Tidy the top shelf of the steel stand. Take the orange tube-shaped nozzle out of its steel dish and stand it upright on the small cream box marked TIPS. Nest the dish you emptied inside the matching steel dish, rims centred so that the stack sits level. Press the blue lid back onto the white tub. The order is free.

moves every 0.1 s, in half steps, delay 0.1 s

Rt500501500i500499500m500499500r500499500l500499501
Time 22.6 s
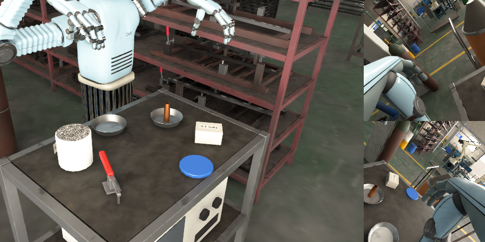C530 R429585517500600500587500451108t516523626i525655627m507655627r489656622l472656603e353600526 L533584553500600500413500549108t516477626i525345627m507345627r489344622l472344603e518546646

R510504502500498500500t500508502i500488500m500488500r500488500l501493503
R526510505500496500500t500510502i500488500l500491503
R550518506501490498500t500510500i500488500m500488500r500488500l500488501
R572526510500482496500t500512499i500488500m500488500r500488500l500489499
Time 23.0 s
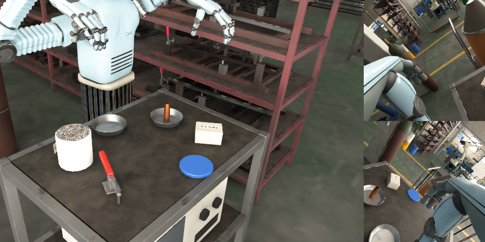C530 R433586518500600500588500453096t516531628i525644627m506644627r489644622l473647607e354599525 L532584552500600500413500549108t516477626i525345627m507345627r489344622l472344603e518546645

R587532511501476494500t500510500i500488500m500488500r500488500l500489499
R591536511501470494500t500506500i500488500m500488500r500488500l500489500
R588538512499468493500t500504498i500488500m500488500r500488500l500488500
R582536512500466491500t500504499i500495500m500495500r500495500l500495500
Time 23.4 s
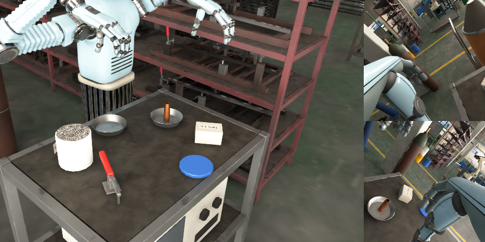C530 R452594520503600501596498471071t516541628i525628627m506628627r489629622l473631606e357597523 L533584552500600500413500549108t516477626i525345627m507345627r489344622l472344603e518546646

R575534509502466490500t500509500i500496500m500495500r500496500l500496500
R570532509502466490500t500512500
R566532509500466491500t500512500i500498500r500498500e518478488
R561532509500466491500t500501500i500497500m500498500e523470488
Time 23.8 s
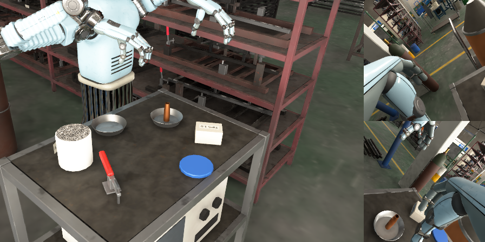C530 R469601522507600503600493497054t516552628i525622627m506622627r489623622l473625606e361594520 L532584552500600500413500549108t516477626i525345627m507345627r489344622l472344603e518546646

R558534508501466492500t500506500i500493499m500496499
R554534506501466492500t500503500i500498500m500499500
R548532505501470492500t500510500i500497500m500499500
R541528505501476492500t500500499i500504501m500503501
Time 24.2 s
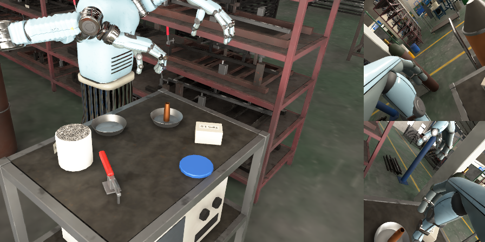C530 R480608524510599506597489521045t516557628i525617627m506619627r489622622l473625606e368586517 L533584552500600500413500549108t516477626i525345627m507345627r489344622l472344603e518546646

R532522503501480494500i500504500m500502500
R522516501500486496500t500496500
R516512498500490496500t500498500
R515512500500490496500
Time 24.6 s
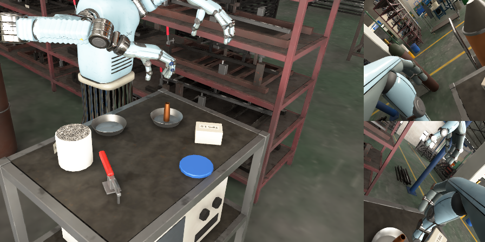C530 R487614524513599508592485536047t516558627i525621627m506621627r489622622l473625606e374579515 L533584553500600500413500549108t516477626i525345627m507345627r489344622l472344603e518546646

R523522501500484496500
R533536504500476496500
R537550505500470496500
R533560504500468496500
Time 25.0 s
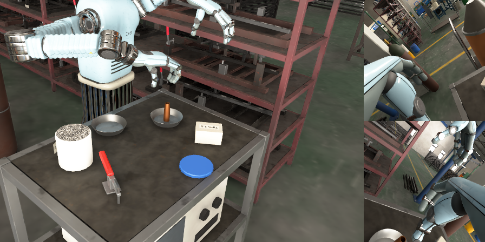C530 R493620525515598511585482550048t516557627i525621627m506621627r489622622l473625606e382591510 L532584552500600500413500549108t516477626i525345627m507345627r489344622l472344603e518546645

R524558506502476496500
R511546505502484496500
R502528501499492497500e513516499
R500510500
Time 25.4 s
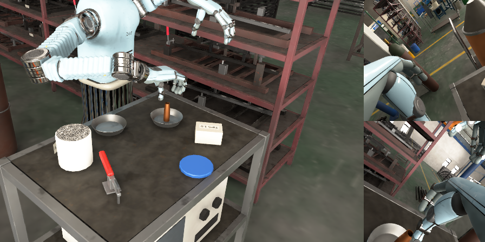C530 R498632526516598514574479564048t516557627i525621627m506621627r489622622l473625606e394606508 L533584553500600500413500549108t516477626i525345627m507345627r489344622l472344603e518546646

L499498502
hold
Rt500501500i500499500m500499500r500499500l500499500
R500508500t500502500i500498500r500495500l500495500
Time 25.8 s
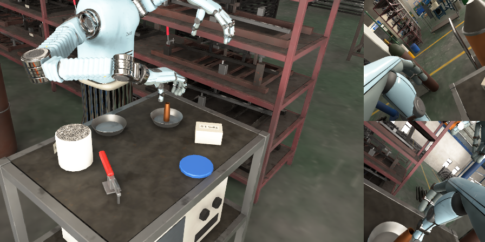C530 R498632525516598513574479564048t516557627i525621627m506621627r489622622l473624606e394606508 L533584553500600500413500549108t516477626i525345627m507345627r489344622l472344603e518546646

R498520499t500510500i500493500m500497500r500495500
R497536501t500503500i500498500m500499500
R497550501t501510499i499493500m500495500
R500552500t500498499i500499500m500497500
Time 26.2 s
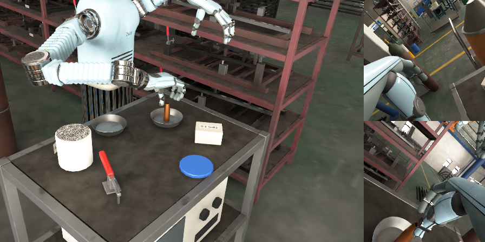C530 R498638525516598514574479564038t516563628i525617627m506619627r489618622l473620606e394608508 L533584553500600500413500549108t516477626i525345627m507345627r489344622l472344603e518546646

R500544500
R499532502
R499524502i500501500 L499500502
R500514500
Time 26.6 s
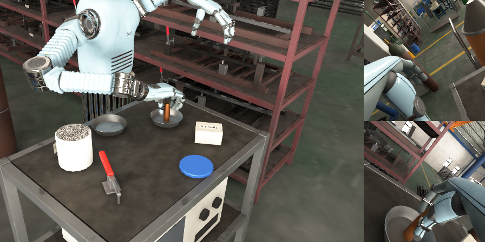C530 R498647525516598514574479564036t516563627i525615627m506616627r489617622l473620606e393614509 L533584553500600500413500549108t516477626i525345627m507345627r489344622l472344603e518546646

R500506500
hold
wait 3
Rt500505499i500495500m500495500r500495500l500495500
hold
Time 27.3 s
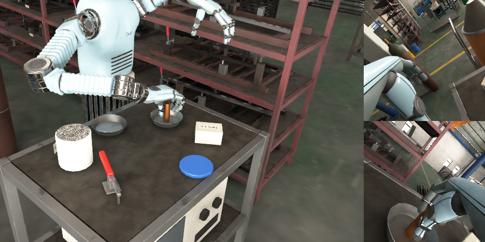C530 R498649525516598513574479564036t516563627i525616627m506616627r489617622l473620606e393615510 L533584553500600500413500549108t516477626i525345627m507345627r489344622l472344603e518546646

Rt500505501i500495500m500495500r500495500l500495500
Rt500504500i500495500m500495500r500495500l500495500
Rt500504500i500495500m500495500r500495500l500495500
Rt500504499i500495500m500495500r500495500l500495500
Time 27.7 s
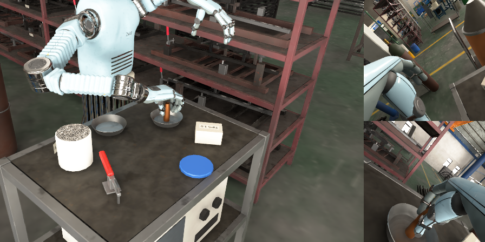C530 R498649525516598513574479564023t516570627i525609627m506610627r489611622l472613606e393615510 L533584553500600500413500549108t516477626i525345627m507345627r489344622l472344603e518546646

Rt500501501i500501500m500495500r500495500l500495500
Ri500499500m500500499r500495500l500495500
Rt500503499i500497499m500500499l500497500
R500500500t500504498i500496499
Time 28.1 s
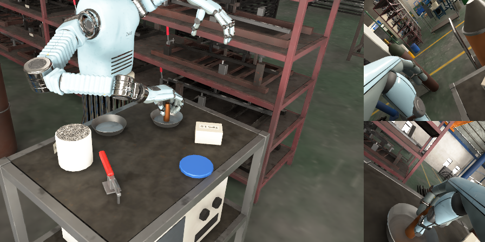C530 R498649525516598513574479564019t516571627i525608627m506606628r489605623l472607606e393615510 L533584553500600500413500549108t516477626i525345627m507345627r489344622l472344603e518546646

Rm500499500
Rt500506498i499493499m500495500r500496500l500496500
Rt501506498
hold
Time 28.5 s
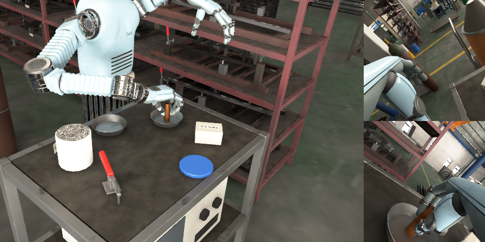C530 R498649525516598513574479564017t516573627i525606627m506606627r489602623l472604606e393615510 L533584553500600500413500549108t516477626i525345627m507345627r489344622l472344603e518546646

Rt501507497
hold
hold
hold
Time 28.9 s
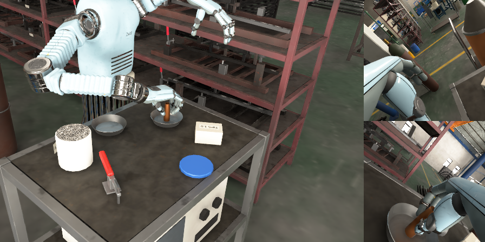C530 R498649525516598513574479564016t516573626i525605627m506605627r489599623l472601606e394615510 L533584553500600500413500549108t516477626i525345627m507345627r489344622l472344603e518546646

R500496500
R500484500
R503470499500502500500e498478495
R509452495500506500500i499494499m500496499
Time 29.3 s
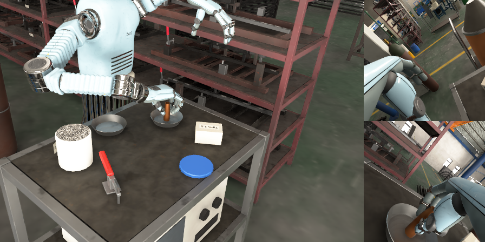C530 R498648525516598513574479563016t516573626i525605627m506605627r489599623l472601606e394614509 L533584553500600500413500549108t516477626i525345627m507345627r489344622l472344603e518546646

R521440487500512500500t501508497
R542440473500518500500
R561448459500524500500
R573462451501528498500i499493499
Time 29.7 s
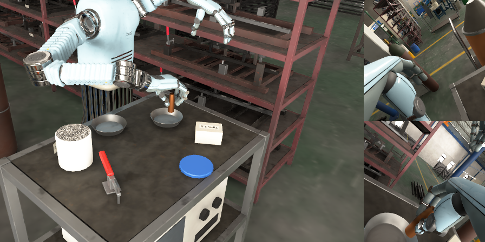C530 R503636521517598512580480557016t516573626i525605627m506605627r489599623l472601606e396608508 L532584553500600500413500549108t516477626i525345627m507345627r489344622l472344603e518546646

R577476448501528498500e553488494
R580486447498528499500
R580494446498530499500
R577506448498530499500
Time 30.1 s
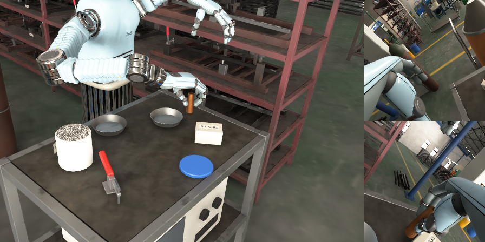C530 R520630510519598509590479539016t516573626i525605627m506605627r489599623l472601606e408605506 L533584553500600500413500549108t516477626i525345627m507345627r489344622l472344603e518546646

R567512455498528499500
R546516470499522497500
R524516484499514497500
R509510493
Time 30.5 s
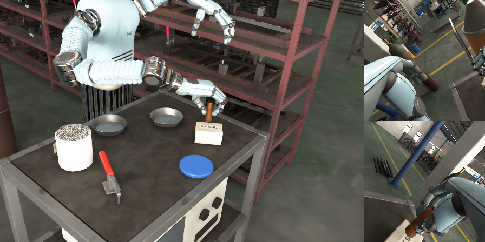C530 R534632500520598505596480521016t516573626i525605627m506605627r489599623l472601606e419606507 L533584553500600500413500549108t516477626i525345627m507345627r489344622l472344603e518546646

R501502498498502499500
hold
R499500502
hold
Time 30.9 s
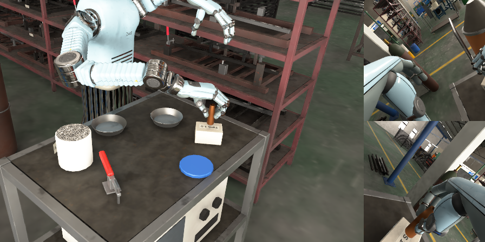C530 R535633499520598504596479518016t516573626i525605627m506605627r489599623l472601606e420607507 L533584553500600500413500549108t516477626i525345627m507345627r489344622l472344603e518546646

hold
hold
hold
R498506504
R499514502
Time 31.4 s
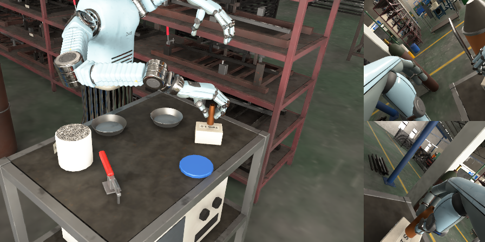C530 R535634499521598504596479518016t516573626i525605627m506605627r489599623l472601606e420607507 L533584553500600500413500549108t516477626i525345627m507345627r489344622l472344603e518546646

R499516502
R499512502
R499506502
hold
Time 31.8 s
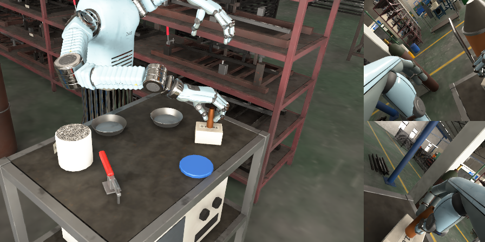C530 R535637499520598504596479518016t516573626i525605627m506605627r489599623l472601606e419609508 L533584553500600500413500549108t516477626i525345627m507345627r489344622l472344603e518546646

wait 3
R500498500
hold
R500498500
hold
hold
Rt501506498i499495499m500497499
Rt500502500i500498500m500499500
Rt500499500i500501500m500501500r500501500l500501500
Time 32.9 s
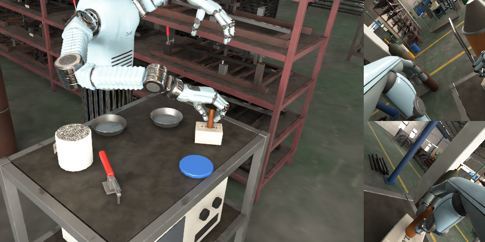C530 R535637499521598504596479518016t516573626i525605627m506605627r489599623l472601606e420609508 L533584553500600500413500549108t516477626i525345627m507345627r489344622l472344603e518546646

Rt500497500i500503500m500503500r500504500l500504500
Rt500497502i500505500m500505500r500506500l500506500
Rt500494500i500506500m500507500r500512500l500512500
Rt500493500i500504500m500503500
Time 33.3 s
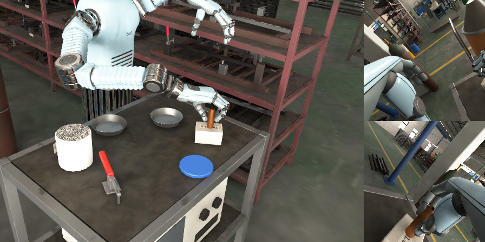C530 R535637499521598504596479518023t516569627i525608628m506608628r489603623l472605606e420609508 L533584553500600500413500549108t516477626i525345627m507345627r489344622l472344603e518546646

Rt500498500i500501500
Rt500500499
Rt501505499
Rt500503498
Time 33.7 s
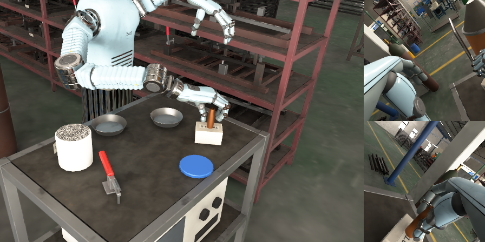C530 R535637499521598504596479518031t516564628i525612628m506612628r489612623l472614606e420609508 L533584553500600500413500549108t516477626i525345627m507345627r489344622l472344603e518546646

hold
Rt500500499
hold
R500498500
R500486500
R499470502
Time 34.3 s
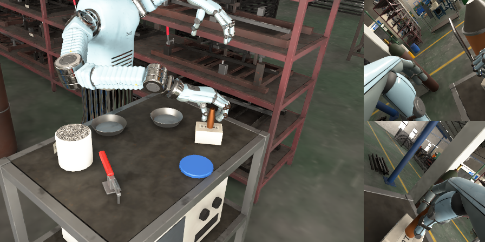C530 R535636499520598504596479518028t516567626i525612628m506611628r489612623l472614606e420609508 L533584553500600500413500549108t516477626i525345627m507345627r489344622l472344603e518546646

R497450501e498468495
R498436506499500502500
R488442523497500512500
R477462542496500524500
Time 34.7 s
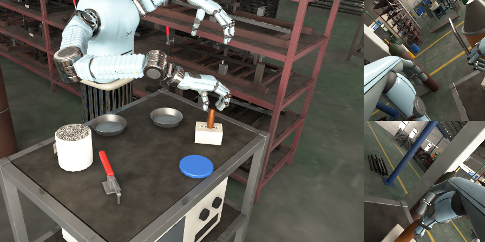C530 R535625500519598504596481518028t516567626i525612628m506611628r489612623l472615606e420603507 L533584553500600500413500549108t516477626i525345627m507345627r489344622l472344603e518546646

R466480557494500530500
R458496571495500533500
R452516575494500534500
R453534573494500534500
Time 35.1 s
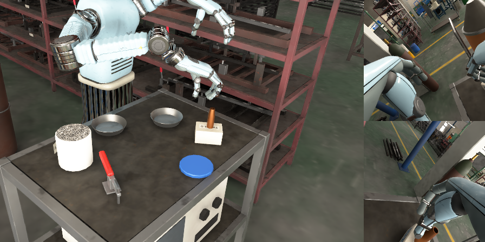C530 R526622513496600499598504518028t516567626i525612628m506611628r489612623l472615606e419592506 L533584553500600500413500549108t516477626i525345627m507345627r489344622l472344603e518546646

R459556565495500531500
R466574553497498527500
R475586537498498521500
R482588522499500513500e506524501
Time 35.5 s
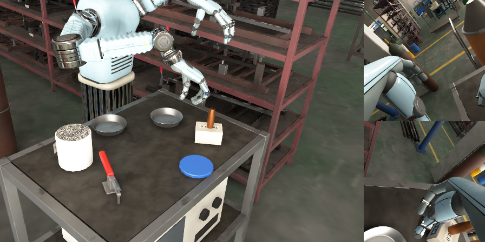C530 R516636526474596495595527517028t516567626i525612628m506611628r489612623l472615606e420591506 L533584553500600500413500549108t516477626i525345627m507345627r489344622l472344603e518546646

R487574510499500506500e500518500
R490552502e496518500
R491536500
R491526500500500500500
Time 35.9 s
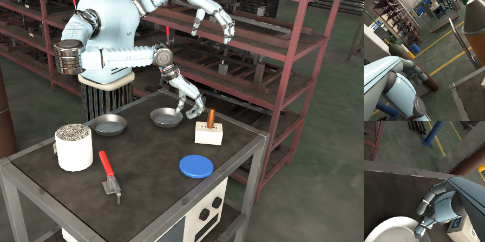C530 R513651528469595494594531517028t516567626i525612628m506611628r489612623l472615606e420596506 L533584553500600500413500549108t516477626i525345627m507345627r489344622l472344603e518546646

R494512499
hold
R499500502
hold
R500500500
hold
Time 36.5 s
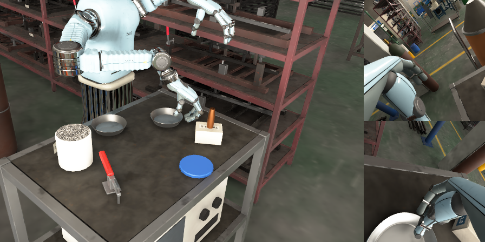C530 R512653528469595494594531517028t516567626i525612628m506611628r489612623l472615606e418597506 L533584553500600500413500549108t516477626i525345627m507345627r489344622l472344603e518546646

Rt500504502i500495500m500495500r500495500l500495500
R502500501t500505500
R502502501t500506499i500495500m500495500r500495500l500495500
R500504500i500495500m500495500r500495500l500495500
R498504499i500494500m500495500r500495500l500495500
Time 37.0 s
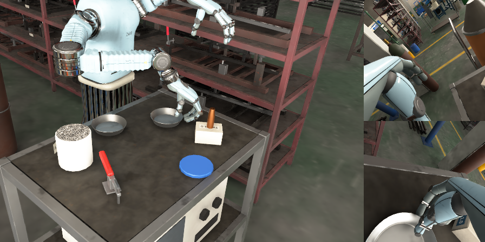C530 R513654528469595494594531517020t516571627i525607628m506607628r489608623l472610606e419598506 L533584553500600500413500549108t516477626i525345627m507345627r489344622l472344603e518546646

R497504501i500494500m500495500r500495500l500495500
Ri500494500m500495500r500495500l501495500
Rt500503500i500494500m500495500r500495500l501494500
Rt500505500i500494500m500495500r500495500l500495500
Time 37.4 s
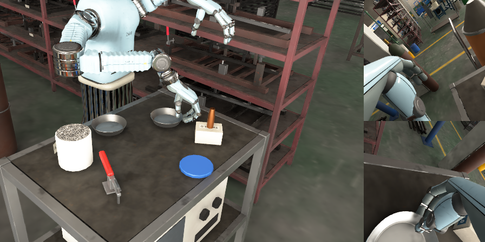C530 R512655528469595494594531517009t517575626i525600628m506601628r489602623l472604606e418598506 L533584553500600500413500549108t516477626i525345627m507345627r489344622l472344603e518546646

Rt500504500m500495500r500495500l500496500
Rt500499500
Rt500510497i498495498m500498499r500494500l500495500
Rt501519492i497490496m500497497
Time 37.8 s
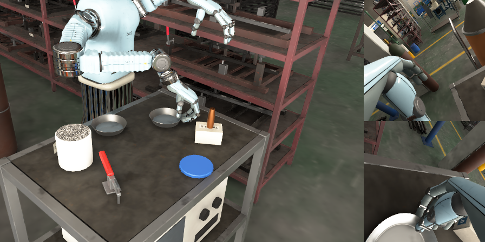C530 R512655528469595494594531517001t516577627i525594628m506595628r489595623l472597606e418598506 L533584553500600500413500549108t516477626i525345627m507345627r489344622l472344603e518546646

Rt502525489i497487495m500494497
R500492500t503522490i497486494m499493497r500497498
R500478500m499492497r500496498
R493456497
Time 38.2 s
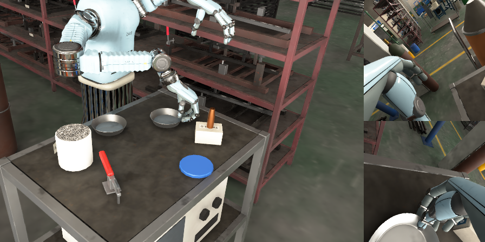C530 R512654528470595494594531517000t516582624i524594627m507596627r489591623l472593607e418598506 L533584553500600500413500549108t516477626i525345627m507345627r489344622l472344603e518546646

R480436491500502500500i499485494
R458434482500506500500
R428446469500508500500
R408462460500508500500
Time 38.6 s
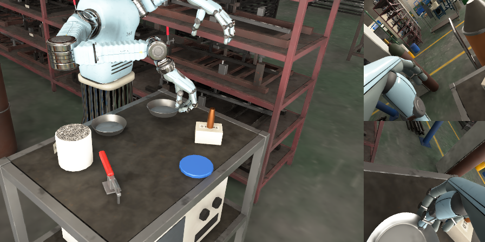C530 R508642525470595495594531515000t516582624i524594627m506595627r489589622l472593607e413592506 L533584553500600500413500549108t516477626i525345627m507345627r489344622l472344603e518546646

R401474457502508501500
R399486456502510501500
R399494456500510500500
R401500457499508502500
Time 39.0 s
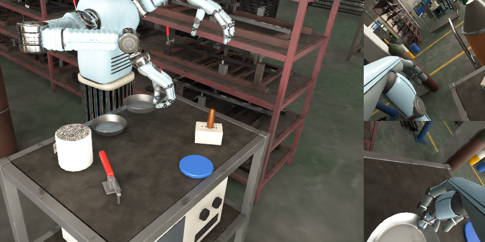C530 R486636516471596497595529508000t516582624i525594627m506595627r489589622l472593607e390581509 L532584552500600500413500550108t516477626i525345627m507345627r489344622l472344603e518546646

R405504459502508501500
R421512466502508501500
R447516477499506502500
R471514487499504502500
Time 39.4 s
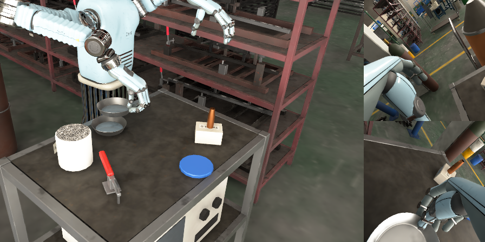C530 R466638507471596499596529502000t516582624i525594627m506595627r489589622l472593607e373565520 L532584553500600500413500549108t516477626i525345627m507345627r489344622l472344603e518546646

hold
hold
hold
R501510503502500496500t503520492
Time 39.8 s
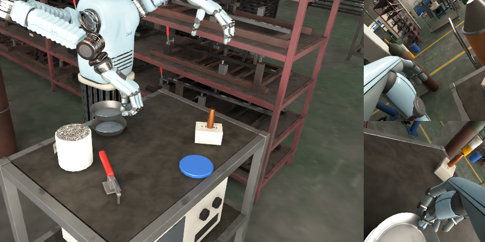C530 R462640506471596500596529501000t516582624i525594627m506595627r489589622l472593607e371563522 L533584553500600500413500549108t516477626i525345627m507345627r489344622l472344603e518546646

R501520503503500493500
R499524502504498486500
R497522501503500484500
R496518498501502487500
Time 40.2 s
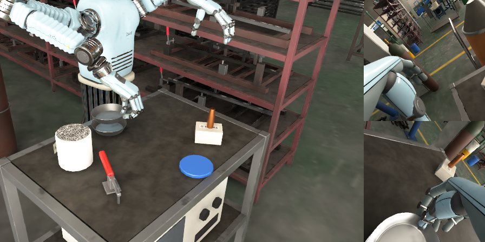C530 R463643506477597501597523502000t516582624i525594627m506595627r489589622l472593607e371563522 L533584553500600500413500549108t516477626i525345627m507345627r489344622l472344603e518546646

R497516501501500492500
R496514500
R493514501
R495508502
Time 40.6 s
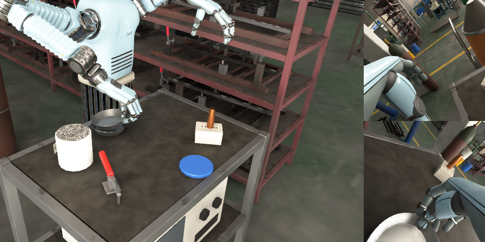C530 R463647506484599502599516502000t516582624i525593627m506595627r489589622l472593607e370563523 L533584553500600500413500549108t516477626i525345627m507345627r489344622l472344603e518546646

hold
hold
hold
R500500500t501509498i498493497m500496498r500499500
Rt500499500i500499500m500499500r500499500
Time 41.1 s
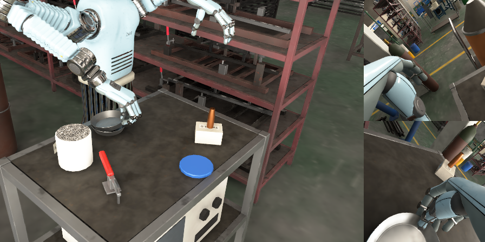C530 R462648506483599503599517502000t516582624i525594627m506595627r489589622l472593607e370563523 L533584553500600500413500549108t516477626i525345627m507345627r489344622l472344603e518546646

Rt500498500i500502500m500502500r500502500l500502500
R497498501t500497500i500504500m500504500r500505500l500505500
Rt500488503i501515500m500517500r500515500l500513500
R499498502501500498500t500478504i501521500m500518501r500522501l500520501
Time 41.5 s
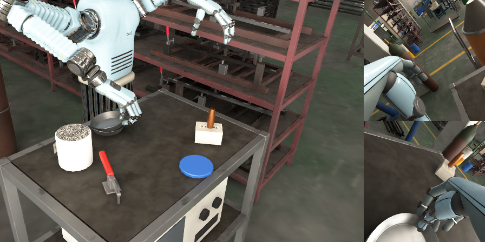C530 R462649506483599503599517502002t516578624i525596628m507597627r489592622l472595607e370563523 L533584553500600500413500549108t516477626i525345627m507345627r489344622l472344603e518546646

Rt500484502i500519499m500515500l500515501
R500500500t500494500i499509499r500513500l501513499
Ri499502500l500508498
Rl500505499
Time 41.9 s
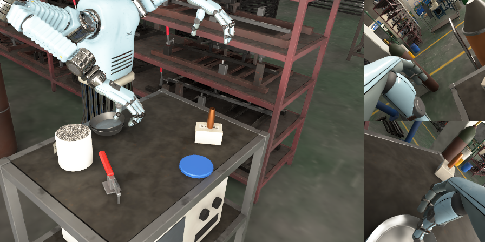C530 R462648506484599503599516502041t516560627i525618627m507616627r489613623l472614608e370563523 L533584553500600500413500549108t516477626i525345627m507345627r489344622l472344603e518546646

Ri500499500
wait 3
R497500501
hold
R502494501
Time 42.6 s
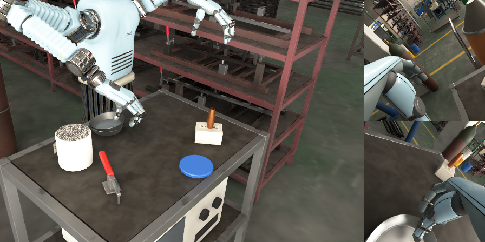C530 R461649506484599503599516502040t516561627i525617627m507617627r489618623l472621606e370563523 L533584553500600500413500549108t516477626i525345627m507345627r489344622l472344603e518546646

R508484501
R513478501
R513476501
R511480500
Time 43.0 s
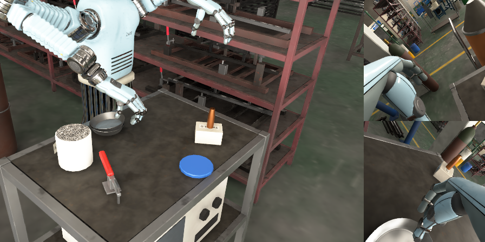C530 R463646506484599503599516502040t516561627i525617627m507617627r489618623l472621606e370563523 L533584553500600500413500549108t516477626i525345627m507345627r489344622l472344603e518546646

hold
hold
hold
R496482498499500502500
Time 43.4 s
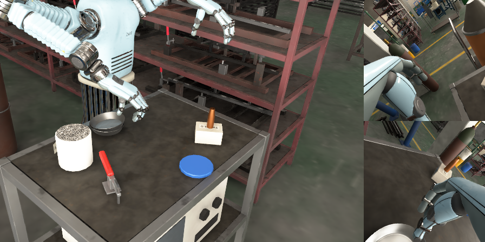C530 R464643506484599503599516502040t516561627i525617627m507617627r489618623l472621606e370563523 L533584553500600500413500549108t516477626i525345627m507345627r489344622l472344603e518546646

R489468495498500506500
R469478486496502514500
R454498480496502520500
R468516484496500514500
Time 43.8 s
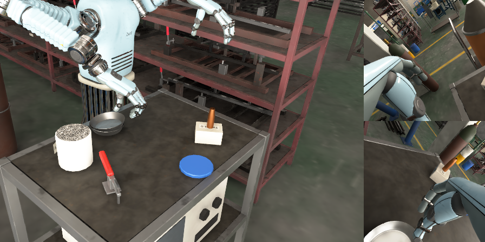C530 R462639505481598502598519502040t516561627i525617627m507617627r489618623l472621606e369560525 L533584553500600500413500549108t516477626i525345627m507345627r489344622l472344603e518546646

R488526493498500506500
R496522498
R497514501
R498512504
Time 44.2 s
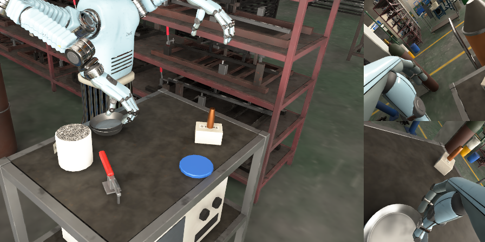C530 R456643502473596500596527500040t516561627i525617627m507617627r489618623l472621606e369560525 L533584552500600500413500549108t516477626i525345627m507345627r489344622l472344603e518546646

R498512504
R497512501
R498510499
R499506502i500500501
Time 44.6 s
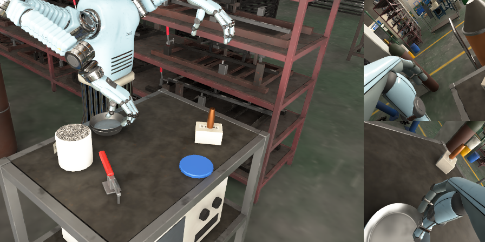C530 R456646502473596500596527500040t516561627i525617627m507617627r489618623l472621606e370561524 L533584553500600500413500549108t516477626i525345627m507345627r489344622l472344603e518546646

hold
hold
hold
R500490500t500494501i501506500m500506500r500506500l500506500
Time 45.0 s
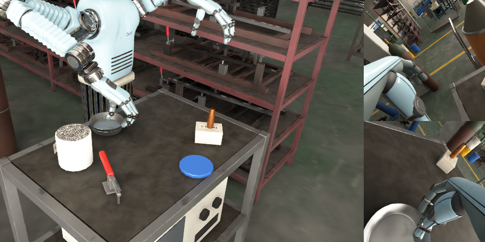C530 R456647502473596500596527500040t516561627i525617628m507617627r489618623l472621606e370561524 L533584553500600500413500549108t516477626i525345627m507345627r489344622l472344603e518546646

R500478500t500482500i501521499m500518500r500518500l500517500
R503468497t500474500i500530499m500528500r500524501l500527500
R511466494501502498500t500472500i499526500m500530500r500526499l501525498
R527474483500504496500t500480499i499514500m500518499r500517499
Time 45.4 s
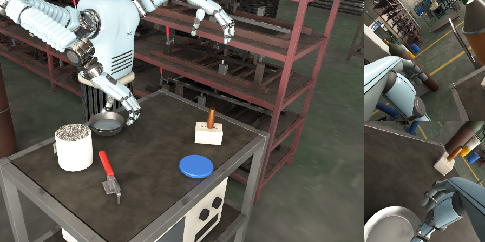C530 R456642501473596500596527500086t516540628i525644628m507641628r489640624l472646607e369560525 L532584553500600500413500549108t516477626i525345627m507345627r489344622l472344603e518546646

R542484473499504493500t500486498i500508500m500509499r500511499l501502500
R554490467499504493500t500492498r500506500l500501500
R560492463499504493500i500502500l499502498
R561494461499504493500
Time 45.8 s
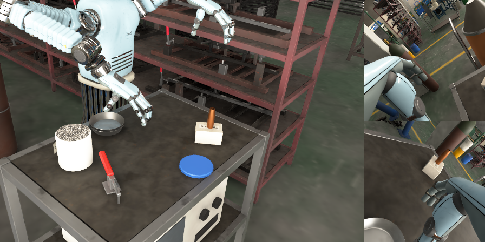C530 R466638495477597500597523497108t516522627i525656628m507655627r489656623l473654605e372565521 L532584553500600500413500549108t516477626i525345627m507345627r489344622l472344603e518546646

R561496461499504493500t501500500
R561498461499504493500t500501500
R562498462499504493500t500501500e547540472
R562500462497504492500
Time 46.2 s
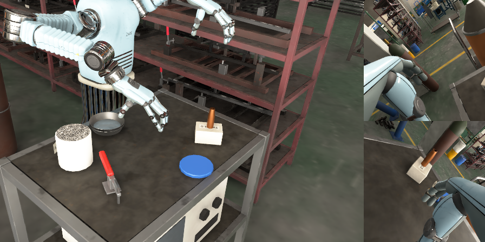C530 R480638486482598501598518494108t516523626i525656628m507655627r489656623l473652606e381576512 L533584553500600500413500549108t516477626i525345627m507345627r489344622l472344603e518546646

R562502462497504492500
R561504461499504493500
R561506461499504493500
R561506461497504492500
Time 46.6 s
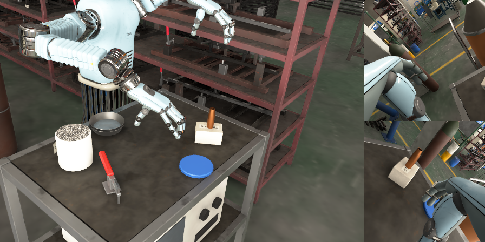C530 R494638477487599502599513491108t516523626i525656628m507655627r489656623l473652606e393585507 L533584553500600500413500549108t516477626i525345627m507345627r489344622l472344603e518546646

R561508461497504492500
R561510461497504492500
R561514461497504492500
R561518461497506492500
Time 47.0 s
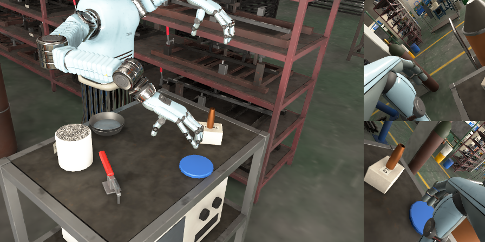C530 R506640470491600501599509489108t516523626i525656628m507655627r489656623l473652606e407593505 L533584553500600500413500549108t516477626i525345627m507345627r489344622l472344603e518546646

R558520462497506492500
R555526465497504492500
R547534468497504492500
R531538479496504494500
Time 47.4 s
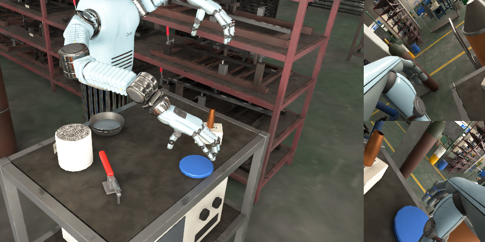C530 R521646461497600501599503485108t516523626i525656628m507655627r489656623l473652606e424599507 L533584553500600500413500549108t516477626i525345627m507345627r489344622l472344603e518546646

R516538489
R504532495497502497500e508512501
R501524498
R499518497
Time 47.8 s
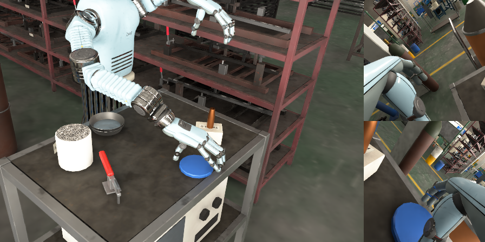C530 R524654458500600500599500483108t516523626i525656628m507655627r489656623l473652606e431604509 L533584553500600500413500549108t516477626i525345627m507345627r489344622l472344603e518546646

R500516500
R500510500
hold
R499500502
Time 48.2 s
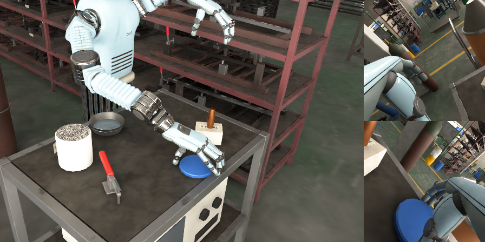C530 R524657458500600500599500483108t516523626i525656628m507655627r489656623l473652606e431605510 L533584553500600500413500549108t516477626i525345627m507345627r489344622l472344603e518546646

hold
Rt500505500i500495500m500495500r500495500l500498500
Rl500496500
Rt500505500i500496500m500494501r500495500
Rt500504502i500496500m500494501r500495500
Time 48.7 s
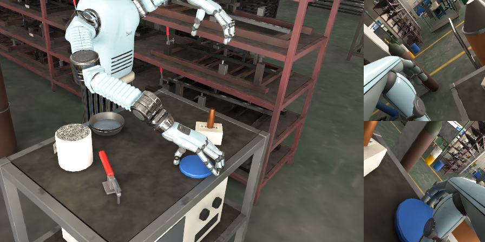C530 R524657458500600500599500483108t516526627i525652628m507653627r489653623l473649608e431606510 L533584553500600500413500549108t516477626i525345627m507345627r489344622l472344603e518546646

Rt500504502i500496500r500495500l499497498
Ri500496500m500495500r500495500l499496499
Rt500502501i500496500m500501500r500495500l500496500
Rt500505501i500498500m500499500l500501500
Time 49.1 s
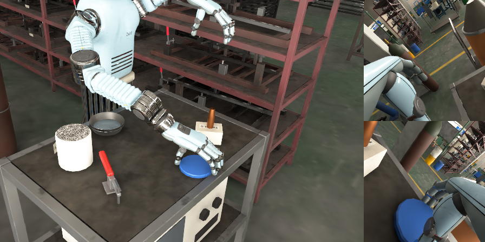C530 R524657458500600500599500483102t516529628i525647628m507648627r489646622l472644606e431605510 L533584553500600500413500549108t516477626i525345627m507345627r489344622l472344603e518546646

Rt500515502i500492502m500495501
Rt500524501i499486503m500491501l500502500
Rt501526501i499483503m500489501
Ri499481503r500495501
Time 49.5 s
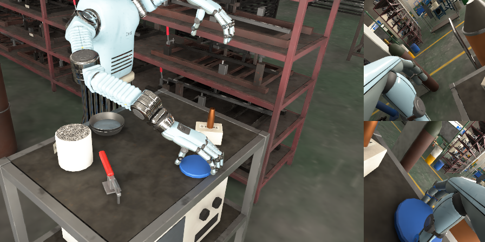C530 R524656458500600500599500483099t516532628i525647627m507649627r489643622l472645606e431605510 L532584553500600500413500549108t516477626i525345627m507345627r489344622l472344603e518546646

Rt501522502m500486502
Rt501520502i498479504
hold
hold
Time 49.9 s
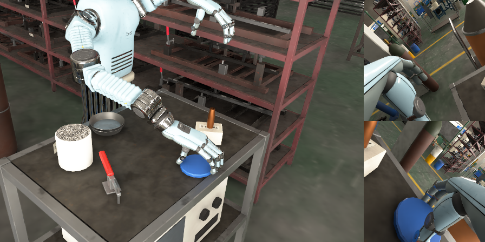C530 R524656458499600500599501483097t516535628i525648627m506650627r489642623l472645606e431605510 L532584553500600500413500549108t516477626i525345627m507345627r489344622l472344603e518546646

hold
Rr500497500
hold
hold
Rr500499500
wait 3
R501506503
R501496503
R500478500
R491452500501496498500
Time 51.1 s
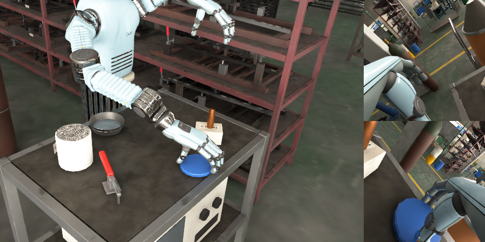C530 R525654458500600500599500483086t516541629i524642629m506644628r488641622l472645606e431604509 L533584553500600500413500549108t516477626i525345627m507345627r489344622l472344603e518546646

R477434499501494498500t500512501i500489500m500495500r500495501l500496500
R459418499501492498500t500513499i500488498m500490499l500493500
R439416500500488500500t501526494i500478495m500478497l500483500
R441438500500490500500t500515497i501499498m500496499r500496499l500496500
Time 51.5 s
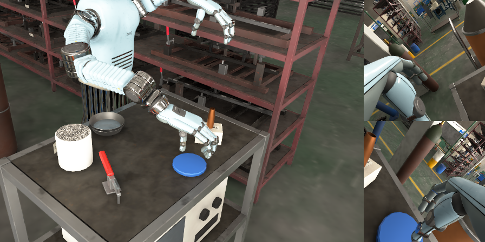C530 R518639458500600500599500488045t516563630i524619629m506629628r488637623l472639607e425598507 L533584553500600500413500549108t516477626i525345627m507345627r489344622l472344603e518546646

R470472500t500513497i501496499m500495500l500496499
R493496501t499498499i501496500m500495500r500496499l500496499
Rt499497500i500495500m500495500r500495500l500496500
Ri500495500m500495500r500495500l500495500
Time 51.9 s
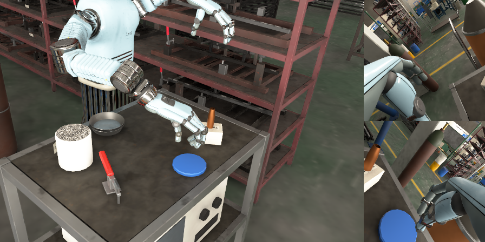C530 R512634458500600500600500492022t516576626i525610627m506618627r488632622l472629606e418595506 L533584552500600500413500549108t516477626i525345627m507345627r489344622l472344603e518546646

Rt500499500i500495500m500495500r500495500l500495500
Rm500495500r500495500l500495500
Ri500495500m500495500r500495500l500495500
Rt500496502i500495500m500495500r500495500l500495500
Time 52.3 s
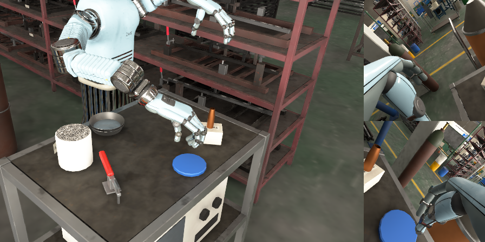C530 R512634458500600500600500492019t516574626i525605627m506613627r488625622l472624606e419595506 L533584553500600500413500549108t516477626i525345627m507345627r489344622l472344603e518546646

Ri500495500m500495500r500495500l500495500
Rt500496501i500495500m500495500r500495500l500495500
Ri500495500m500495500r500495500l500495500
Ri500495500m500495500r500495500l500495500
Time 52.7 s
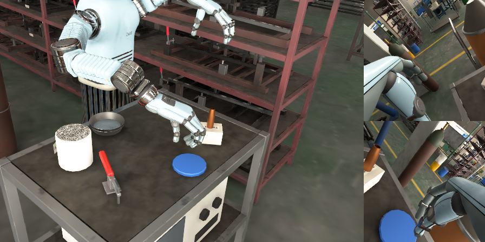C530 R512634458500600500600500492017t516570628i525599627m506607627r488619622l472618606e419595506 L533584553500600500413500549108t516477626i525345627m507345627r489344622l472344603e518546646

Ri500496500m500495500r500495500l500495500
Rm500495500r500495500l500495500
Rm500495500r500495500l500495500
Rm500495500r500495500l500495500
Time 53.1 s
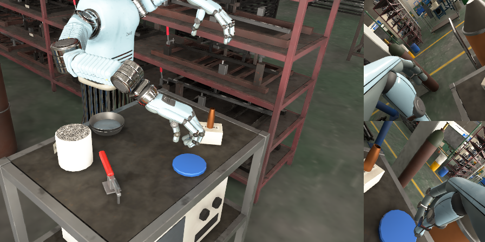C530 R512634458500600500600500492010t516570628i525594627m506600627r489612622l472610606e419595506 L533584553500600500413500549108t516477626i525345627m507345627r489344622l472344603e518546646

Rt500502500i500506500m500503500r500491500l500496500
Rt500500501i500513500m500511500r500504500l500509500
Rt500483500i501529500m500525500r500514501l500522500
Rt501475501i500528502m500531501r500524501l500532500
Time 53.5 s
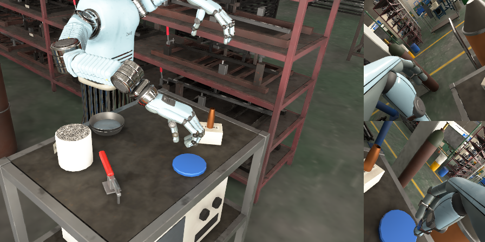C530 R512634458500600500600500492019t516570629i525604627m506606627r488610622l472613607e419595506 L533584553500600500413500549108t516477626i525345627m507345627r489344622l472344603e518546646

Rt500468499i500537500m500535500r500534500l501533499
Rt500472499i499534499m500524500r500526501l500526495
Rt500479497i500523498m500518498r500518498l500513496
Rt500488497m500512499r500510498l501501500
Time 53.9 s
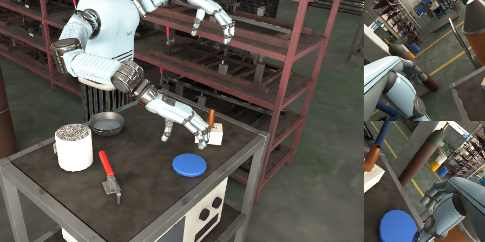C530 R512634458500600500600500492099t516532629i525651628m507645628r488647624l472654604e419595506 L533584553500600500413500549108t516477626i525345627m507345627r489344622l472344603e518546646

Rt500493498r500508499l501499502
Rl500501500
Rm500501500l500501500
Rl500501499
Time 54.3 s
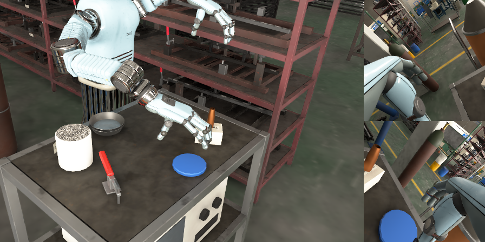C530 R512634458500600500600500492108t516523626i525655628m507655627r488656623l472656603e419595506 L533584553500600500413500549108t516477626i525345627m507345627r489344622l472344603e518546646

hold
R502502501
R512516503500498500500
R524534506500494500500
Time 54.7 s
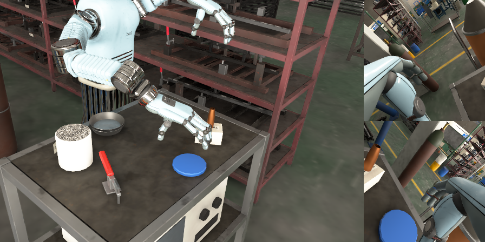C530 R512634458500600500600500492108t516524626i525655628m507655627r488656623l472656603e419595506 L532584553500600500413500549108t516477626i525345627m507345627r489344622l472344603e518546646

R532560507500490500500
R532578507500488500500
R519574506500490500500
R507556503
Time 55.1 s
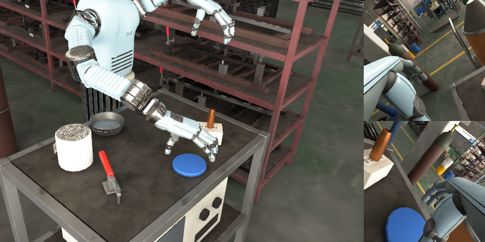C530 R519649459500600501600500500108t516524626i525655628m507655627r488656623l472656603e429602508 L533584553500600500413500549108t516477626i525345627m507345627r489344622l472344603e518546646

R500540500
R498530499498500499500
R500516500
hold
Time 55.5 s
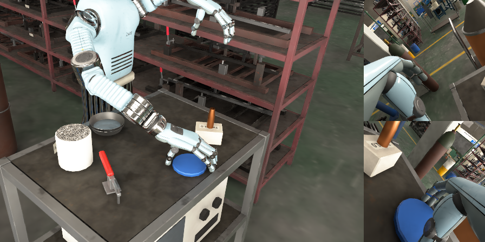C530 R519657459500600500600500501108t516524626i525655628m507655627r488656623l472656603e432607510 L532584553500600500413500549108t516477626i525345627m507345627r489344622l472344603e518546646

hold
R499502502m500501500
hold
hold
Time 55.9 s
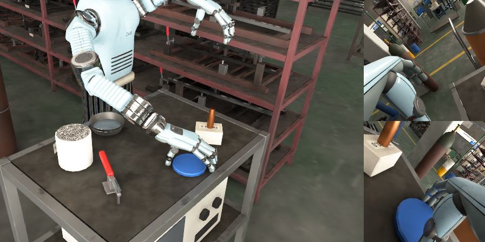C530 R519657459501600500600499501108t516524626i525655628m507655627r488656623l472656603e432607510 L532584553500600500413500549108t516477626i525345627m507345627r489344622l472344603e518546646

Rt500504500i500495500m500495501r500495500l500494503
Rt500505500l500491503
Rt500505500i500496500m500494501r500495500l500492502
Rt500504501i500496499m500495500r500495500l500495500
Rt500504502i500496500m500495500r500495500l500495500
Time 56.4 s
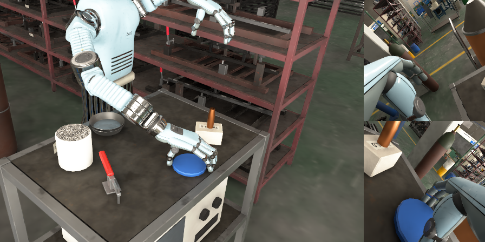C530 R519657459501600500600499501108t516527626i525650628m507653627r488652623l472648606e432607510 L533584553500600500413500549108t516477626i525345627m507345627r489344622l472344603e518546646

Rt500504500i500495500m500495500r500495500l500495500
Rt500500501i500500501m500495500r500495500l500495500
Rt500498499i500501500m500494500r500495500l500495500 L500500500
Rt500502500i500499500m500499500l500501500
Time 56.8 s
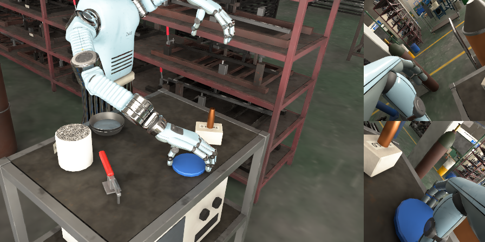C530 R519657459500600500600500501101t516529627i525647627m507647627r489644623l473640606e432607510 L533584553500600500413500549108t516477626i525345627m507345627r489344622l472344603e518546646

Rt500513500i499492501m500498501l500506500
R500502500t501522502i499486503m500495502
Rt501527502i499481504m500490502
Rt500524502i499480504m500488502r500495501
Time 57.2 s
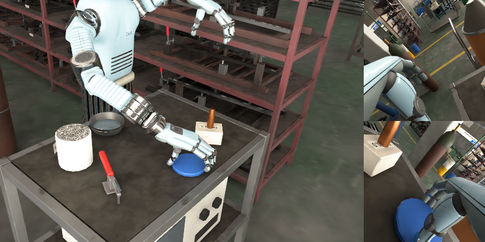C530 R518657459500600500600500500100t516531626i525648627m507647627r488642622l472644606e432607510 L532584553500600500413500549108t516477626i525345627m507345627r489344622l472344603e518546646

Ri499479503m500487501
R499514502i499479503
Rt501516502i499479501m500486500r500496500l500494500
Rt501517502i499480499m500487499r500497500l500489500
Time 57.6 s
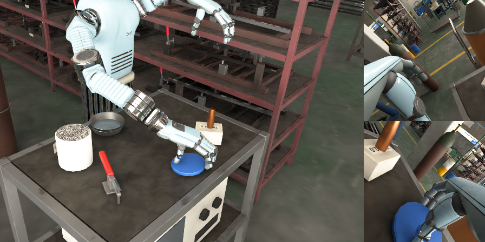C530 R520654460499600500600501501075t515547628i525637629m507639628r488637623l472644606e433605510 L533584553500600500413500549108t516477626i525345627m507345627r489344622l472344603e518546646

R494522498t501517500m500489499l500489499
R492526499t501516498i500487499m500491499r500497500l500493499
Rt502513498m500496500r500497500
Ri500491500r500497500
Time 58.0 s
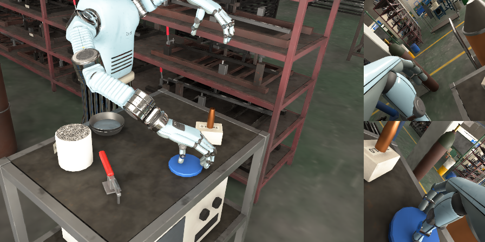C530 R520654460500600500600500500047t515561629i524625628m507624627r488634623l473631606e433605510 L532584553500600500413500549108t516477626i525345627m507345627r489344622l472344603e518546646

R496524498i499492500r500497500 L501500498
Rt501506499r500497500
Rr500497500
R494524498r500497499
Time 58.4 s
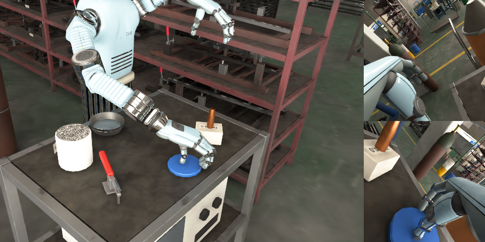C530 R519654459501600500600499501041t516565628i525623628m507623627r488630623l473630606e433606510 L532584553500600500413500549108t516477626i525345627m507345627r489344622l472344603e518546646

Rr500496499
R494524499r500496500
Rr500496500
Rr500499500
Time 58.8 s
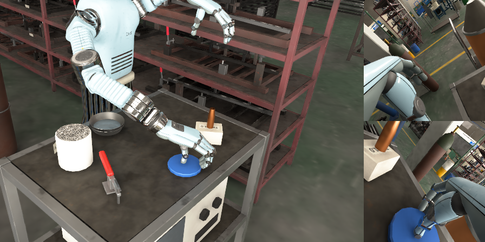C530 R520654459501600500600499501039t516567627i524623628m506623626r489625622l473630606e432606510 L532584553500600500413500549108t516477626i525345627m507345627r489344622l472344603e518546646

R494522498t501503500r500502500
R494510498t500490502i500501502m500508502r500510501l500507502
R494496498t500474503i500514502m500516502r500517501l499522499
R494486498t500461500i500530500m500522501r500527500l499524496
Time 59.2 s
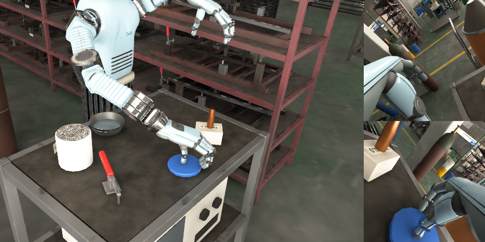C530 R519654459501600500600499501045t516563629i524624629m506626628r488631623l472636607e432606510 L533584553500600500413500549108t516477626i525345627m507345627r489344622l472344603e518546646

R497482501t500464497i500525498m500525499r500521499
R499484502t500475495i500516497l502501501
Rt500490497l501500500
Rt500498499 L500500500
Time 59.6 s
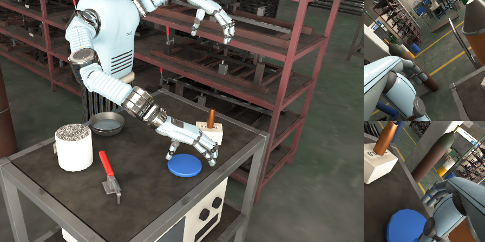C530 R519651459500600500600500501108t516522627i525654628m507655628r488655623l472655604e431604509 L532584553500600500413500549108t516477626i525345627m507345627r489344622l472344603e518546646

R500500500r500501500
hold
hold
R487500499
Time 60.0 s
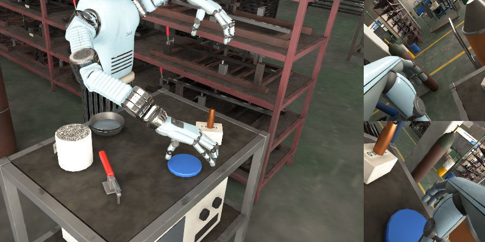C530 R519651459500600500600500501108t516523626i525655627m507655627r488656623l473654605e431604509 L533584553500600500413500549108t516477626i525345627m507345627r489344622l472344603e518546646

R476504496
R478514495
R490524498 L499500502
R499528502 L501500503
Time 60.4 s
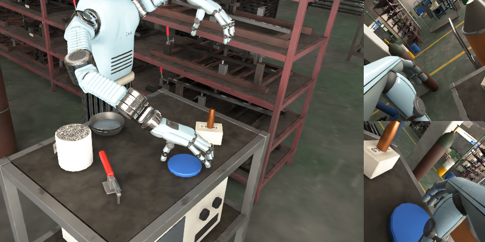C530 R515653458500600500600500501108t516522626i525655627m507655627r488656623l473654605e428605509 L532584552500600500413500549108t516477626i525345627m507345627r489344622l472344603e518546646

R501522503
R499512502
hold
hold
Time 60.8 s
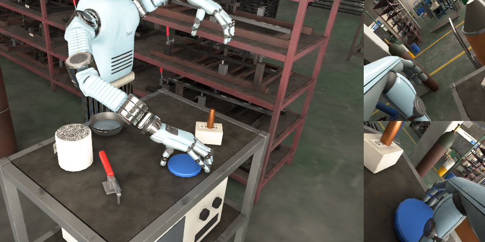C530 R515657458501600500600499501108t516522626i525655627m507656627r488656623l473654604e428607509 L532584553500600500413500549108t516477626i525345627m507345627r489344622l472344603e518546646

hold
Rt500505500i500495500m500494500r500495500l500496502
Rl500496502
Rt500505500i500495500m500494501r500495500l500495500
Rt500505501i500495500m500494501r500495500
Rt500504502i500495500m500494501r500495500
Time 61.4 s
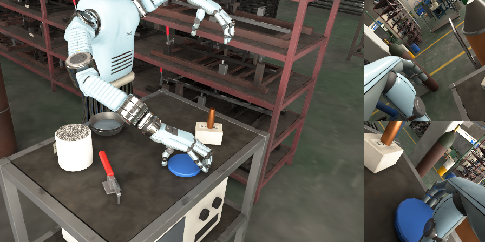C530 R515657458501600500600499501107t516527626i525650627m507651627r488651623l473648609e428608509 L533584553500600500413500549108t516477626i525345627m507345627r489344622l472344603e518546646

Rt500504500i500495500m500494500r500495500l499497498
Rt500502501i500499500m500499500r500494500l499498500
Rt500505501i500498501r500496500
Rt500508502i500496502m500498501
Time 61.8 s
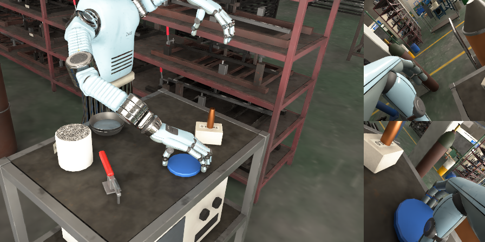C530 R515657458500600500600500501101t516529627i525645627m506647627r489644623l472644606e428607509 L533584553500600500413500549108t516477626i525345627m507345627r489344622l472344603e518546646

Rt500511501i500494502m500497501
Rt500510501
hold
Rm500495501
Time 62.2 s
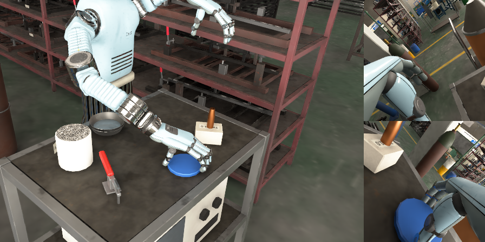C530 R515656458500600500600500501101t516531628i525647627m506649627r489642622l472645606e428607509 L532584553500600500413500549108t516477626i525345627m507345627r489344622l472344603e518546646

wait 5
R502496501
R502486501
R498468499e492480492
R492452499500498500500
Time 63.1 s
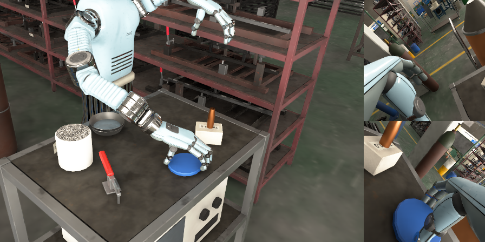C530 R515654459500600500600500501097t516534628i525646628m506648627r489642623l472645606e428607509 L533584553500600500413500549108t516477626i525345627m507345627r489344622l472344603e518546646

R478432499500496500500t500504502i500496500m500497500r500498500l500498500
R465418500501494498500t500503500i500498500
R447422501500492500500t500497497i500499498m500496499r500496500l500496500
R459454499i500498499m500496500r500495500l500495500 L499500502
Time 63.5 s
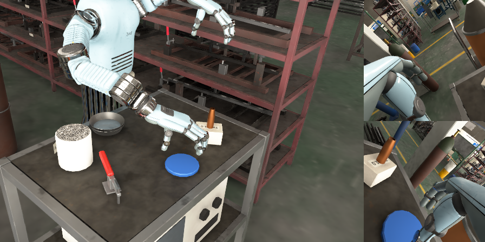C530 R511641458500600500600500504084t516540630i525639629m506643628r489641622l472643606e423599507 L533584553500600500413500549108t516477626i525345627m507345627r489344622l472344603e518546646

R485486500t500498498i500497499m500495500r500495500l500496500
Rt500504500i500495500m500495500r500495500l500496500
R502500501t500505501i500495500m500495500r500495500l500496500 L502500501
Rt500505500i500495500m500495500r500495500l500496500
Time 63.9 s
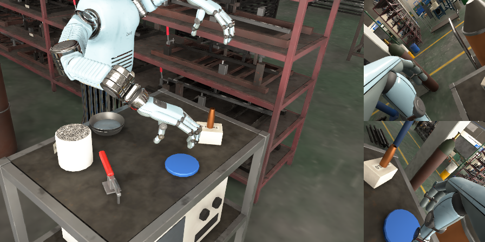C530 R506636458499600500600501506079t516540627i525634627m506636627r489634622l472636607e418597506 L533585553500600500413500549108t516477626i525345627m507345627r489344622l472344603e518546646

Rt500505500i500495500m500495500r500495500l500496499
Rt500505500i500495500m500495500r500495500l500496499
Rt500505500i500495500m500495500r500495500l500495500
Rt500505500i500495500m500495500r500495500l500495500
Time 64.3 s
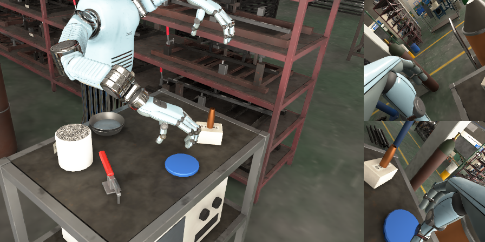C530 R505635458500600500600500506067t516546628i524629627m506631627r489628622l472631606e419597506 L532584553500600500413500549108t516477626i525345627m507345627r489344622l472344603e518546646

Rt500505500i500495500m500495500r500495500l500495500
Rt500505500i500495500m500495500r500495500l500495500
Rt500505500i500495500m500495500r500495500l500495500
Rt500505500i500495500m500495500r500495500l500495500
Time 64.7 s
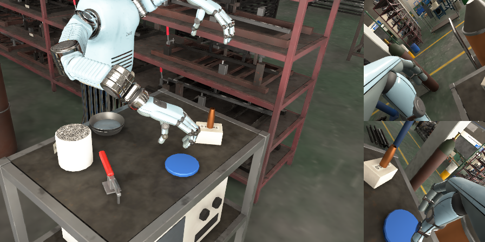C530 R505635458500600500600500506053t516553628i524621627m506623627r489621622l472624606e419597506 L532584553500600500413500549108t516477626i525345627m507345627r489344622l472344603e518546646

Rt500505500i500495500m500495500r500495500l500495500
Rt500504499i500495500m500495500r500495500l500495500
Rt500504499i500495500m500495500r500495500l500495500
Rt500504499i500495500m500495500r500495500l500495500
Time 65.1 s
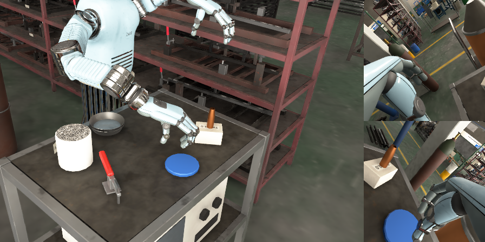C530 R505635458500600500600501506040t516559627i524615627m506617627r489614622l472617606e419597506 L532584553500600500413500549108t516477626i525345627m507345627r489344622l472344603e518546646

Rt500505499i500495500m500495500r500495500l500495500
Rt500505499i500495500m500495500r500495500l500495500
Rt500505500i500495500m500495500r500495500l501495500
Rt500505501i500495500m500495500r500495500l501495500
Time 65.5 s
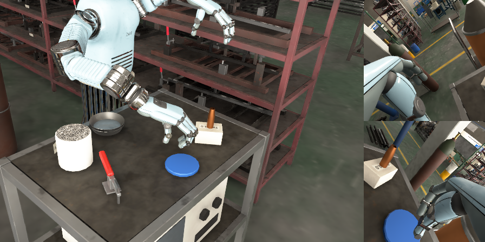C530 R505635458499600500600501506027t517567626i524608627m506611627r489608622l472610606e419597506 L532584553500600500413500549108t516477626i525345627m507345627r489344622l472344603e518546646

Rt500505500i500495500m500495500r500495500l500495500
Rt500505499i500495500m500495500r500495500l500495500
Ri500495500m500495500r500495500l500495500
Ri500495500m500495500r500495500l500495500
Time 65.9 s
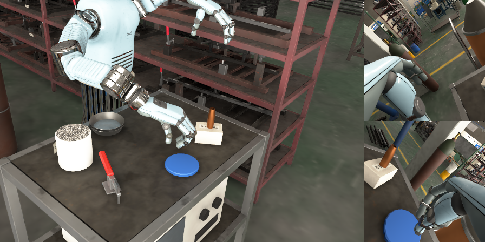C530 R505635458499600500600501506012t517575627i524602627m506604627r489601622l472604606e419597506 L533584553500600500413500549108t516477626i525345627m507345627r489344622l472344603e518546646

Rt499502500i500495500m500495500r500495500l500495500
Rt499504500i500496500m500495500r500495500l500495500
Rt500505500i500496500m500495500l500497500
Rt500501500i500497500m500495500
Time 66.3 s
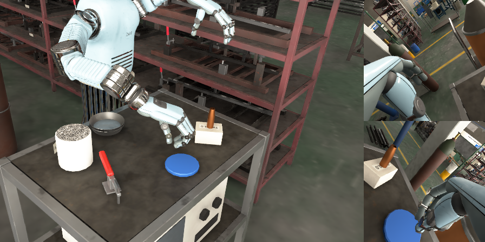C530 R505635458499600500600501506003t516577627i524596627m506597627r489595622l472597606e419597506 L533584553500600500413500549108t516477626i525345627m507345627r489344622l472344603e518546646

Rt500498500
Rt503496501i500504500m500503499r500504500l500505501
Rt502490502i500505502m500504501r500505502
Rt502490502i500505502m500505502r500505502l500505501
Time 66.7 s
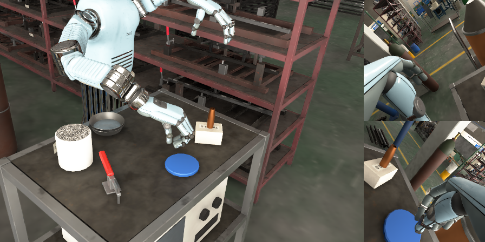C530 R505635458499600500600501506005t518575627i525596628m506596627r489596623l472600607e419597506 L533584553500600500413500549108t516477626i525345627m507345627r489344622l472344603e518546646

Rt502490501i500506501m500505502r500505501l501502501
Rt503490501i500506501m499505502r500505501l500505500
Rt502490501i500506501m499505502r500505501l500505500
Rt500491500i499506501m500506502r500505501l500505500
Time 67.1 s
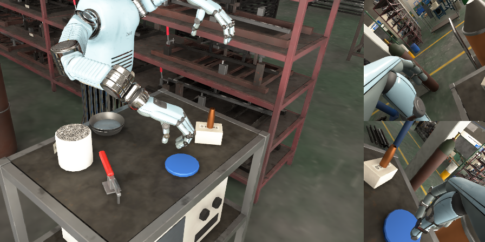C530 R505635458500600500600501506025t521561629i525604630m506602630r489603625l472605607e419597506 L533584553500600500413500549108t516477626i525345627m507345627r489344622l472344603e518546646

Rt499491500i499506501m500506502r500505501l501505500
Rt500498500i499506501m500506502r500506501l501505500
Rt500501500i499506500m500506501r500506501l501505500
Rt500501500i499506500m500506501r500506501l501505500
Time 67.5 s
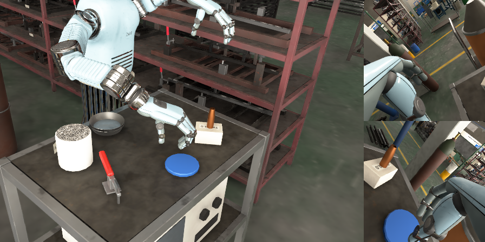C530 R505635458500600500600500506040t520553630i523610631m505609632r489609626l473611608e419597506 L533584553500600500413500549108t516477626i525345627m507345627r489344622l472344603e518546646

Rt500501500i499506500m500506501r500506501l501505499
Ri500506500m500506501r500506501l501504500
Rt500497500i500505500m500505501
R500504500t500496500i500505500m500505501r500505500l501502500
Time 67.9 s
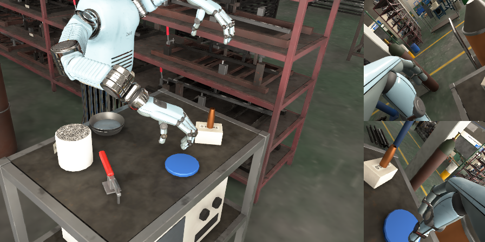C530 R505635458500600500600501506047t520555630i523619631m505618634r489617627l474618607e419597506 L533584553500600500413500549108t516477626i525345627m507345627r489344622l472344603e518546646

R502512501t500495500i500505500m500505501r500505500l501502500
R504520502499500502500t500496500i501505500m500505501r500505500
R506526502500500504500i501505500m500505501r500505500
R506532502499500506500i500505499m500505500r500505500l500501500
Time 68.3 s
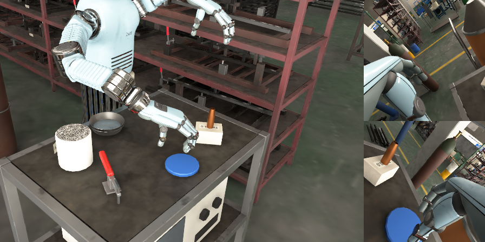C530 R506639458498600500600502506059t520549630i523626631m505624635r489623628l475620607e419598506 L532584553500600500413500549108t516477626i525345627m507345627r489344622l472344603e518546646

R508536501499500506500i500505500m500505500r500505500
R506534501i500505500m500505500r500505500
R506528501i500505500m500505500r500505500l500501500
R504520502i500505500m500505500r500505500
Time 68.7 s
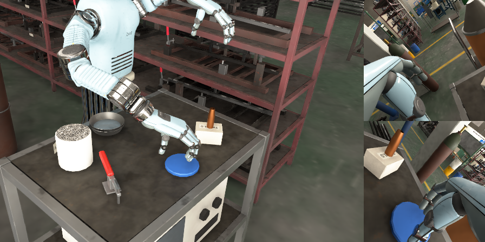C530 R507647458495600500600505506067t520548630i523632631m505631635r489630628l475620608e423601507 L533584553500600500413500549108t516477626i525345627m507345627r489344622l472344603e518546646

R502512501i500505500m500505500r500505499
Ri501505499m500505499r500505499
Ri501505499m500505499r500505499
R499500502i501505499m500505500r499505499l500501501
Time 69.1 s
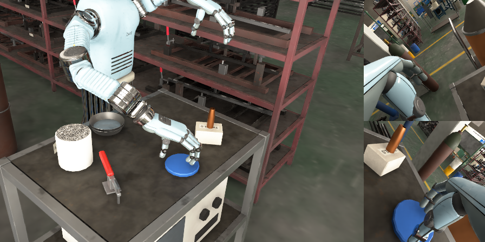C530 R508649458495600500600505506073t520548630i524639630m505637635r489637627l475621608e424602507 L532584553500600500413500549108t516477626i525345627m507345627r489344622l472344603e518546646

Ri500505499m500505500r499505499
Rt498492500i501513498m501513493r500516496l500511503
Rt496475497m501513493l497534494
Rt497479497i500508498m501510494r501510497l497529494
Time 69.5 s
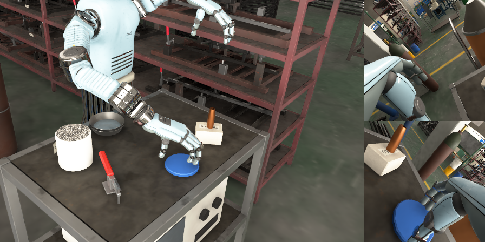C530 R508649458495600500600505506089t519544630i525650629m506648631r488650624l475631610e424602507 L532584553500600500413500549108t516477626i525345627m507345627r489344622l472344603e518546646

Rt498485497i500503499l498514495
Rt499494498l500501500
Rr500501500
Rt500498499l500501500
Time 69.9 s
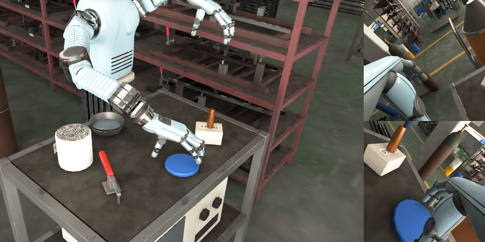C530 R508649458495600500600505506108t516524627i525655627m507655627r489655622l472654604e424602507 L532584553500600500413500549108t516477626i525345627m507345627r489344622l472344603e518546646

Rl500502499
hold
R502498501
R513498501
R523502503501500498500
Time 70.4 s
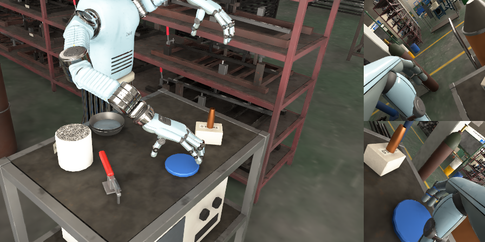C530 R508649458495600500600505506108t516523626i525655627m507655627r489656622l472655603e424602507 L532584553500600500413500549108t516477626i525345627m507345627r489344622l472344603e518546646

R525510502501500494500
R521518502500500491500
R510524502
R502524501
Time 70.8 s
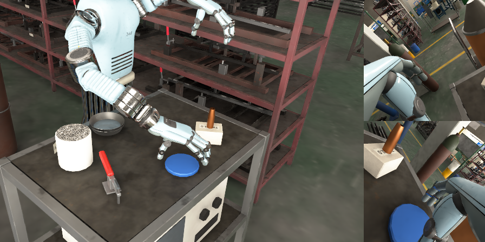C530 R513651458499600500600501506108t516523626i525655627m507655627r489656622l472656603e429604509 L533584553500600500413500549108t516477626i525345627m507345627r489344622l472344603e518546646

R500522500
R499520502
R499512502
hold
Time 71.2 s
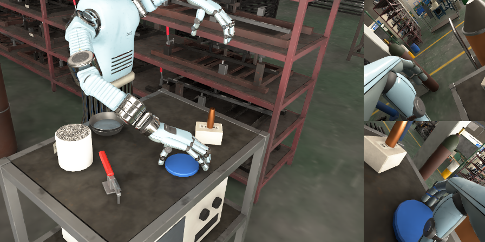C530 R513656459500600500600500506108t516523626i525655627m507655627r489656622l472656603e430607509 L533584553500600500413500549108t516477626i525345627m507345627r489344622l472344603e518546646

R500502500500500500500
Rm500500501
hold
Rt500505500i500495500m500494501r500495500l500495503
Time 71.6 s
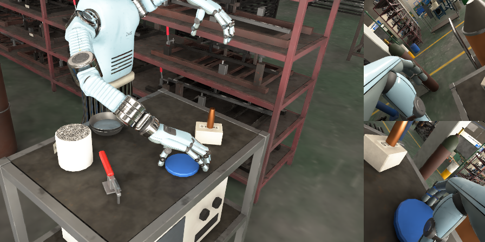C530 R514657458500600500600500506108t516523626i525655627m507655627r489656622l472656603e430607510 L532584553500600500413500549108t516477626i525345627m507345627r489344622l472344603e518546646

R497500501m500495500l500492503
Rt500505500i500495500m500495500r500495500l500493502
Rt500504501i500495500m500494500r500495500l500495500
Rt500504502i500495500r500495500l500496499
Rt500503501i500495500m500494501r500495500l500496499
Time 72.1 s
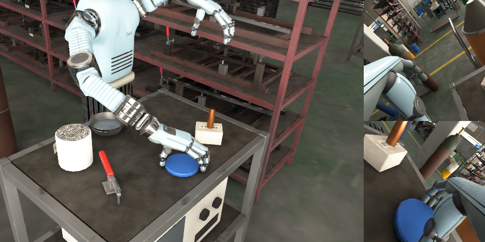C530 R513657458500600500600500506104t517529627i525648627m507650627r489649622l472646607e429607509 L532584553500600500413500549108t516477626i525345627m507345627r489344622l472344603e518546646

Rt499502501i500499500m500499500r500494500l500500499
Rt500504501i500499501m500499501l500501500
R498502499
Rt500505501i500497501m500498501
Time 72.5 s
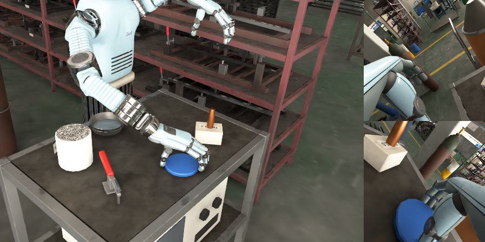C530 R513657458500600500600500506101t516529628i525646627m507647627r489642622l472644606e429607509 L532584553500600500413500549108t516477626i525345627m507345627r489344622l472344603e518546646

hold
hold
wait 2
R500494500
R500486500
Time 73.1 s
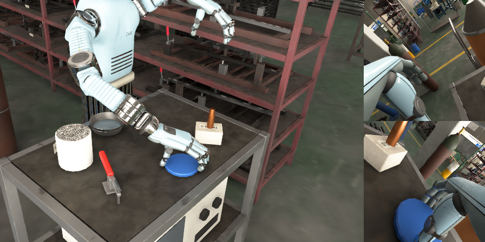C530 R513656458499600500600501506101t516530628i525647627m507648627r489642622l472644606e430607509 L532584553500600500413500549108t516477626i525345627m507345627r489344622l472344603e518546646

R500472500
R495458502
R484436502500498500500
R470420500500494500500
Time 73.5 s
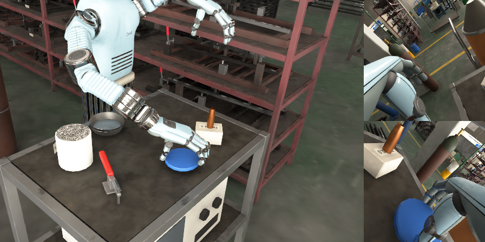C530 R512649458500600500600500506101t516530628i525647627m507648627r489642622l472644606e428604509 L533584553500600500413500549108t516477626i525345627m507345627r489344622l472344603e518546646

R451418498500492500500e456458490
R433426499500492500500e442458488
R419438500500492500500
R410450500502492501500 L499500502
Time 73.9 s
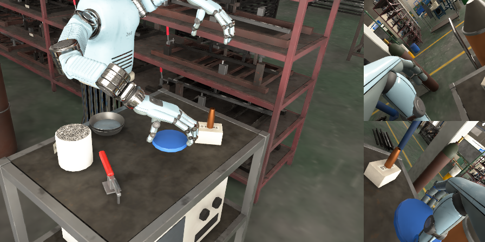C530 R503634458500600499599501511101t516530628i525647627m507648627r489642622l472644606e418596506 L533584553500600500413500549108t516477626i525345627m507345627r489344622l472344603e518546646

R405460498502490501500
R403470497502490501500
R400478498502490501500
R398484499502490501500
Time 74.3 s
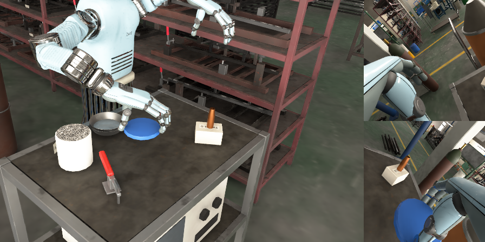C530 R482625457499600499598501517101t516530628i525647627m507648627r489642622l472644606e403591506 L533585553500600500413500549108t516477626i525345627m507345627r489344622l472344603e518546646

R396490498502490501500
R396494498501490503500
R396500498501490503500
R398504499499490502500
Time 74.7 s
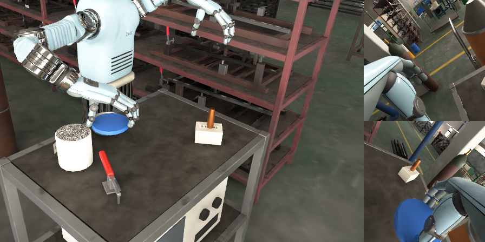C530 R457622457499600499597501526101t516530628i525647627m507648627r489642622l472644606e391588508 L533584553500600500413500549108t516477626i525345627m507345627r489344622l472344603e518546646

R402510499499490502500e470484509
R410514500501490503500
R435518500502492501500
R459518500502494501500
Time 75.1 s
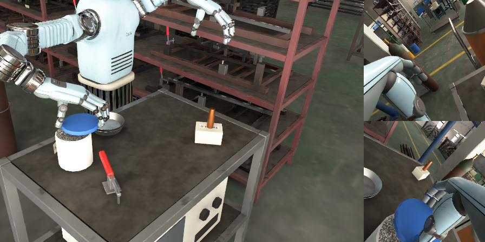C530 R436624456499600499594501533101t516530628i525647627m507648627r489642622l472644606e384585510 L532584553500600500413500549108t516477626i525345627m507345627r489344622l472344603e518546646

R480512500
hold
R499502502
R499500502499500502500
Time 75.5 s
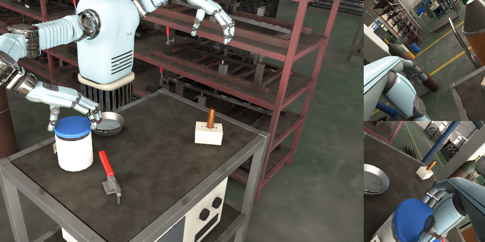C530 R433626456499600500594501535101t516530628i525647627m507648627r489642622l472644606e384587510 L533584553500600500413500549108t516477626i525345627m507345627r489344622l472344603e518546646

hold
hold
R499510502
R497518501
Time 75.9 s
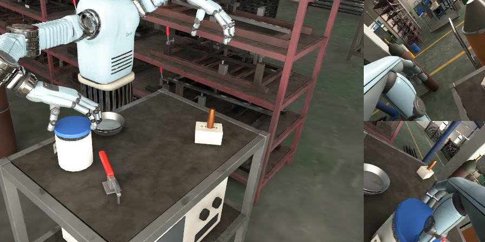C530 R433627456498600499594502535101t516530628i525647627m507648627r489642622l472644606e384586510 L533584553500600500413500549108t516477626i525345627m507345627r489344622l472344603e518546646

R498518499
R500514500
R500514500
R500516500
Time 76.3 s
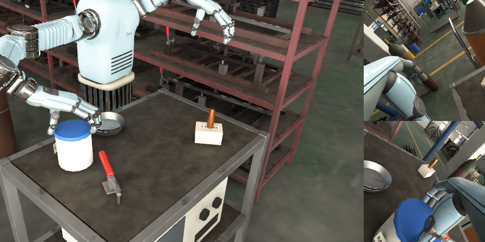C530 R432630456498600499594502535101t516530628i525647627m507648627r489642622l472644606e383588510 L532584553500600500413500549108t516477626i525345627m507345627r489344622l472344603e518546646

R500516500t501504501i499496501m499497500
hold
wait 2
R500512500t501510502i500492502m500495501
R500516500t501518502i500487502m500493501
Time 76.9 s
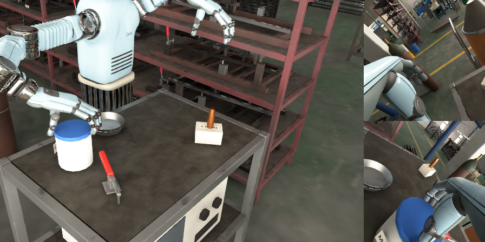C530 R432631456498600499594502535102t516529628i524647627m506648627r489642622l472644606e383588510 L533584553500600500413500549108t516477626i525345627m507345627r489344622l472344603e518546646

R500520500t502525502i499482503m500490501
R500526500r500495501
R501530498t500524503r500495501
R501534498
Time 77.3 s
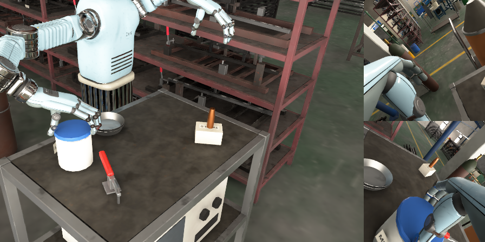C530 R432631456498600498594502535101t516530627i524647627m506648626r489642622l472644606e382588510 L532584553500600500413500549108t516477626i525345627m507345627r489344622l472344603e518546646

R501538498 L500500496
R501542498 L501500494
R501546498
R502504494502500501500 L502502494
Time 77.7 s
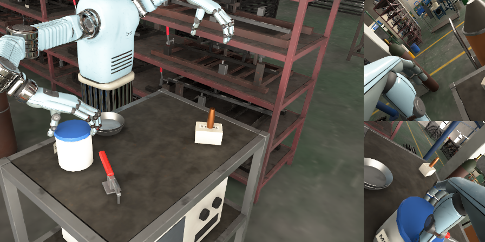C530 R432631457498600498594502534101t515530627i524647627m506648626r488641622l472644606e382588510 L532584554500600500413500549108t516477626i525345627m507345627r489344622l472344603e518546646

hold
R502508496 L501500494
L498498499
hold
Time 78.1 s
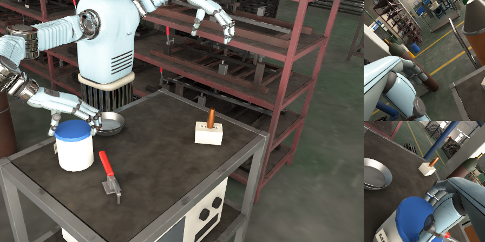C530 R432631456497600498594503534100t516531628i524647627m506648626r488641622l472644606e382588510 L533584553500600500413500549108t516477626i525345627m507345627r489344622l472344603e518546646

hold
R501502498500500500500
hold
hold
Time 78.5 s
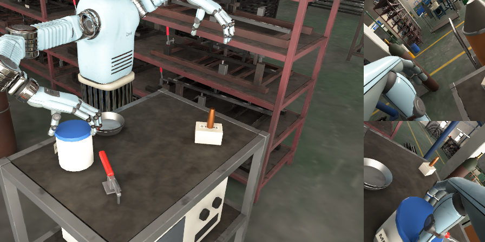C530 R432631456496600498594504534100t516531628i524647627m506648626r488641622l472644606e382588510 L532584553500600500413500549108t516477626i525345627m507345627r489344622l472344603e518546646

hold
R500500500500500500500
hold
hold
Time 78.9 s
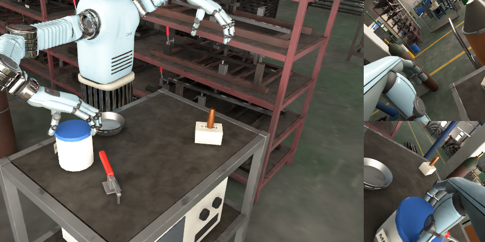C530 R432631456496600498594505534100t516531628i524647627m506648626r488641622l472644606e382587510 L532584553500600500413500549108t516477626i525345627m507345627r489344622l472344603e518546646

hold
R500500500500500500500
Rt499523502m500489502
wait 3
R500504500501498498500t499511502i500491502m500494501r500498500
R500506500502498494500t501500500i500500501m500499500r500499500
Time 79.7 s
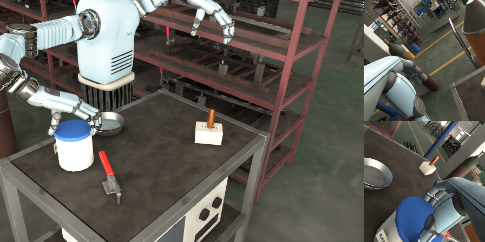C530 R432630456496600498594505534100t515532628i524647627m506648627r488641622l472644606e382587510 L532584553500600500413500549108t516477626i525345627m507345627r489344622l472344603e518546646

R499508502504498495500t500499501i500502500m500502500r500502500l500502500
Rt500498499i500504500m500504500r500504500l500504500
R500506500t500492498i500507500m500507500r500512500l500509499
Rt501491497i500506500l500510497
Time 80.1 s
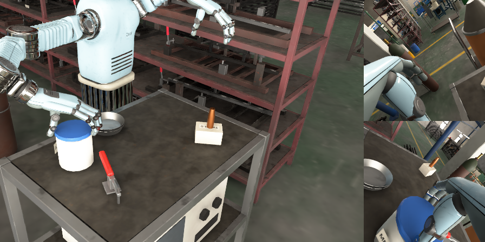C530 R432631456497600499594503535108t515527627i525652627m506652627r488645622l472648606e383588510 L532584553500600500413500549108t516477626i525345627m507345627r489344622l472344603e518546646

Rt501493498i500503500m500502500r500509500l500505498
Rt501499500i500499500l500501499
Rt500502501
hold
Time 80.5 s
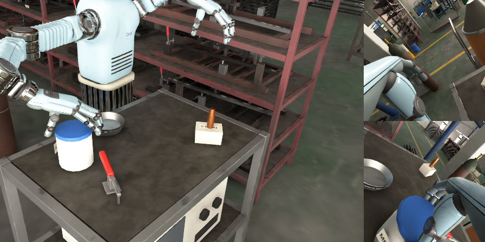C530 R432632456498600500594502535108t516523627i525655627m506656627r488656623l472655603e383589510 L532584553500600500413500549108t516477626i525345627m507345627r489344622l472344603e518546646

hold
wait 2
R500498500
hold
R499498502
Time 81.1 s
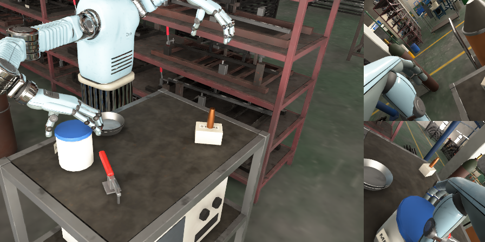C530 R432632456498600500594502535108t516524627i525655627m506656627r488656623l472656603e383589510 L532584553500600500413500549108t516477626i525345627m507345627r489344622l472344603e518546646

R499490502
R499476502
R497456501
R494434498
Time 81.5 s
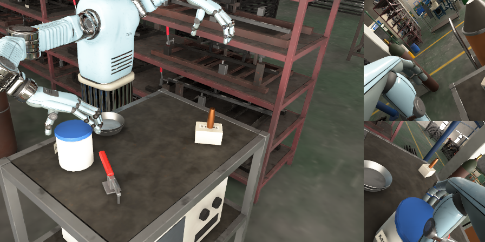C530 R432629456498600500594502535108t516524627i525655627m506656627r488656623l472656603e383588510 L532584553500600500413500549108t516477626i525345627m507345627r489344622l472344603e518546646

R490434498
R490458498
R490478498
R491482496
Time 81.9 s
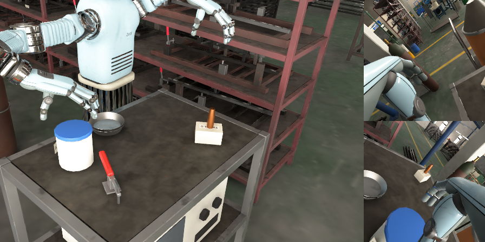C530 R430617456498600499594502535108t516524627i525655627m506656627r488656623l472656603e388584509 L532584553500600500413500549108t516477626i525345627m507345627r489344622l472344603e518546646

R491482496
R490482498
R490482498
R493488501502498501500
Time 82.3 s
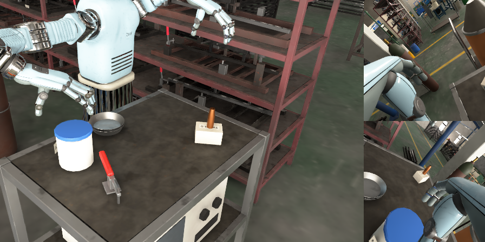C530 R428613455498600500594502535108t516524627i525655627m506656627r488656623l472656603e393582508 L532584553500600500413500549108t516477626i525345627m507345627r489344622l472344603e518546646

R493484501500500500500e545472498
R493480501e538474499
R495486502497500501500e517486501
hold
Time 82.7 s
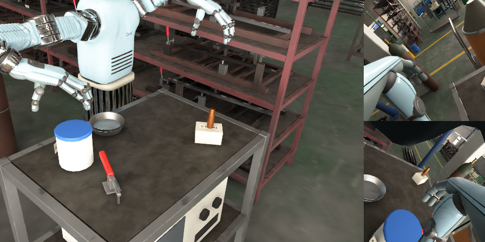C530 R426610454499600500594501535108t516524627i525655627m506656627r488656623l472656603e401577507 L532584553500600500413500549108t516477626i525345627m507345627r489344622l472344603e518546646

hold
hold
hold
hold
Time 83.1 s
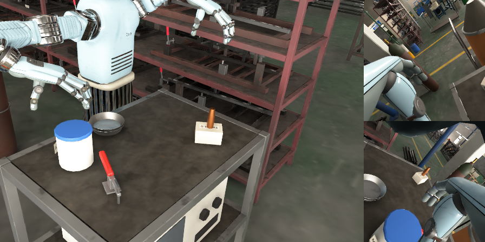C530 R426609454498600499594502535108t516524627i525655627m506656627r488656623l472656603e402577507 L532584553500600500413500549108t516477626i525345627m507345627r489344622l472344603e518546646

hold
hold
hold
hold
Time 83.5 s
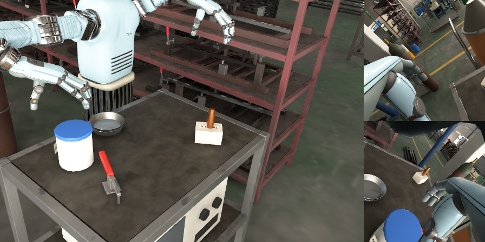C530 R426609454498600499594502535108t516524627i525655627m506656627r488656623l472656603e402577507 L532584553500600500413500549108t516477626i525345627m507345627r489344622l472344603e518546646

hold
hold
hold
hold
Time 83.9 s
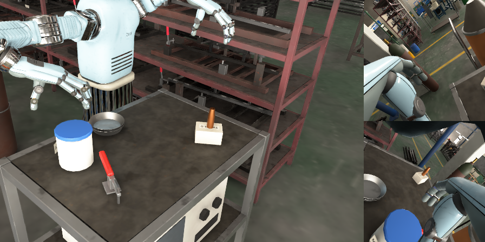C530 R426609454498600499594502535108t516524627i525655627m506656627r488656623l472656603e402577507 L532584553500600500413500549108t516477626i525345627m507345627r489344622l472344603e518546646

done
